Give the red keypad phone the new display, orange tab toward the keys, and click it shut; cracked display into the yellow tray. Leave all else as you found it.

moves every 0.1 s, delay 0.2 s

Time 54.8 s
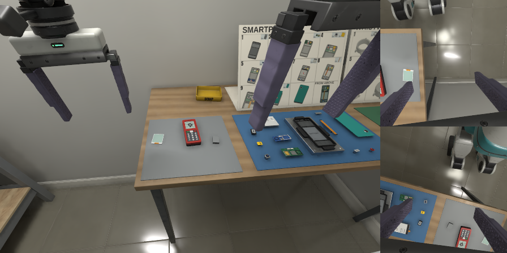C543 R541545297500600500403500477128e607486262 L443564324500600500403500477128e399509265

hold
B501500504
B502500515
B504500529
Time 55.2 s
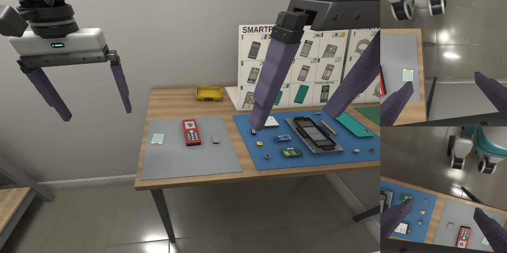C543 R541545297500600500403500477128e607486262 L443564324500600500403500477128e399509265

R499500500 L499500500 B506500543
L498500500 B507500554
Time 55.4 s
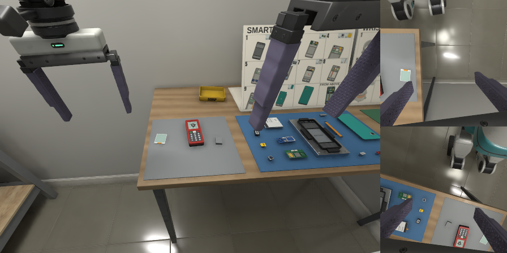C543 R541545297500600500403500477128e607486262 L443564324500600500403500477128e399509265

R499500501 B508501563
R499500500 B510501569
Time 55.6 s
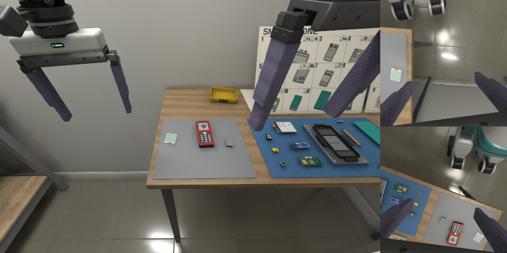C543 R541545297500600500403500477128e607486262 L443564324500600500403500477128e398509265

B510501571
B509500570
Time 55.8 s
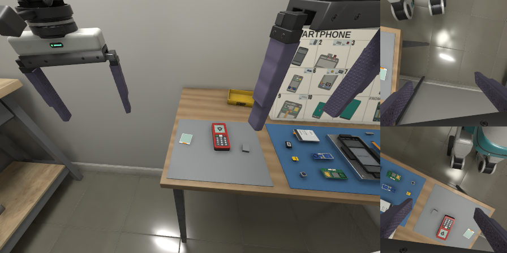C543 R541545297500600500403500477128e607486262 L443564324500600500403500477128e398509265

L500500499 B509500566
B508500559
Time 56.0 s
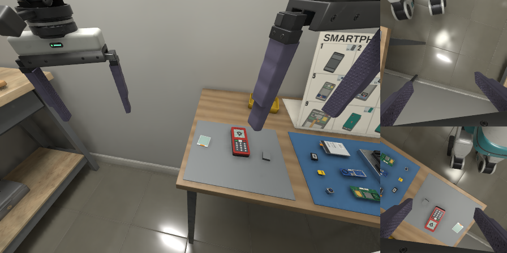C543 R541545297500600500403500477128e607485262 L443564324500600500403500477128e398509264

B507501549
L501500500 B505501537
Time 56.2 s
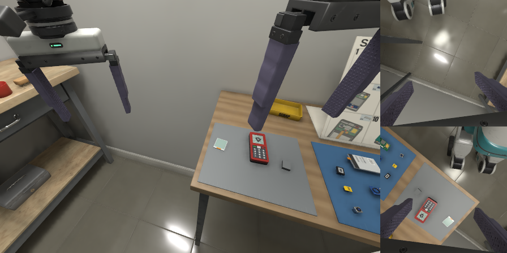C543 R541545297500600500403500477128e607485262 L443565324500600500403500477128e398510264

B503500523
R501500500 B501500509
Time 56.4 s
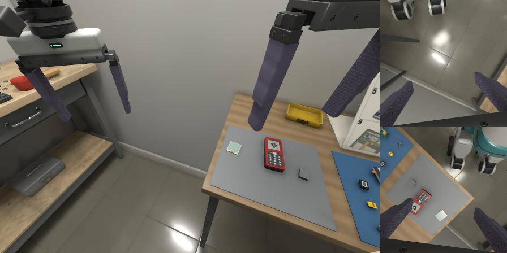C543 R541545297500600500403500477128e607485262 L443565324500600500403500477128e399510265

R502500500 L502499500
hold
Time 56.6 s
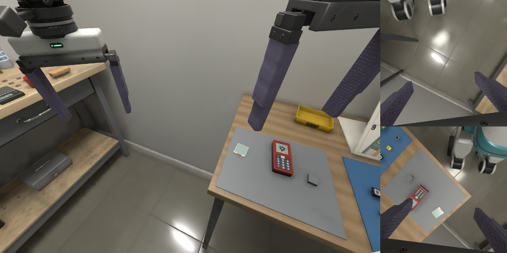C543 R541545297500600500403500477128e607485261 L443565324500600500403500477128e399510265

hold
hold
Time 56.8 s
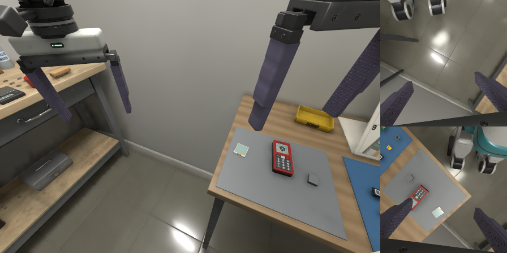C543 R541545297500600500403500477128e607486262 L443564324500600500403500477128e399510265

R503506503500502500460 L507501499501502499460
R508514506500505500460 L517503498503505497460
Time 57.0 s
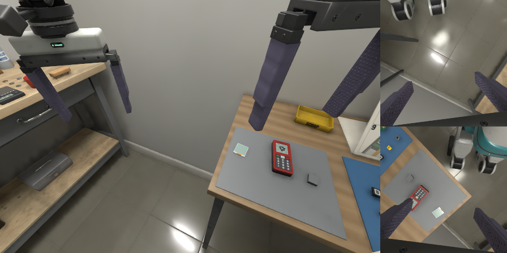C543 R541545297500600500403500477128e607486262 L443564324500600500403500477128e399509265

R514525511500510500460 L530505496505508494460
R519533516500514500500 L540507494506511492500
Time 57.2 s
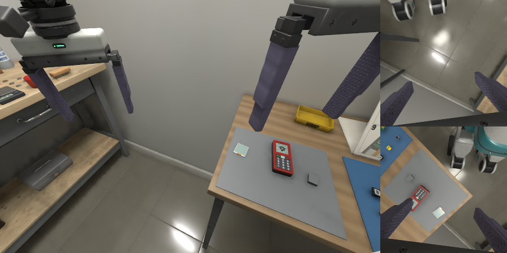C543 R543548298500600500402500480128e608487262 L447565324502600502402502480128e399510265

R522539519500516500460 L546508494507513491460
R523541519500517500478 L549508494508514491460e501505504
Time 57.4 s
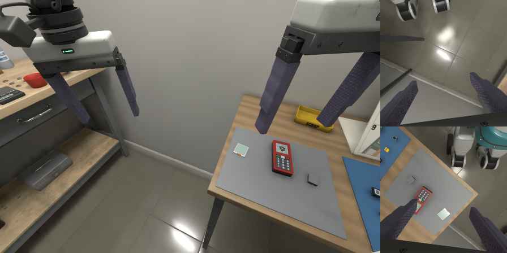C543 R547555302500600500400500491088e611490263 L456566322508599507401509489088e398511265

R523541519501517500500 L550508493508514490460e502506505
R523541519501516500500 L550508493508514490460e503508506
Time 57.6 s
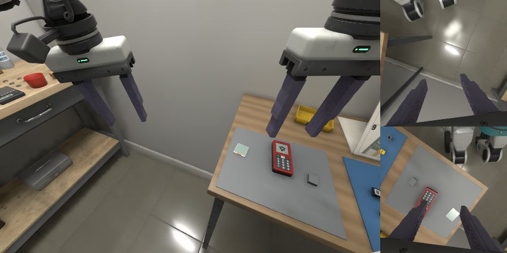C543 R552565306500600499400500504066e614494265 L467568321516598511401516500049e398512266

R523540519501516499500 L550508494508514490471
R521537517501515499500 L550508493508514490500
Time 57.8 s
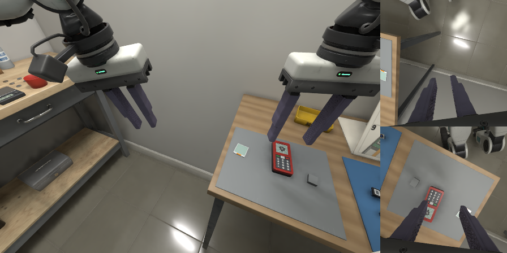C543 R557574311499600500401500517066e617498266 L478570320524596516403523512008e399514268

R515527513501511500500 L549507493508514490500
R510516508500507500500 L549508494508514490500
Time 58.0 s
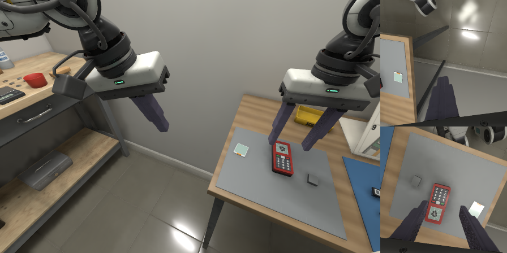C543 R562582314500600500404500528066e619502267 L489572318533593518407528524000e401516270

R505507504 L549508494509514490500
L549508493509514490500e514513512
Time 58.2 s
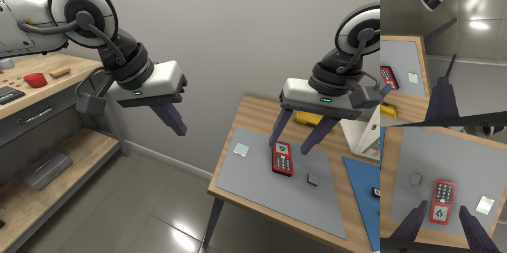C543 R564586316500600500406500533066e619503268 L497573317539590520411532533000e402518272

L549508493508514490500e515514512
L549508493508514490500e518517513
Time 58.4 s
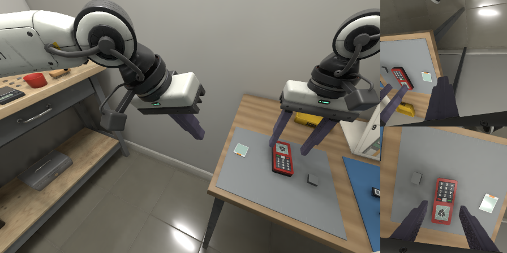C543 R564587317500600499406500534066e619504268 L508575316548585521418535545000e405521274

L549508494508514490500
L549508494508514490500
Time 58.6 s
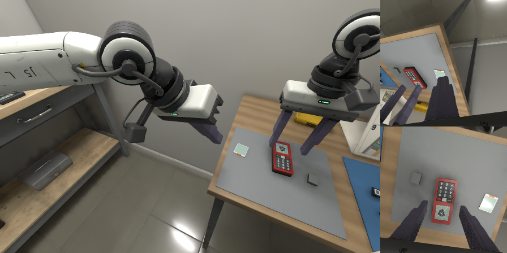C543 R564587317500600500406500534066e619503268 L519577314556580520426538555000e409524277

L548507494508514491500
L543507494508512492500
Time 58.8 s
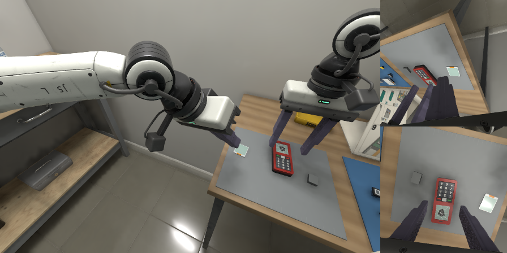C543 R564587317500600500406500534066e619503268 L533579313566573517438540568000e416531282

L532505496506509493500
L520503498504506495500
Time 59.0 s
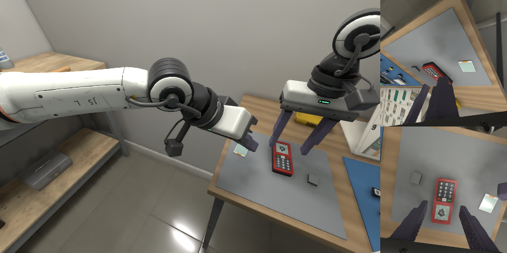C543 R564587317500600500406500534066e619503268 L543581311572568515448539576000e422536284

L509501499
hold
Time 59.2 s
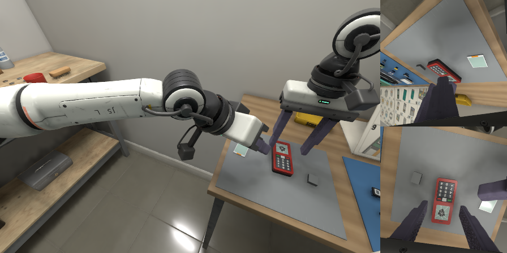C543 R564587317500600500406500534066e619503268 L548581311575565513453538580000e424539285

L500500500
hold
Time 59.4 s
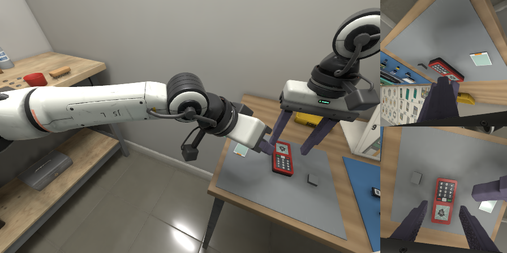C543 R564587317500600500406500534066e619503268 L549582310575564513454538580000e425539285

R500501500500500500492 L501500500
R500505500 L505501499
R500510500 L511502498
R500514500 L519503497
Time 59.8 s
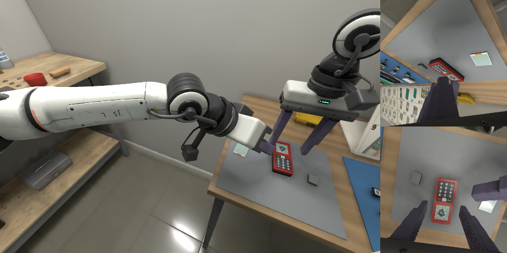C543 R564587317500600500406500534066e619504269 L549582310575564513453538580000e426539285

R500515500 L525506497
R500513499 L524511499
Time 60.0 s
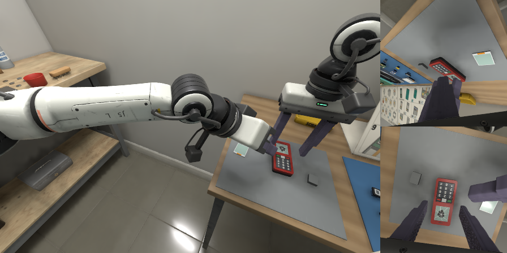C543 R564590317500600500406500534058e619504270 L552582310575564513453538580000e429539286

R500509500 L520515501
R500504500 L515513502
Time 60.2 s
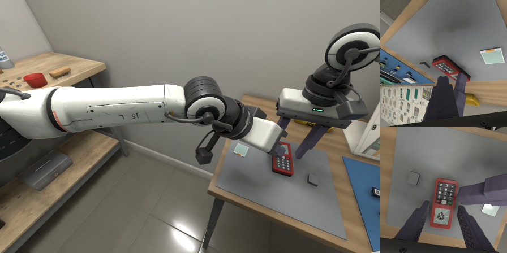C543 R564593317500600499406500534058e619505270 L558584309575564513454538580000e435540287

L510508502
R500500500 L505504500
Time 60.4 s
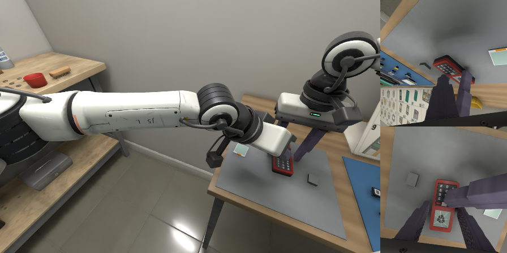C543 R564595317500600500406500534058e619505271 L562587310575565513453538580000e438542287

hold
L500501500
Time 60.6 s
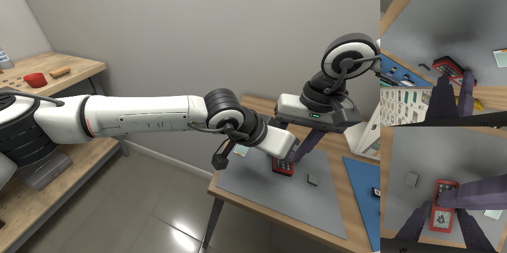C543 R564595317500600500406500534058e619505271 L564589310575564513453538580000e440542287

hold
R500500500500500500479
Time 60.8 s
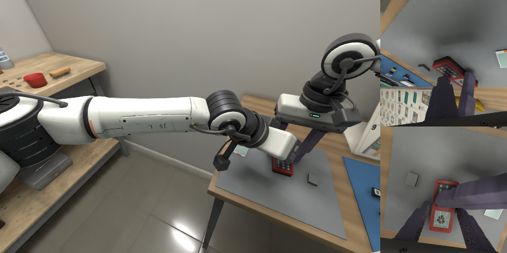C543 R564595317500600500406500534058e619505271 L564589310575564513453538580000e440542287

hold
hold
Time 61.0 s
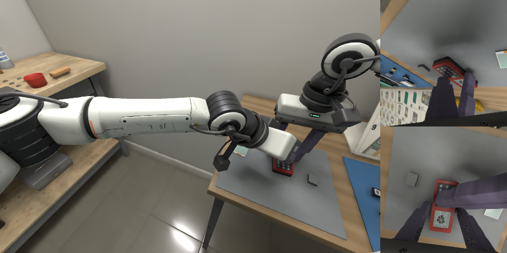C543 R564595317500600500406500534058e619505271 L564589310575564513453538580000e440542287

hold
hold
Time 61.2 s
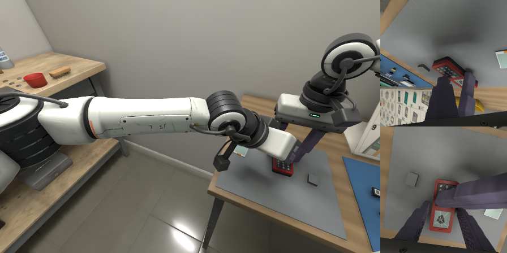C543 R564595317500600500406500534046e619505271 L564589310575564513453538580000e440542287

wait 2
L500505500
L499510500
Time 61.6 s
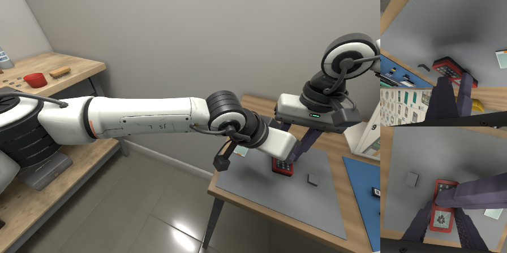C543 R564595317500600500406500534046e619505271 L564589310575564513453538580000e440542287

L500513500
R500499500 L500515501
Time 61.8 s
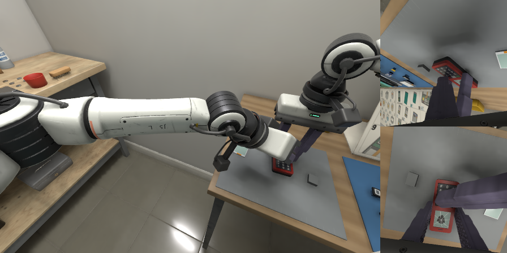C543 R564595317500600500406500534046e619505271 L564591310575564513453538580000e439544287

R500497500 L500519501
R500495500 L500522501
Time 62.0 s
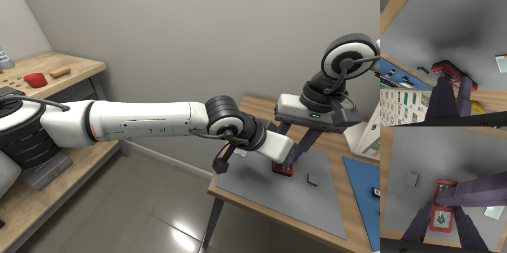C543 R565595317500600500406500534046e620505271 L565591310576563514454539580000e439544288

R500493500
R500491500
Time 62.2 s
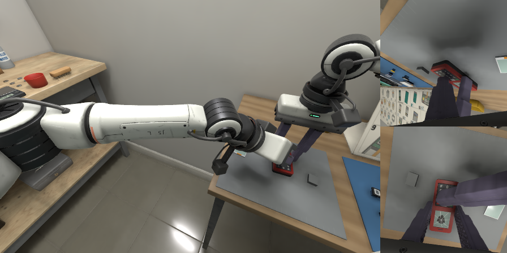C543 R565595317500600500406500534046e620506271 L565591310577562514455539580000e439545288

R501494501
R501497502
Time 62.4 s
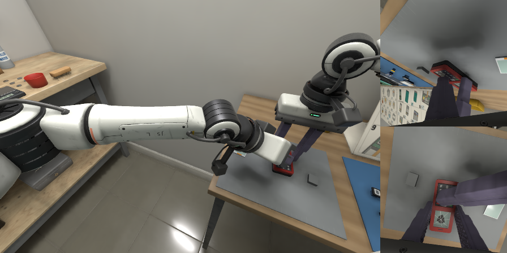C543 R565593317500600500406500534046e620505271 L565591311578561514455539580000e439545288

R501499502
hold
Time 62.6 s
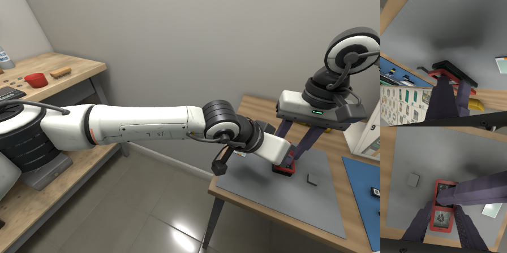C543 R564592317500600500406500534046e620505270 L565591310578561514455539580000e439545288

hold
hold
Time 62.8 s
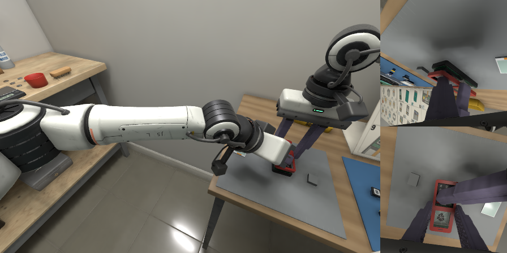C543 R564591317500600500406500534046e620505270 L565591310578561514455539580000e439545288

hold
R502501502
R503502503
hold
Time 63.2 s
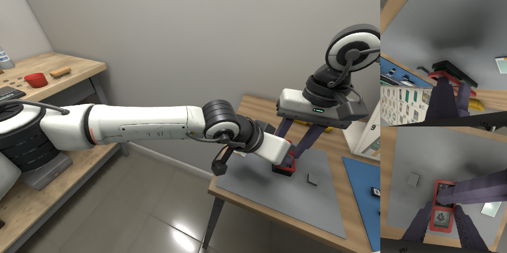C543 R565591317500600500406500534046e620505270 L565591310578561514455539580000e439545288

hold
Re500500500 L499508501e504494500
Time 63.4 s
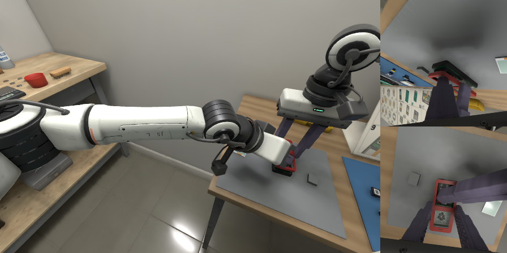C543 R565592317500600500406500534046e620505270 L565591310578561514455539580000e439545288

L497495500
L490485499
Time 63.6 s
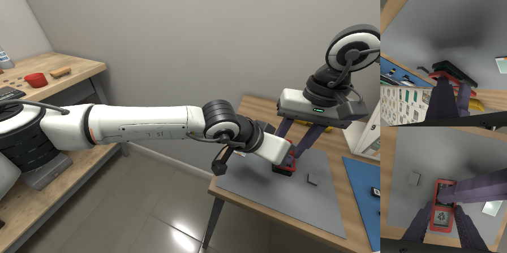C543 R565592317500600500406500534046e620505270 L564591310577562514455539580000e439544288

R500498500 L485478497
R507499501 L486483497
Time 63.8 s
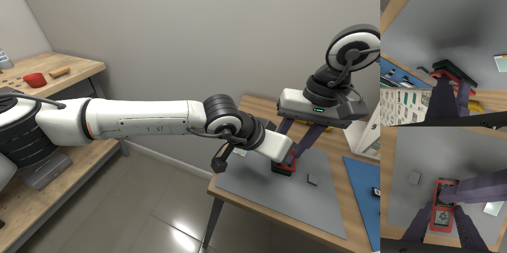C543 R565592317500600500406500534046e619505270 L562588310576564513453538580000e437541287

R517500502 L490489498
R530500504 L495494499
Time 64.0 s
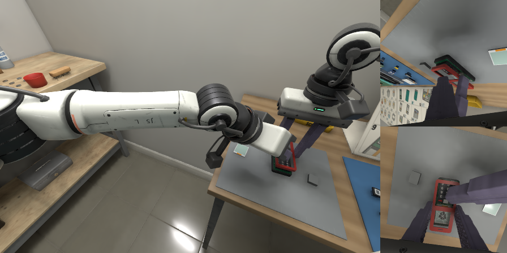C543 R566591317500600500406500534046e621506269 L559584309575564513453538580000e434539287

R540501505
R539505505
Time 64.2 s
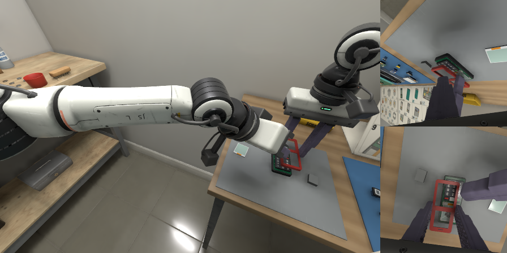C543 R572591318499600500406500534046e625510266 L558582309575564513453538580000e433538287

R531509504
R518512502
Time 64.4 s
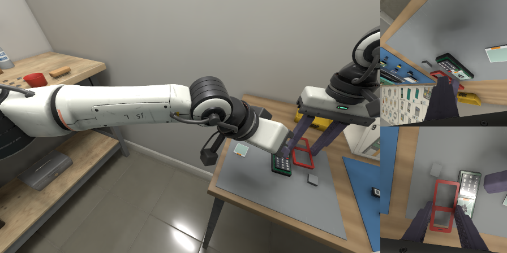C543 R579592319499600500406499534046e627514263 L558582309575564513453538580000e432538287

R508514501
R502510500
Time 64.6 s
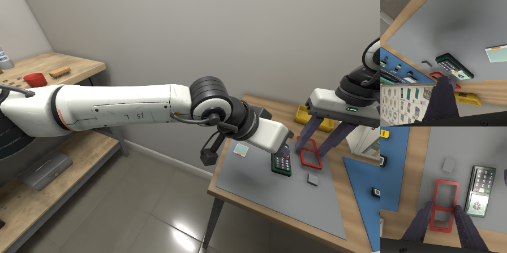C543 R585595320499600500406499534046e631521260 L558582309575564513453538580000e433538287

R500504500501500500512
hold
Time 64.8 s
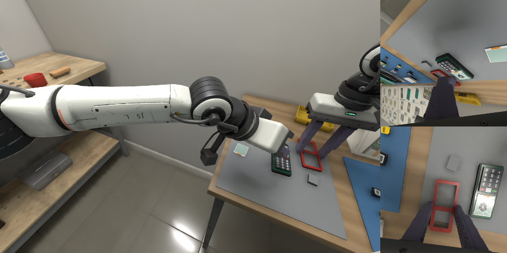C543 R586597320500600500406500534046e631522260 L558582309575564513453538580000e433538287

hold
R500502500500501500500
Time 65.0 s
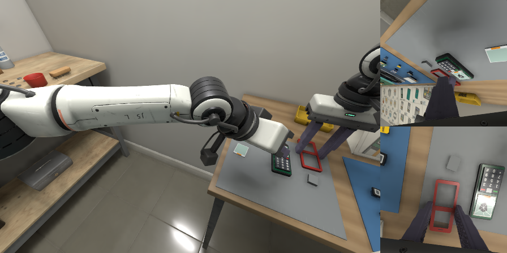C543 R586597320500600500406500534046e631522260 L558582309575564513453538580000e433538287

hold
hold
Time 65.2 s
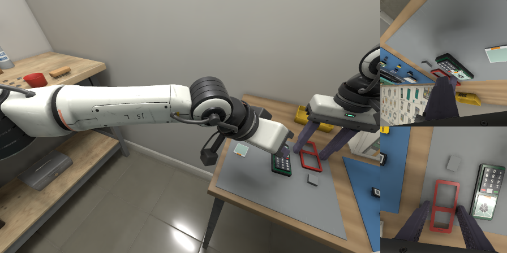C543 R586597320500600500406500534058e631522260 L558582309575564513453538580000e433538287

hold
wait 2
R499500500
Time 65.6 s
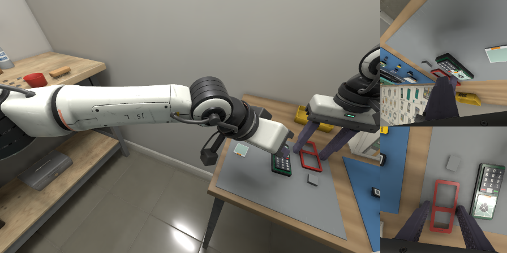C543 R586597320500600500406500535058e631522260 L558582309575564513453538580000e433538287

R498499499
hold
hold
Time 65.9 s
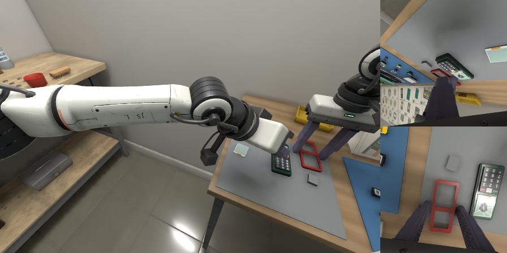C543 R585597320500600500406500535058e631522260 L558582309575564513453538580000e433538287

hold
R500493500
R498486500500500500481
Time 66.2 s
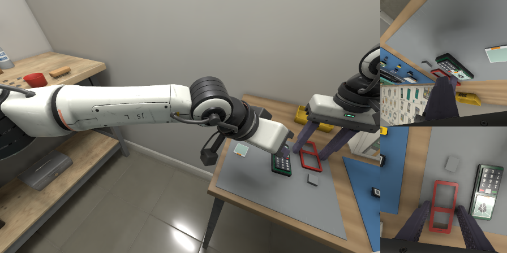C543 R585597320500600500406500535058e631522260 L558582309575564513453538580000e433538287

R489484501
R479486502
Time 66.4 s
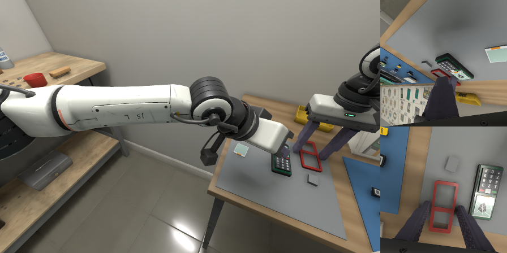C543 R585595320500600500406500535058e631521260 L558582309575564513453538580000e433538287

R468492504
R461498505
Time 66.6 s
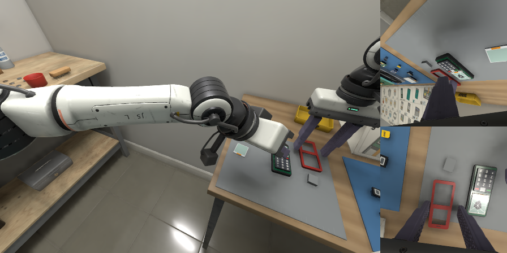C543 R582591320500600500406500535052e628515262 L558582309575564513453538580000e433538287

R467501503
R478501502
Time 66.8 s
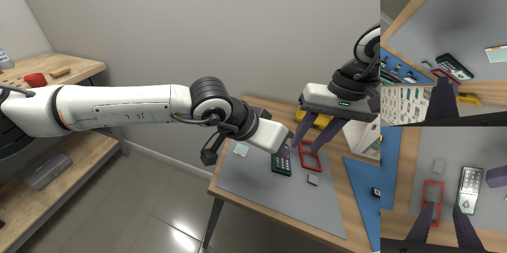C543 R576590321501600500406500535039e625512265 L558582309575564513453538580000e433538287

R489501501 L500500500
hold
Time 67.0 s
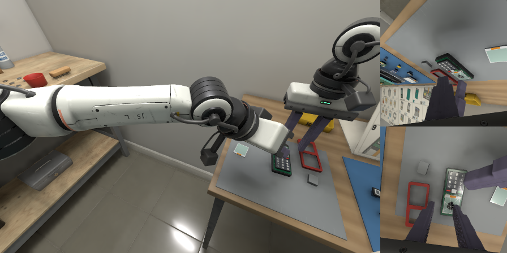C543 R568590321501600500406501535039e619505271 L558582309575564513453538580000e433538287

hold
hold
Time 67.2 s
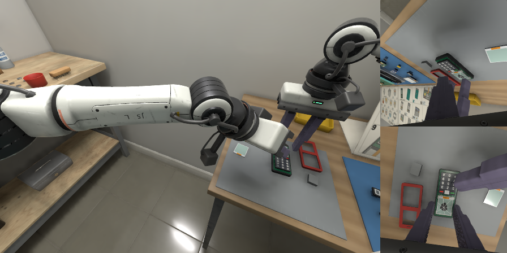C543 R566590321500600500406500535039e619505271 L558582309575564513453538580000e433538287

R500505500 L503503501
R499510501 L506507501
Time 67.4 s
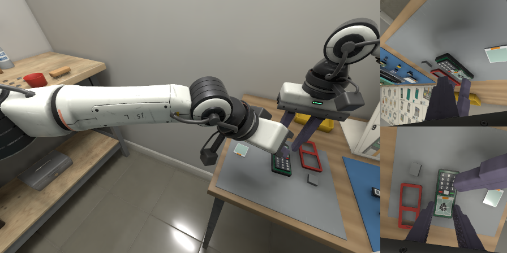C543 R566590321500600500406500535039e619505271 L557582309575564513453538580000e433538287

R500511501 L511512502
R500509500 L514514502
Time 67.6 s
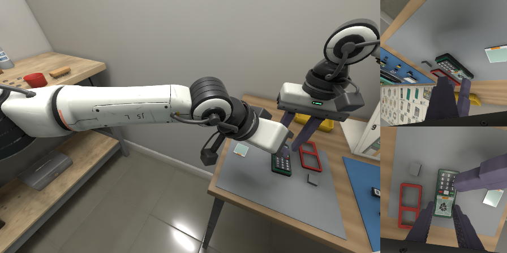C543 R566592322500600500406500535039e619505272 L558583309575564513453538580000e434539287

R500505500 L512512502
R500502500 L508508502
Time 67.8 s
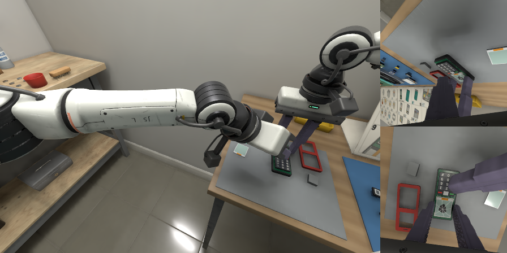C543 R566594322500600500406500535039e619506272 L561586310575564513453538580000e437541287

L503504501
hold
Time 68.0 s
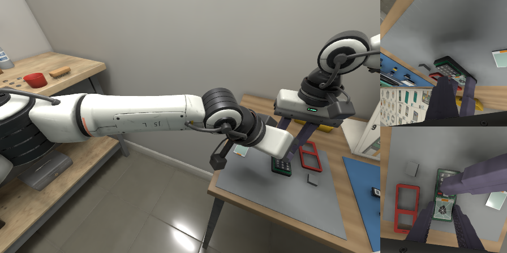C543 R566595322500600500406500535039e618506273 L563589310575564513453538580000e439542287

L500500500
hold
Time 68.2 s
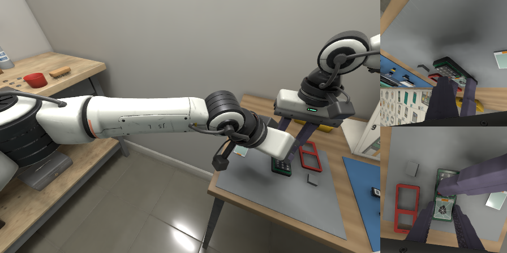C543 R566595322500600500406500535039e618506273 L564589310575564513453538580000e439542287

R500501500500500500491
hold
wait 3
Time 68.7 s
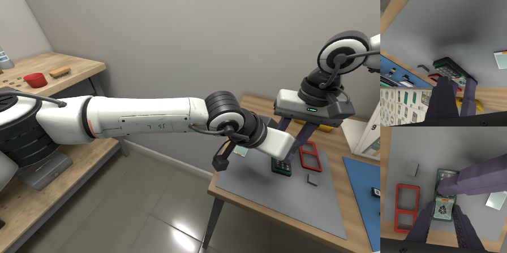C543 R566595322500600500406500535039e618506273 L564589310575564513453538580000e439542287

hold
L500501500
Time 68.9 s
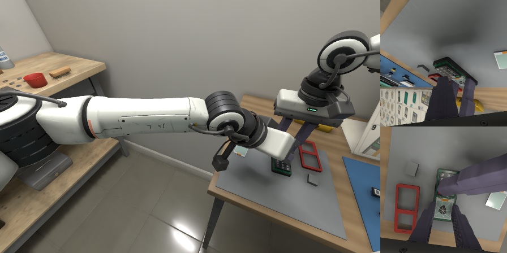C543 R566595322500600500406500535033e618506273 L564589310575564513453538580000e439542287

R500501500500500500496 L500504500
L500508500
R500498500 L500508500
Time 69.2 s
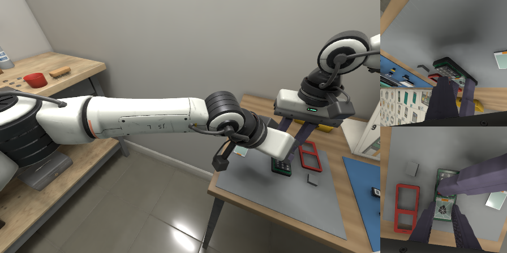C543 R566595322500600500406500535033e618506273 L564590310575564513453538580000e439542287

R500495500 L500506501
R501491502
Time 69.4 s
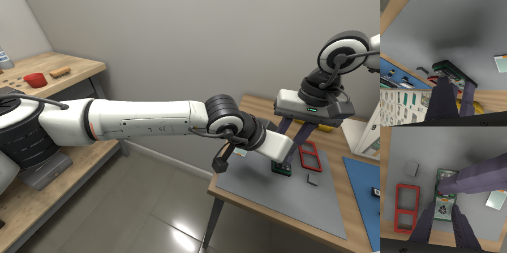C543 R566595322500600500406500535033e619506273 L564591310576564513454538580000e439543287

R503489507 L500505501
R509488517 L500500501
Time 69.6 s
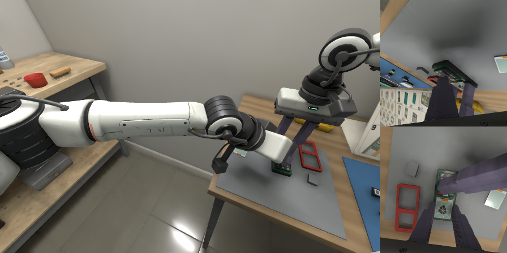C543 R566593322500600500406500535033e619505272 L564591310576564513454539580000e439543288

R518489527 L498493500
R529493530 L489483499
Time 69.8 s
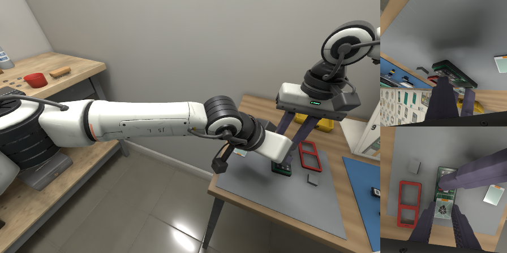C543 R568590325500600500406500535033e618505272 L564591310576564513454538580000e439543287

R538497529 L477478498
R543500528 L465481501499500503500
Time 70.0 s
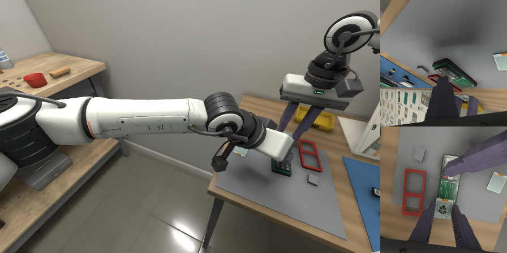C543 R574588332500600500406500535033e618506273 L562587310575564513453538580000e437541287

R544501528 L456485506499500505500
R543501529 L451489509499501506500
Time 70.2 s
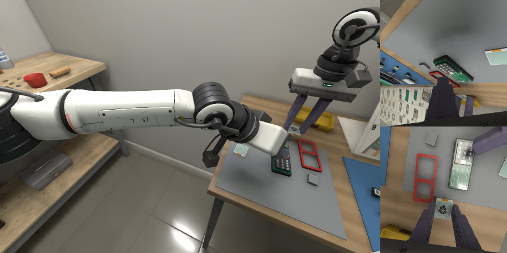C543 R583588338499600500406499535033e619508274 L554583310574566513452538579000e430538286

R542500529 L450492510498501507500
R541500527 L452494510498500508500
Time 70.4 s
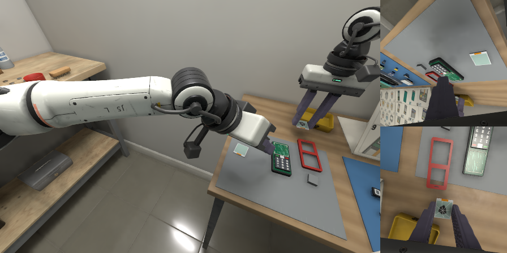C543 R593588345499600500406499535033e619510275 L543580312571569513451536579000e422537285

R538500525 L456494510499500507500e475490490
R528500519 L467496508499500505500
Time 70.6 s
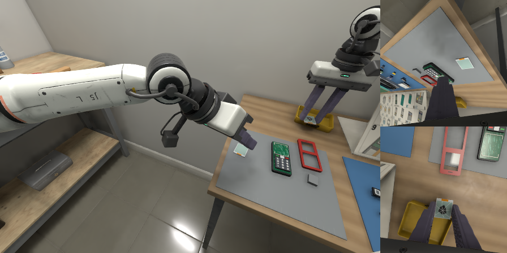C543 R602588351499600500406499535033e618511278 L533579314567573512449534579000e416535282

R517500512 L480498505499500503500
R508500506 L491499502
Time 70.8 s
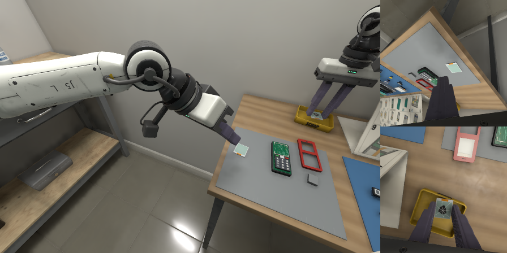C543 R608588355499600500406499535033e616512281 L525578316565575512448533579000e412533280

R502500502 L497499501500500501500
L500500500
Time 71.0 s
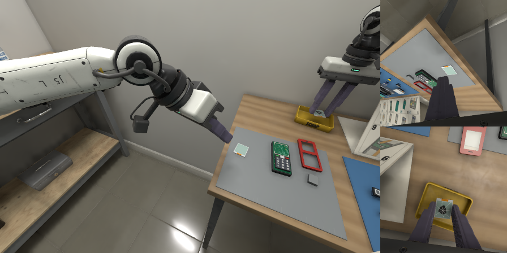C543 R610588357500600500406500535033e616512282 L523577316564576511447533579000e410533280

hold
hold
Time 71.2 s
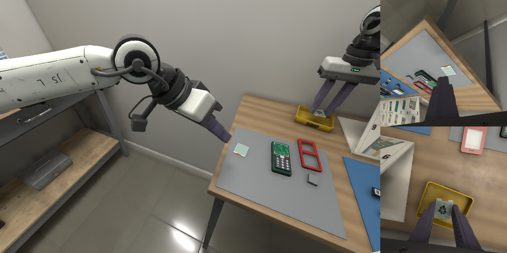C543 R610588357500600500406500535033e616512282 L522577316564576511447532579000e411533280

hold
R500508500
R500517500
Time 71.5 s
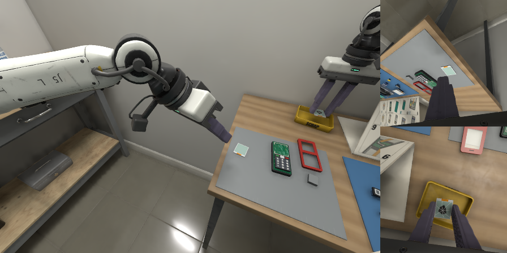C543 R610588357500600500406500535033e616512282 L523577316563576511447532579000e411533280

R501521500
R500518500
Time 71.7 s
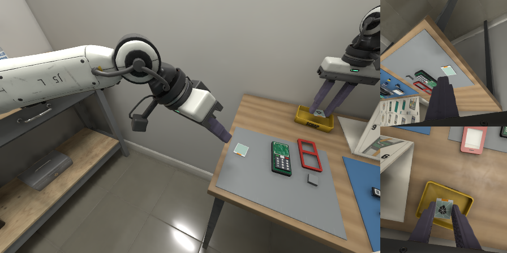C543 R610590357500600500406500535033e616513283 L523577316563576511447532579000e411533280

R500511499
R500505500500500500512
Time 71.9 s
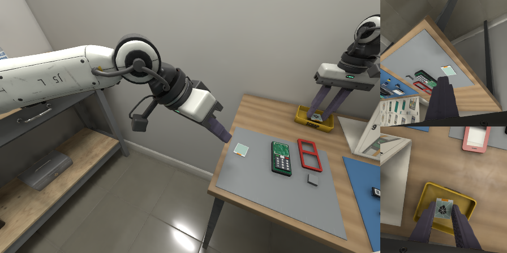C543 R611594357500600500406500535033e616514283 L523577316563577511447532579000e411533280

R500501500
hold
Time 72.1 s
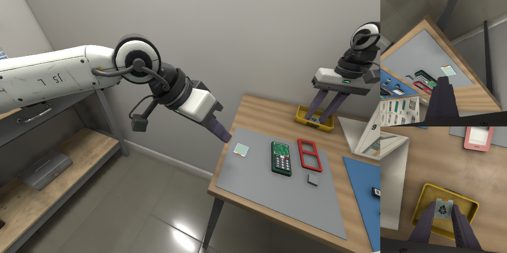C543 R611597357500600500406500535033e616515283 L523577316563577511447532579000e411533280

hold
hold
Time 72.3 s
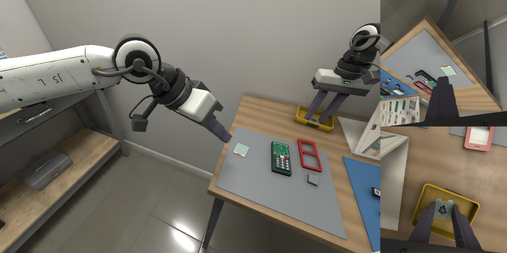C543 R610597357500600500406500535041e616515283 L523577316563576511447532579000e411533280

hold
hold
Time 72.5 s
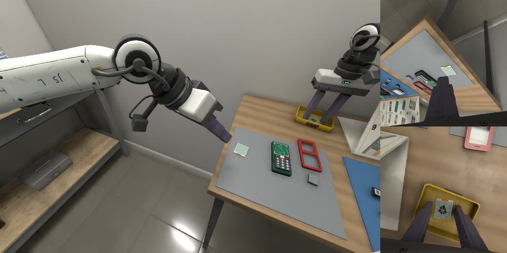C543 R610597357500600500406500535045e616515283 L523577316563576511447532579000e411533280

R500493500
R499485500
R496478499
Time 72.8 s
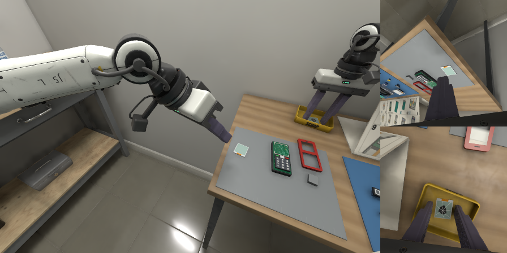C543 R610596357500600500406500535045e616515283 L523577316563577511447532579000e411533280

R492475496
R479483490500501500500
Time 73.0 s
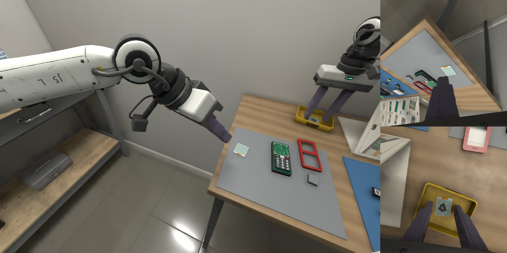C543 R610591357500600500406500535045e616513282 L523577316563576511447532579000e411533280

R467495485500503500500
R459501481500504500500
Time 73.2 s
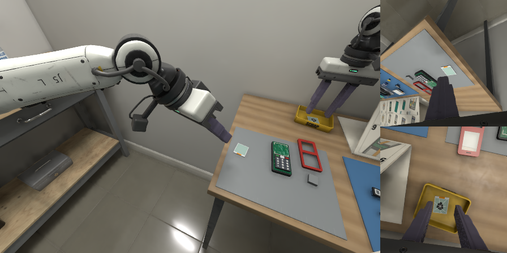C543 R606587355500600501406500535045e616511280 L523577316563576511447532579000e411533280

R455502479499504501500
R454502479499504501500
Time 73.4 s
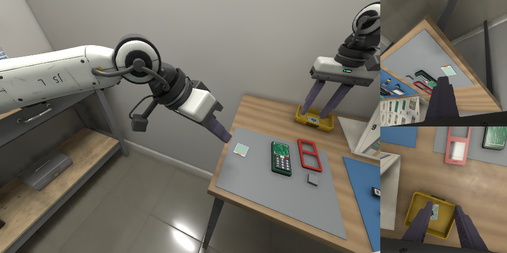C543 R597587350500600501408500538045e617509278 L523577316563577511447532579000e411533280

R454502479500503501500
R454501479500503501500
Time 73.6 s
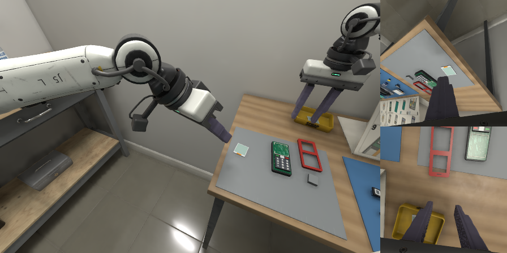C543 R589587347500600500408500540045e616508278 L523577316563577511447532579000e411533280

R454501479499504501500
R454502479499504500500
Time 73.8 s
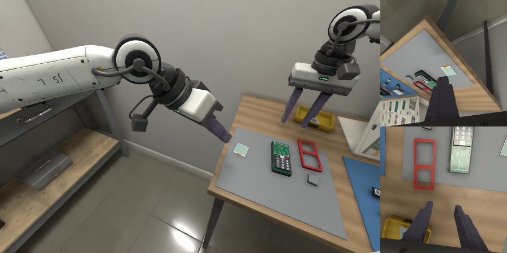C543 R576588341500600501410500543045e614504277 L523577316563577511447532579000e411533280

R454502479500504500500
R454502479500504501500
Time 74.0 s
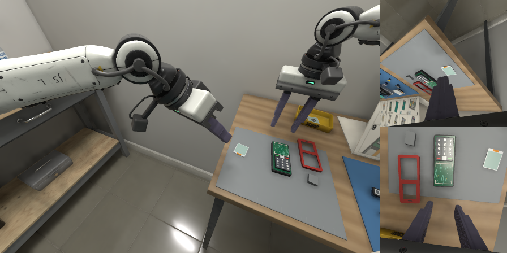C543 R566588336501600500411501546045e610500279 L523577316563577511447532579000e411533280

R455502480500503501500e485494511
R457502480500503501500e490504515
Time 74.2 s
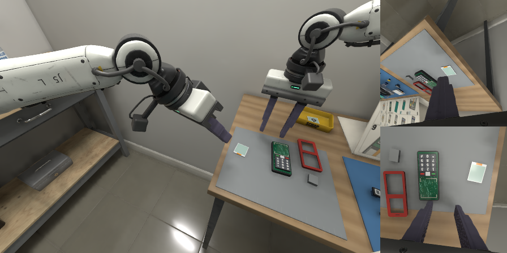C543 R556589331501600500413500549045e605496280 L523577316563577511447532579000e411533280

R460502482499503501500e490505515
R470501487500502501500e491505512
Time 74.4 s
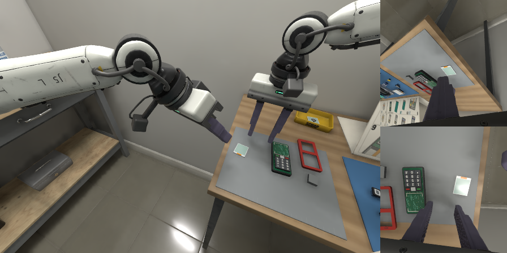C543 R549589328501600501413501550045e604496282 L523577316563577511447532579000e411533280

R481500492500502501500e497506508
R492500496e501505504
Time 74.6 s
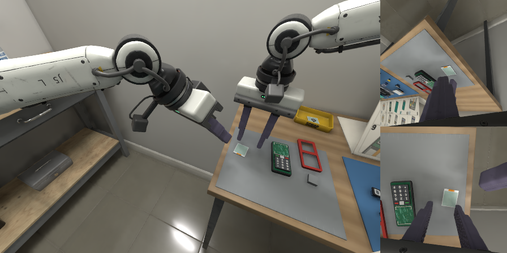C543 R540589324501600500415501552045e601497286 L523577316563577511447532579000e411533280

hold
hold
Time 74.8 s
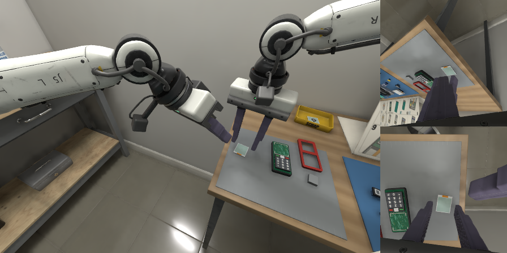C543 R537589322500600500415500553045e599499288 L523577316563577511447532579000e411533280

hold
R500506501
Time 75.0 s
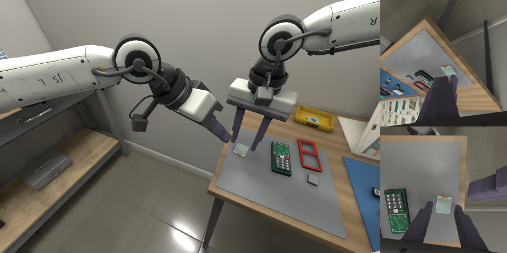C543 R537589322500600500415500553045e600499288 L523577316563577511447532579000e411533280

R500512502
R501514501500499500500
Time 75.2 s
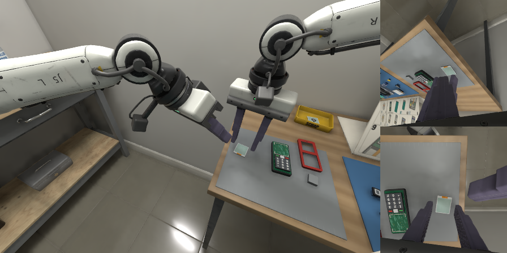C543 R537590322500600500415500553045e600499288 L523577316563576511447532579000e411533280

R501513501
R501510501
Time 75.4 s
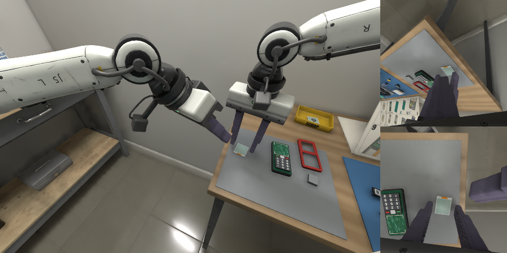C543 R537594323500600500415500553045e599500289 L523577316563576511447532579000e411533280

R500508501
hold
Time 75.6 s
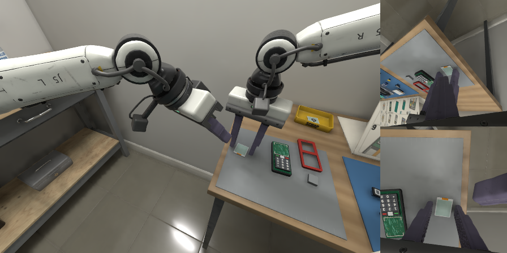C543 R537596323500600500415500552045e599500290 L523577316563577511447532579000e411533280

hold
R500500500
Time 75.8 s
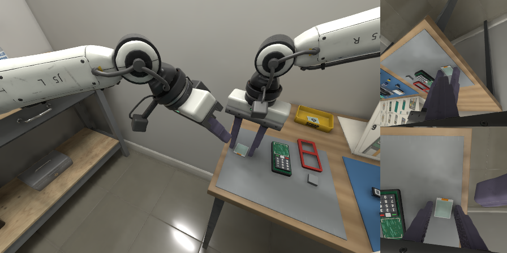C543 R537597323500600500415500552045e599501290 L523577316563577511447532579000e411533280

hold
R500500500500500500485
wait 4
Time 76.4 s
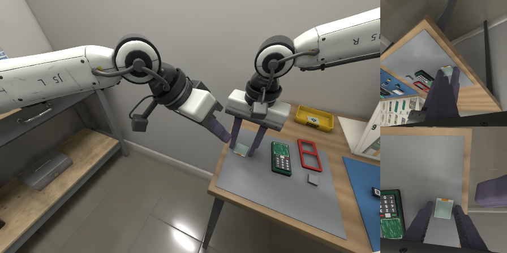C543 R537597323500600500415500552045e599501290 L523577316563576511447532579000e411533280

hold
R500499500
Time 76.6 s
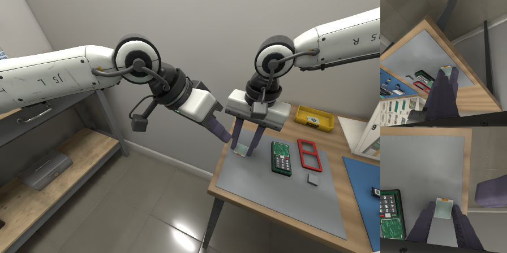C543 R537597323500600500415500552033e599501290 L523577316563576511447532579000e411533280

R500493500500500500496
R501486500
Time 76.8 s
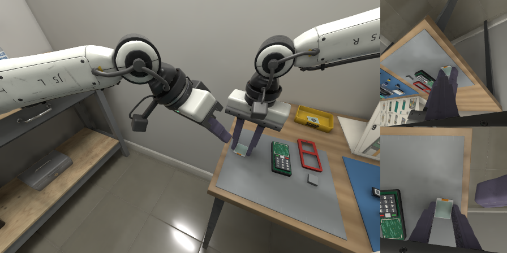C543 R537597323500600500415500552033e599501290 L523577316563576511447532579000e411533280

R505484499500499500500
R512486499500497500500
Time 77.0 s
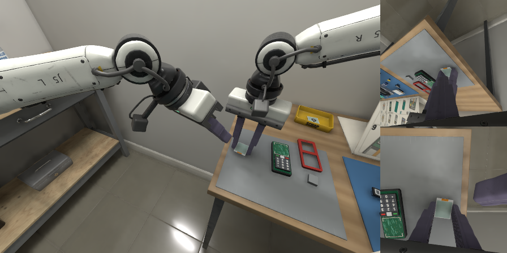C543 R538594323500600500415500552033e599500289 L523577316563576511447532579000e411533280

R526492499499495500500
R538497499499492500500
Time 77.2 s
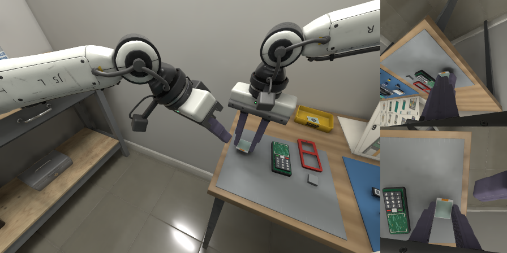C543 R540591323500600500414500550033e602500287 L523577316563576511447532579000e411533280

R545500498500491500500
R545500497500491499500
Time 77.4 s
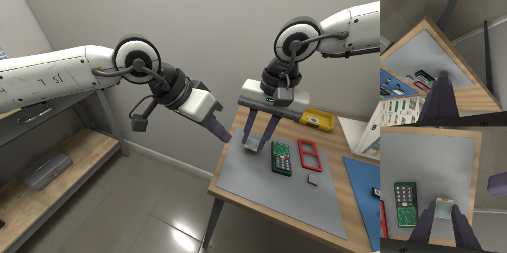C543 R548590323499600500411499545033e610503283 L523577316563576511447532579000e411533280

R535501498500492499500
R523502499500494499500
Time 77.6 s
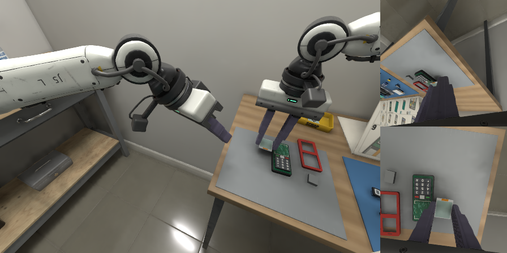C543 R558590322499600500408499539033e617509277 L523577316563576511447532579000e411533280

R514505500
R507509500
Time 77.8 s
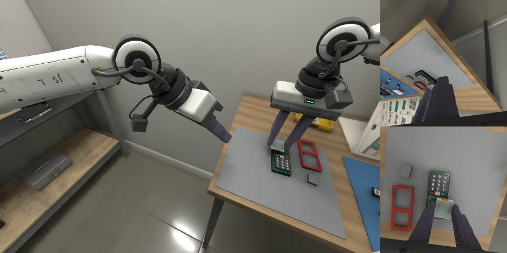C543 R563590322499600500406499535033e620511275 L523577316563576511447532579000e411533280

R503507500500500499500
hold
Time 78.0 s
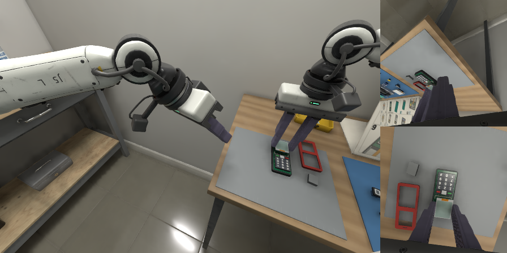C543 R565592322499600500406500534033e622514274 L523577316563576511447532579000e411533280

hold
hold
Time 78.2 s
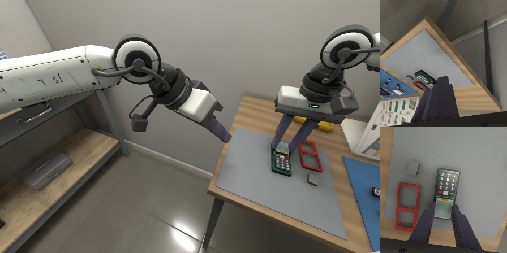C543 R566593322500600500406500534033e622514274 L523577316563576511447532579000e411533280

R500501500
R500502500
R500503500
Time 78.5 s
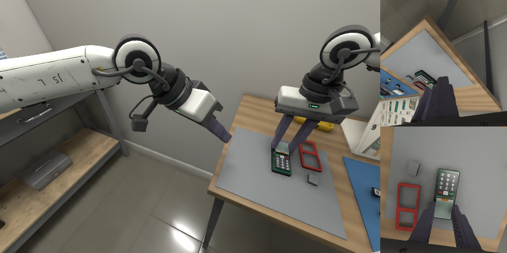C543 R566593322500600500406500534033e622514274 L523577316563577511447532579000e411533280

R500503500
R500503500
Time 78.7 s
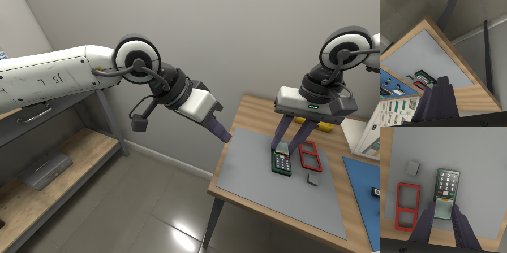C543 R566594322500600500406500534033e622514274 L523577316563576511447532579000e411533280

R500503500
R500504500
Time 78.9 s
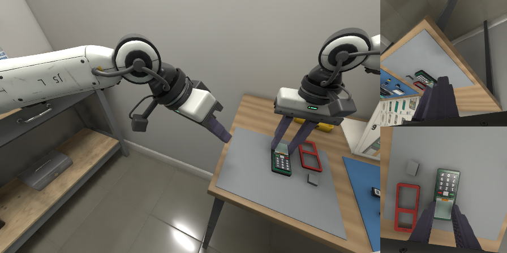C543 R566594322500600500406500534033e622514274 L523577316563577511447532579000e411533280

R500506500
R500507500
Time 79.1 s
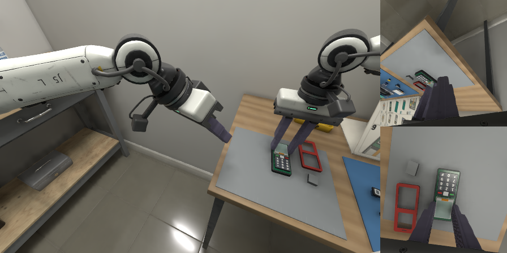C543 R566594322500600500406500534033e622514274 L523577316563576511447532579000e411533280

R500506500
hold
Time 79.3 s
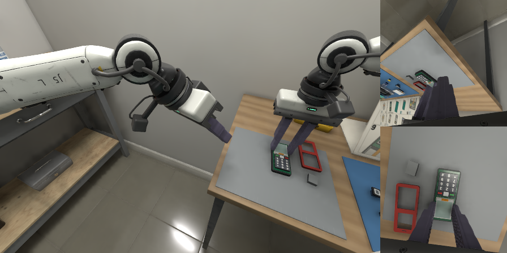C543 R566595322500600500406500534033e622514274 L523577316563576511447532579000e411533280

R500503500e503506500
R500500500e502505500
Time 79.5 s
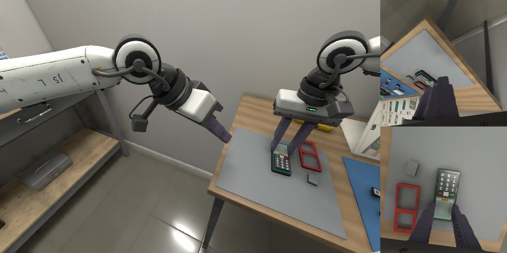C543 R566595322500600500406500534033e622514275 L523577316563576511447532579000e411533280

R500497500e501501499
R500495500e500499499
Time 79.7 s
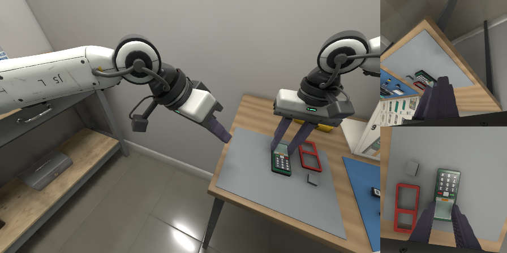C543 R566595322500600500406500534033e622515274 L523577316563577511447532579000e411533280

Re500498499
hold
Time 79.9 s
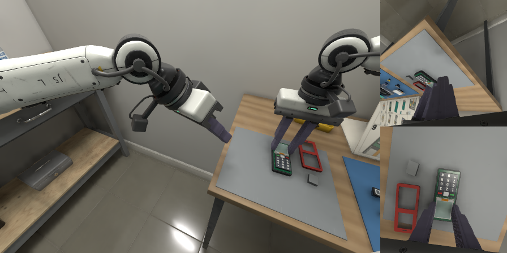C543 R566594322500600500406500534033e623515274 L523577316563576511447532579000e411533280

hold
R500501500
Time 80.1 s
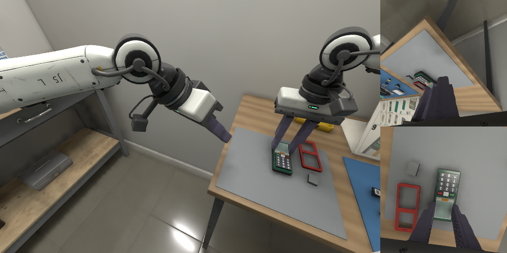C543 R566594322500600500406500534033e622515274 L523577316563576511447532579000e411533280

R500503500
R500503500
R499502500500500500510
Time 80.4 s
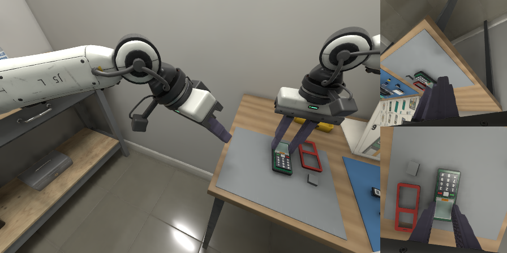C543 R566594322500600500406500534033e622515274 L523577316563576511447532579000e411533280

hold
R500500500
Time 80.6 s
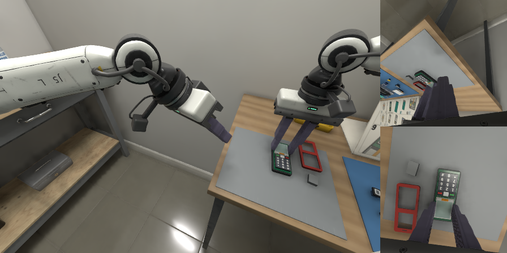C543 R566595322500600500406500534033e622515274 L523577316563577511447532579000e411533280

hold
hold
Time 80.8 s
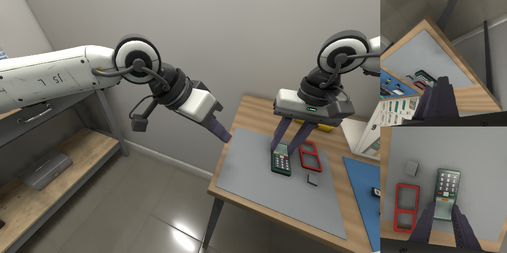C543 R566595322500600500406500534033e622515274 L523577316563576511447532579000e411533280

hold
hold
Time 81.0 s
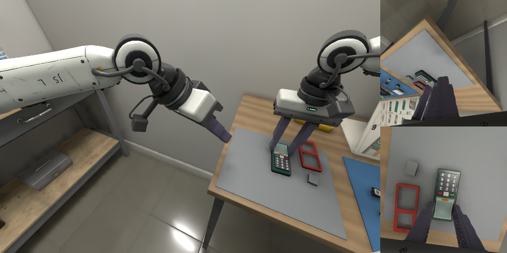C543 R566595322500600500406500534043e622515274 L523577316563576511447532579000e411533280

hold
R501493500
R504486500500500500515
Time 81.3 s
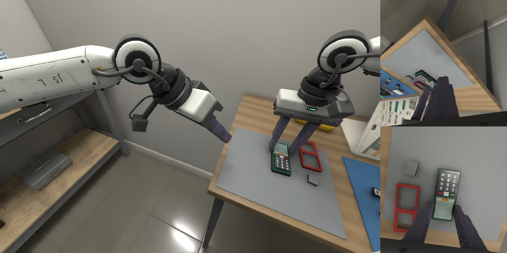C543 R566595322500600500406500534043e622515274 L523577316563576511447532579000e411533280

R514488503
R527494505
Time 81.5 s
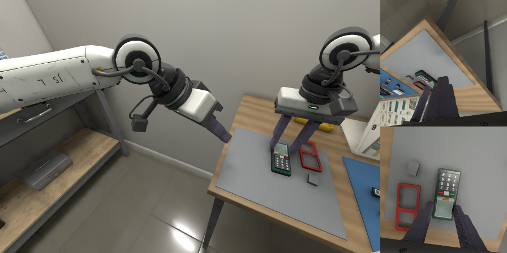C543 R566592322500600500406500534043e623515273 L523577316563576511447532579000e411533280

R539499507
R544502508
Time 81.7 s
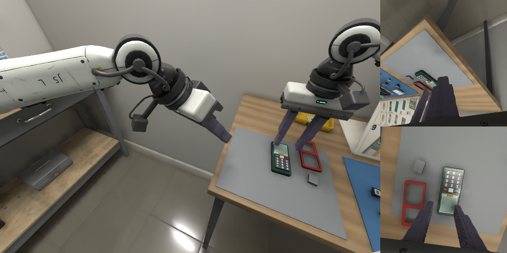C543 R572590323500600500406500534047e626518270 L523577316563576511447532579000e411533280

R535502506
R522501504
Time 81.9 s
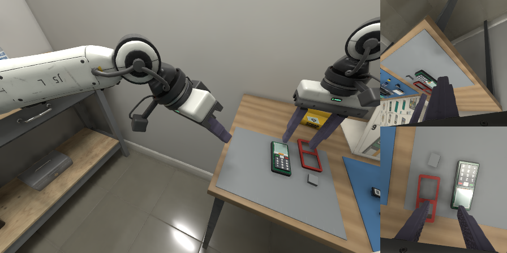C543 R582590325499600500406499534058e629524267 L523577316563576511447532579000e411533280

R511501502
hold
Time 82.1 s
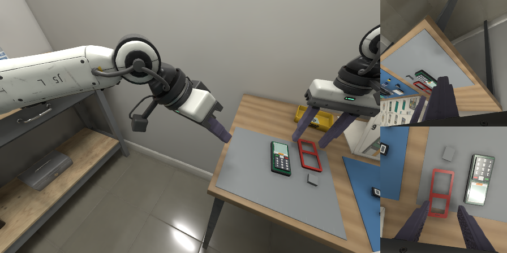C543 R587591326499600500406499534058e631528265 L523577316563576511447532579000e411533280

hold
hold
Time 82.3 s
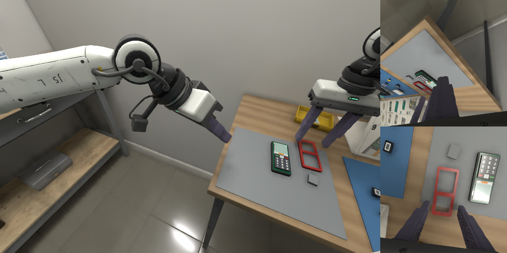C543 R588591326500600500406500534058e631528265 L523577316563576511447532579000e411533280

R500506501
R501513502
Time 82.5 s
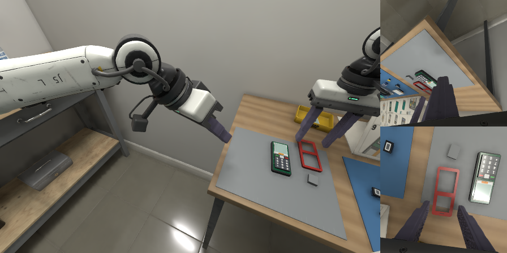C543 R588591326500600500406500534058e631528265 L523577316563576511447532579000e411533280

R501514501
R501512500
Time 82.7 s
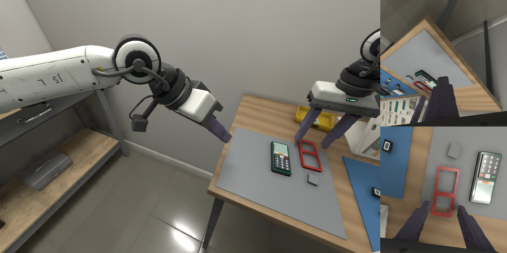C543 R588594326500600500406500534058e631529265 L523577316563576511447532579000e411533280

R500507500
hold
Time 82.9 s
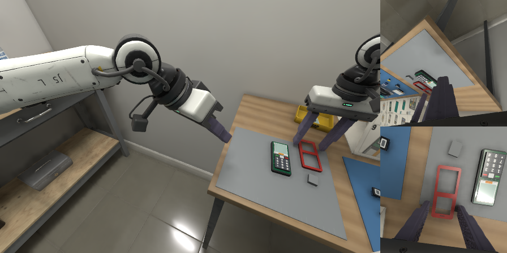C543 R588596326500600500406500534058e631529265 L523577316563577511447532579000e411533280

hold
R500499500500500500479
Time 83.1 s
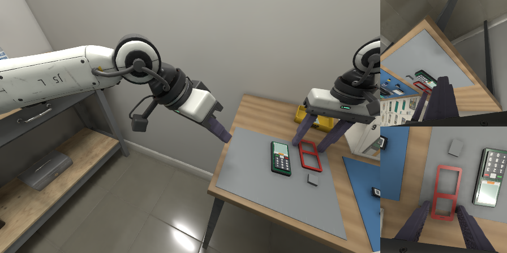C543 R588597326500600500406500534058e631530265 L523577316563577511447532579000e411533280

hold
hold
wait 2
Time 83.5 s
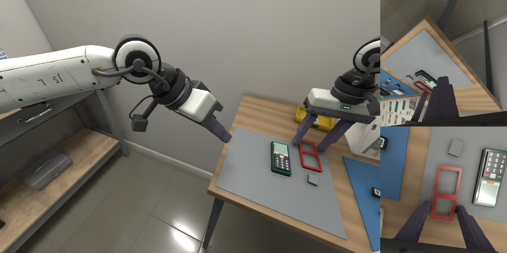C543 R588597326500600500406500534055e631530265 L523577316563576511447532579000e411533280

hold
R500499500
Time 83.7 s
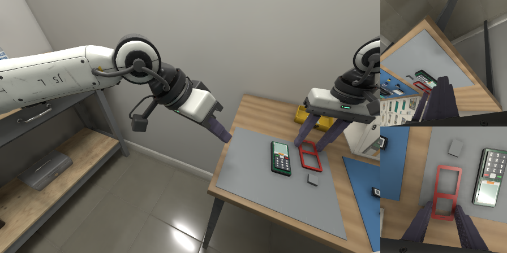C543 R588597326500600500406500534046e631530265 L523577316563576511447532579000e411533280

R500494500
R499488500 L501500500
R493484499 L507501500500500499500
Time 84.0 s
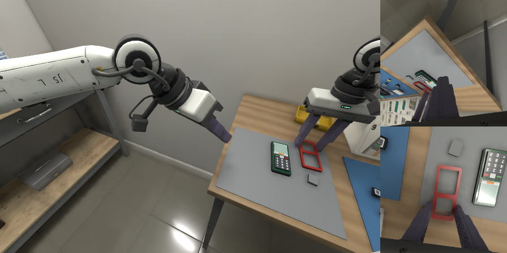C543 R588596326500600500406500534046e631529265 L523577316563577511447532579000e411533280

R485485498e496489505 L516502500500500497500
R472491496e491480510 L529504500501500495500
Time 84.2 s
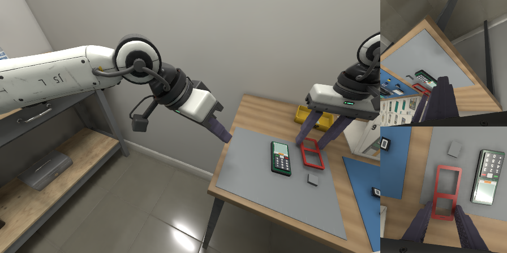C543 R587592326500600500406500534046e631527265 L524577316564576511447533579000e411533280

R461498494e486472514 L541506500502500493500
R460500494e484474516 L546507501502500492500
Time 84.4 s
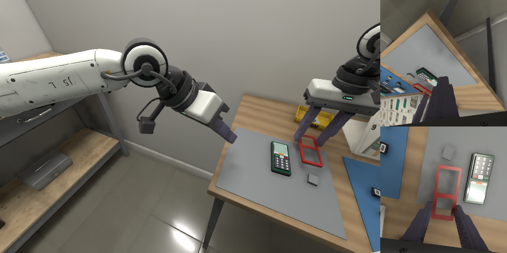C543 R581590325500600500406500534046e629523268 L530578316567574511449534579000e415535282

R465502495 L545506501501500492500
R478506497 L534504500501499493500
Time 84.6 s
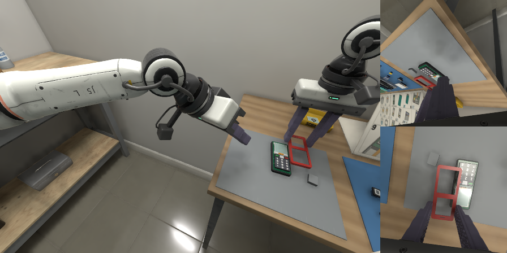C543 R572590324501600500406501534046e625516271 L540580317571570512451536579000e421537284

R490508499 L521502500501499495500
R497506500 L510501500
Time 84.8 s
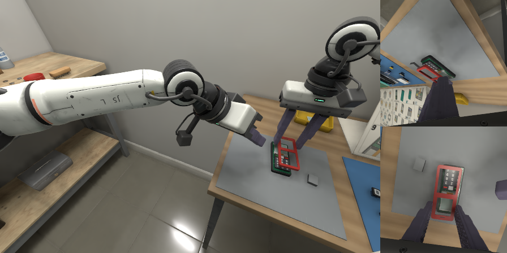C543 R567591323501600500406501534046e623514273 L547581317574567512452538579000e425539285

hold
L500500501
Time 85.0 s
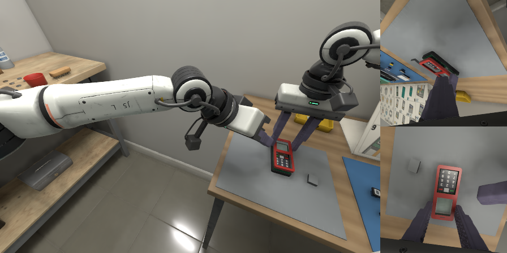C543 R566592323500600500406500534046e622514274 L551581316575564513453539579000e428540286

R500500500
hold
R500503500
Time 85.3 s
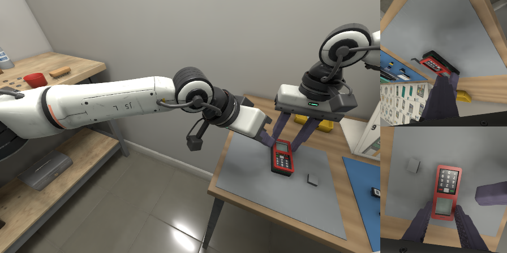C543 R566593323500600500406500534046e622514274 L551581317576564513453539579000e428540286

R500505500 L502501500
R500505500 L515504498
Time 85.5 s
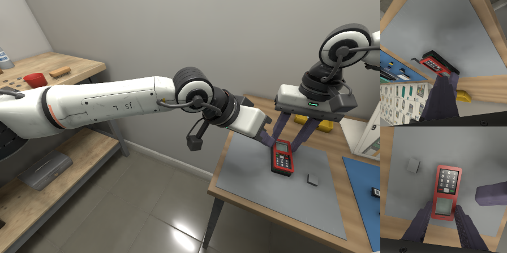C543 R566593323500600500406500534046e622514274 L551581317576564513453539579000e428540286

R500504500 L528507496
R501503500 L533513497
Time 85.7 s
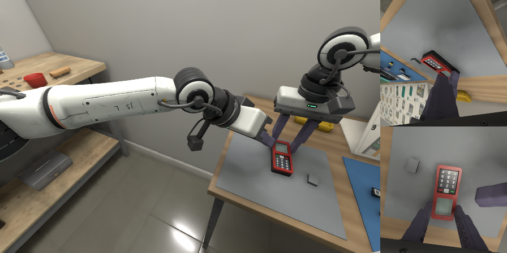C543 R566594323500600500406500534046e622514275 L554582317576564513453539579000e431540286

R502502500 L529517500
R501502500 L519515502
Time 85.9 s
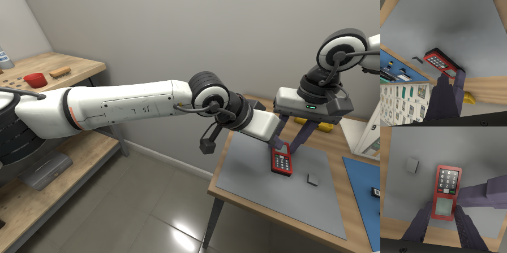C543 R566594323500600500406500534046e622514275 L561585316575564513453539579000e438542287

R499502500 L508512502
L501514501501500500500
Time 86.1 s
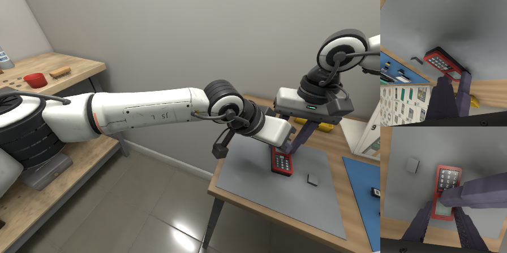C543 R566595323500600500406500534046e622514275 L565588316575564513453539579000e441543287

R500502500 L498518500
R500503500 L497521499
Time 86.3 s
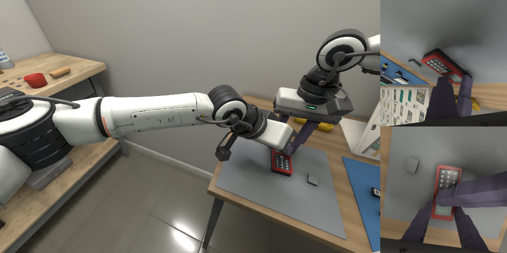C543 R566595323500600500406500534046e622514275 L566591316576564514453538580000e443545287

L495527499
L494528499
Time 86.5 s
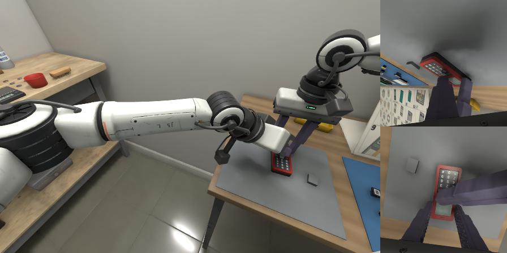C543 R566595324500600500406500534046e622514275 L567592317577562514454539580000e442547288

L495526499
L497511499
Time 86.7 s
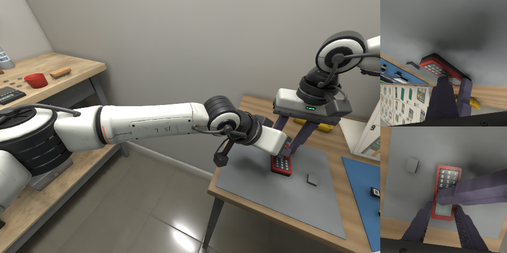C543 R566595324500600500406500534046e622515275 L567592317579559515455539580000e441548288

R500501500 L497494499
R500499500 L488479497
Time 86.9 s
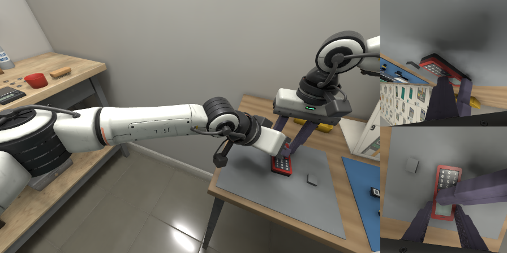C543 R566595324500600500406500534046e622514275 L566592317578561515455539580000e441547288

R500498500 L477469496
R500497500 L469479500
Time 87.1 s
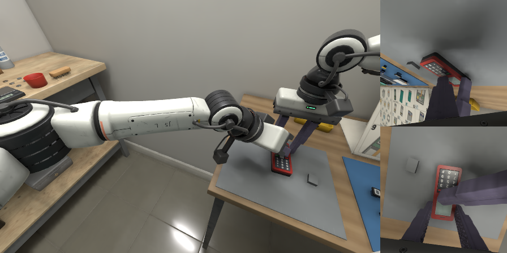C543 R566595323500600500406500534046e622514275 L564587316576564514453538580000e440543287

R500497500 L471493504
L483499503
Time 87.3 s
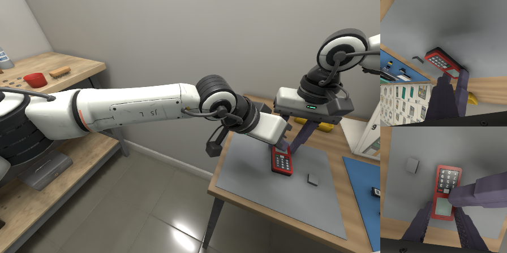C543 R566594323500600500406500534046e622514275 L557582316575564514453538580000e434541287

R500499500 L495501501
L500501500
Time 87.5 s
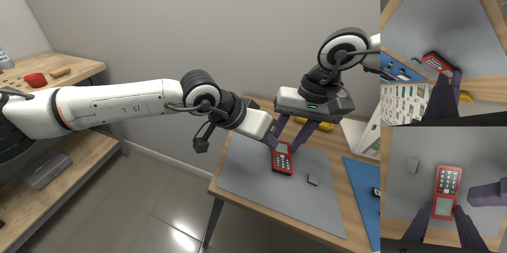C543 R566594323500600500406500534046e622514274 L553582316576564514453538580000e430541286

hold
hold
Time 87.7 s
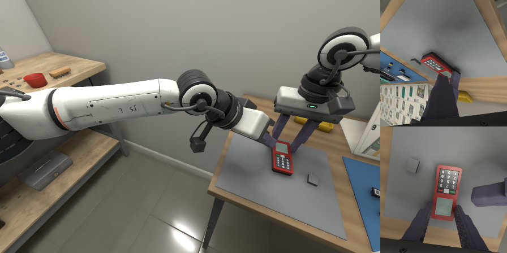C543 R566594323500600500406500534046e622514274 L553582316575564514453538580000e430541286

R500501500
R500503500
R500503500
R500502500500500500518
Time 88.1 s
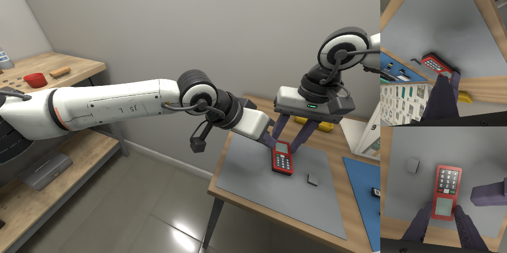C543 R566594323500600500406500534046e622514275 L553582316575564514453538580000e430541286

hold
hold
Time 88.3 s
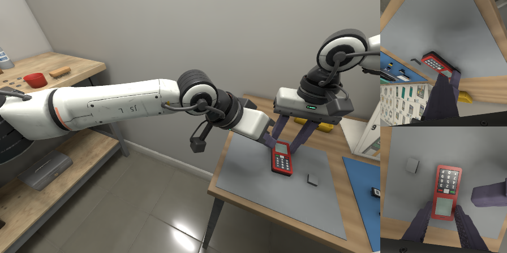C543 R566595323500600500406500534046e622514275 L553582316575564514453538580000e430541286

hold
R500499500 L498500500500500500540
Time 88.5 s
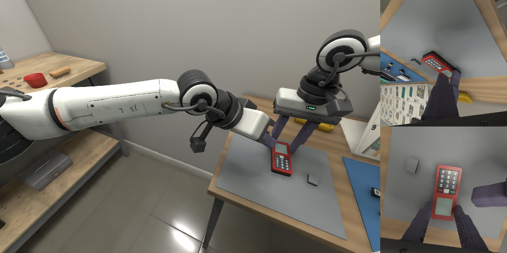C543 R566595323500600500406500534063e622514275 L553582316575564514453538580000e430541286

R500494500 L492499500500500501540e495493499
R500486500500500500540 L483497500499500503540e490491498
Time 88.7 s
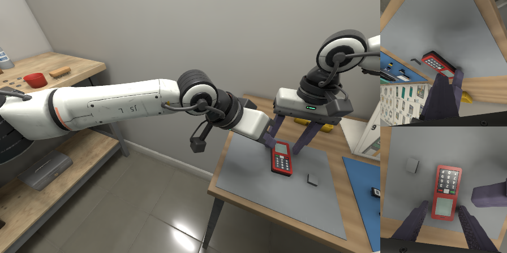C543 R566595323500600500406500534064e622514275 L553582316575564514453538580000e429541286

R500473500500500500540 L469494500499500505540
R500463500500500500540 L456493500499500507540
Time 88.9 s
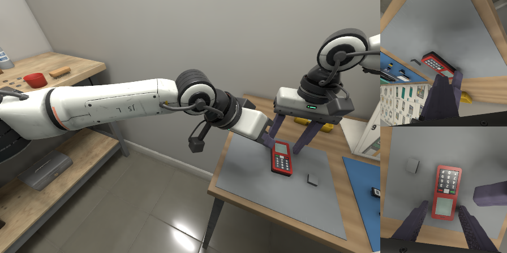C543 R566593323500600500406500534074e622514274 L550582316574565514453538580006e427539286

R500459500500500500524 L451492500499501508540
R500461500 L453492500498501508540
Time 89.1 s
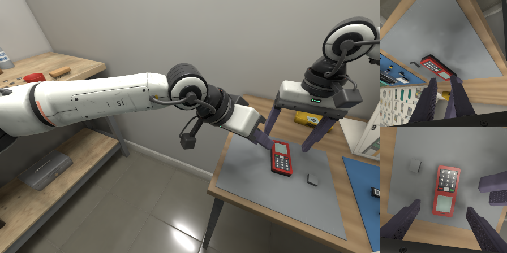C543 R566586323500600500406500534104e622511272 L542581316572569513451536579049e420537284

R500471500 L464495500498500507540
R500482500 L478497500499500504531
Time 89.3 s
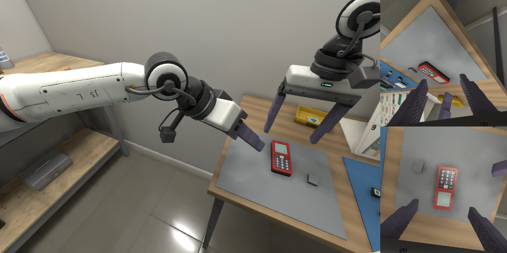C543 R566577323500600500406499534116e621508271 L531579316567573512449534579088e414535282

R500492500 L490499500
L497499500500500501500
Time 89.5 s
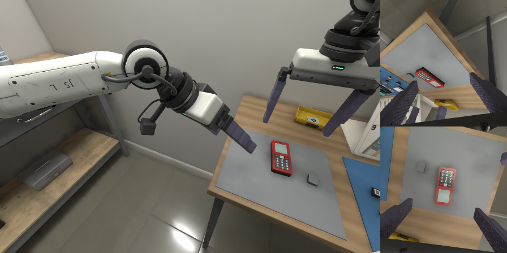C543 R566571323500600500406500534128e620507271 L524578316564576511447533579127e411534280

L500500500
hold
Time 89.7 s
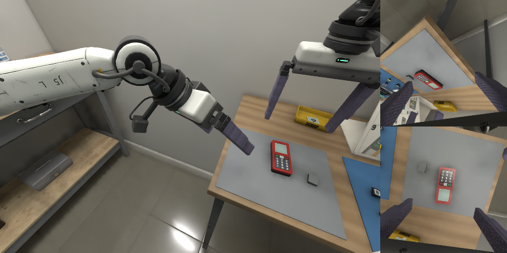C543 R566570323500600500406500534128e620506271 L522578316564576511447532579128e410534280

hold
hold
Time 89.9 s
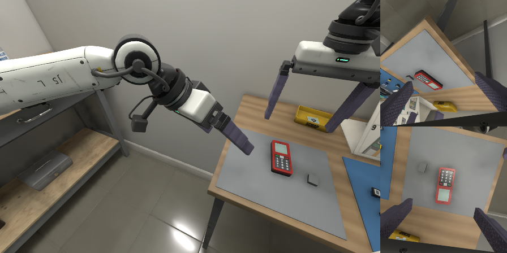C543 R566570323500600500406500534128e620506271 L522577316563577511447532579128e411533280

hold
hold
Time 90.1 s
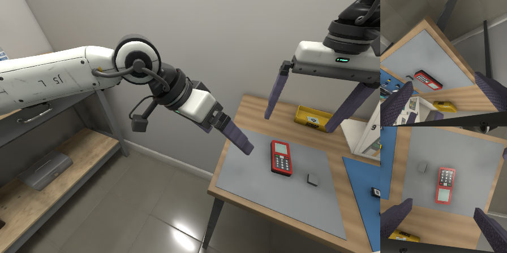C543 R566570323500600500406500534128e620506271 L523577316563577511447532579128e411533280

hold
hold
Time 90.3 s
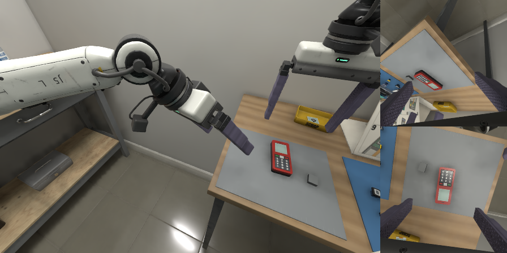C543 R566570323500600500406500534128e620506271 L523577316563577511447532579128e411533280

hold
hold
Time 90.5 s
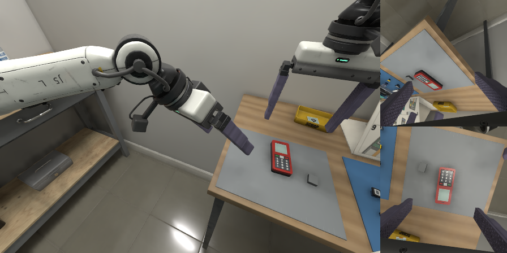C543 R566570323500600500406500534128e620506271 L523577316563577511447532579128e411533280

hold
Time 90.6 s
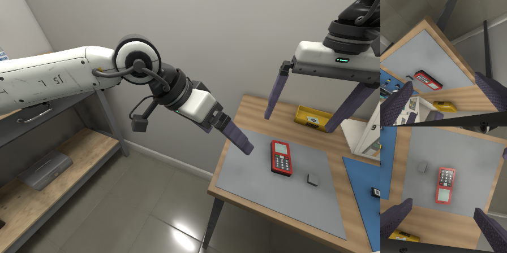C543 R566570323500600500406500534128e620506271 L523577316563577511447532579128e411533280

hold
hold
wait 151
done
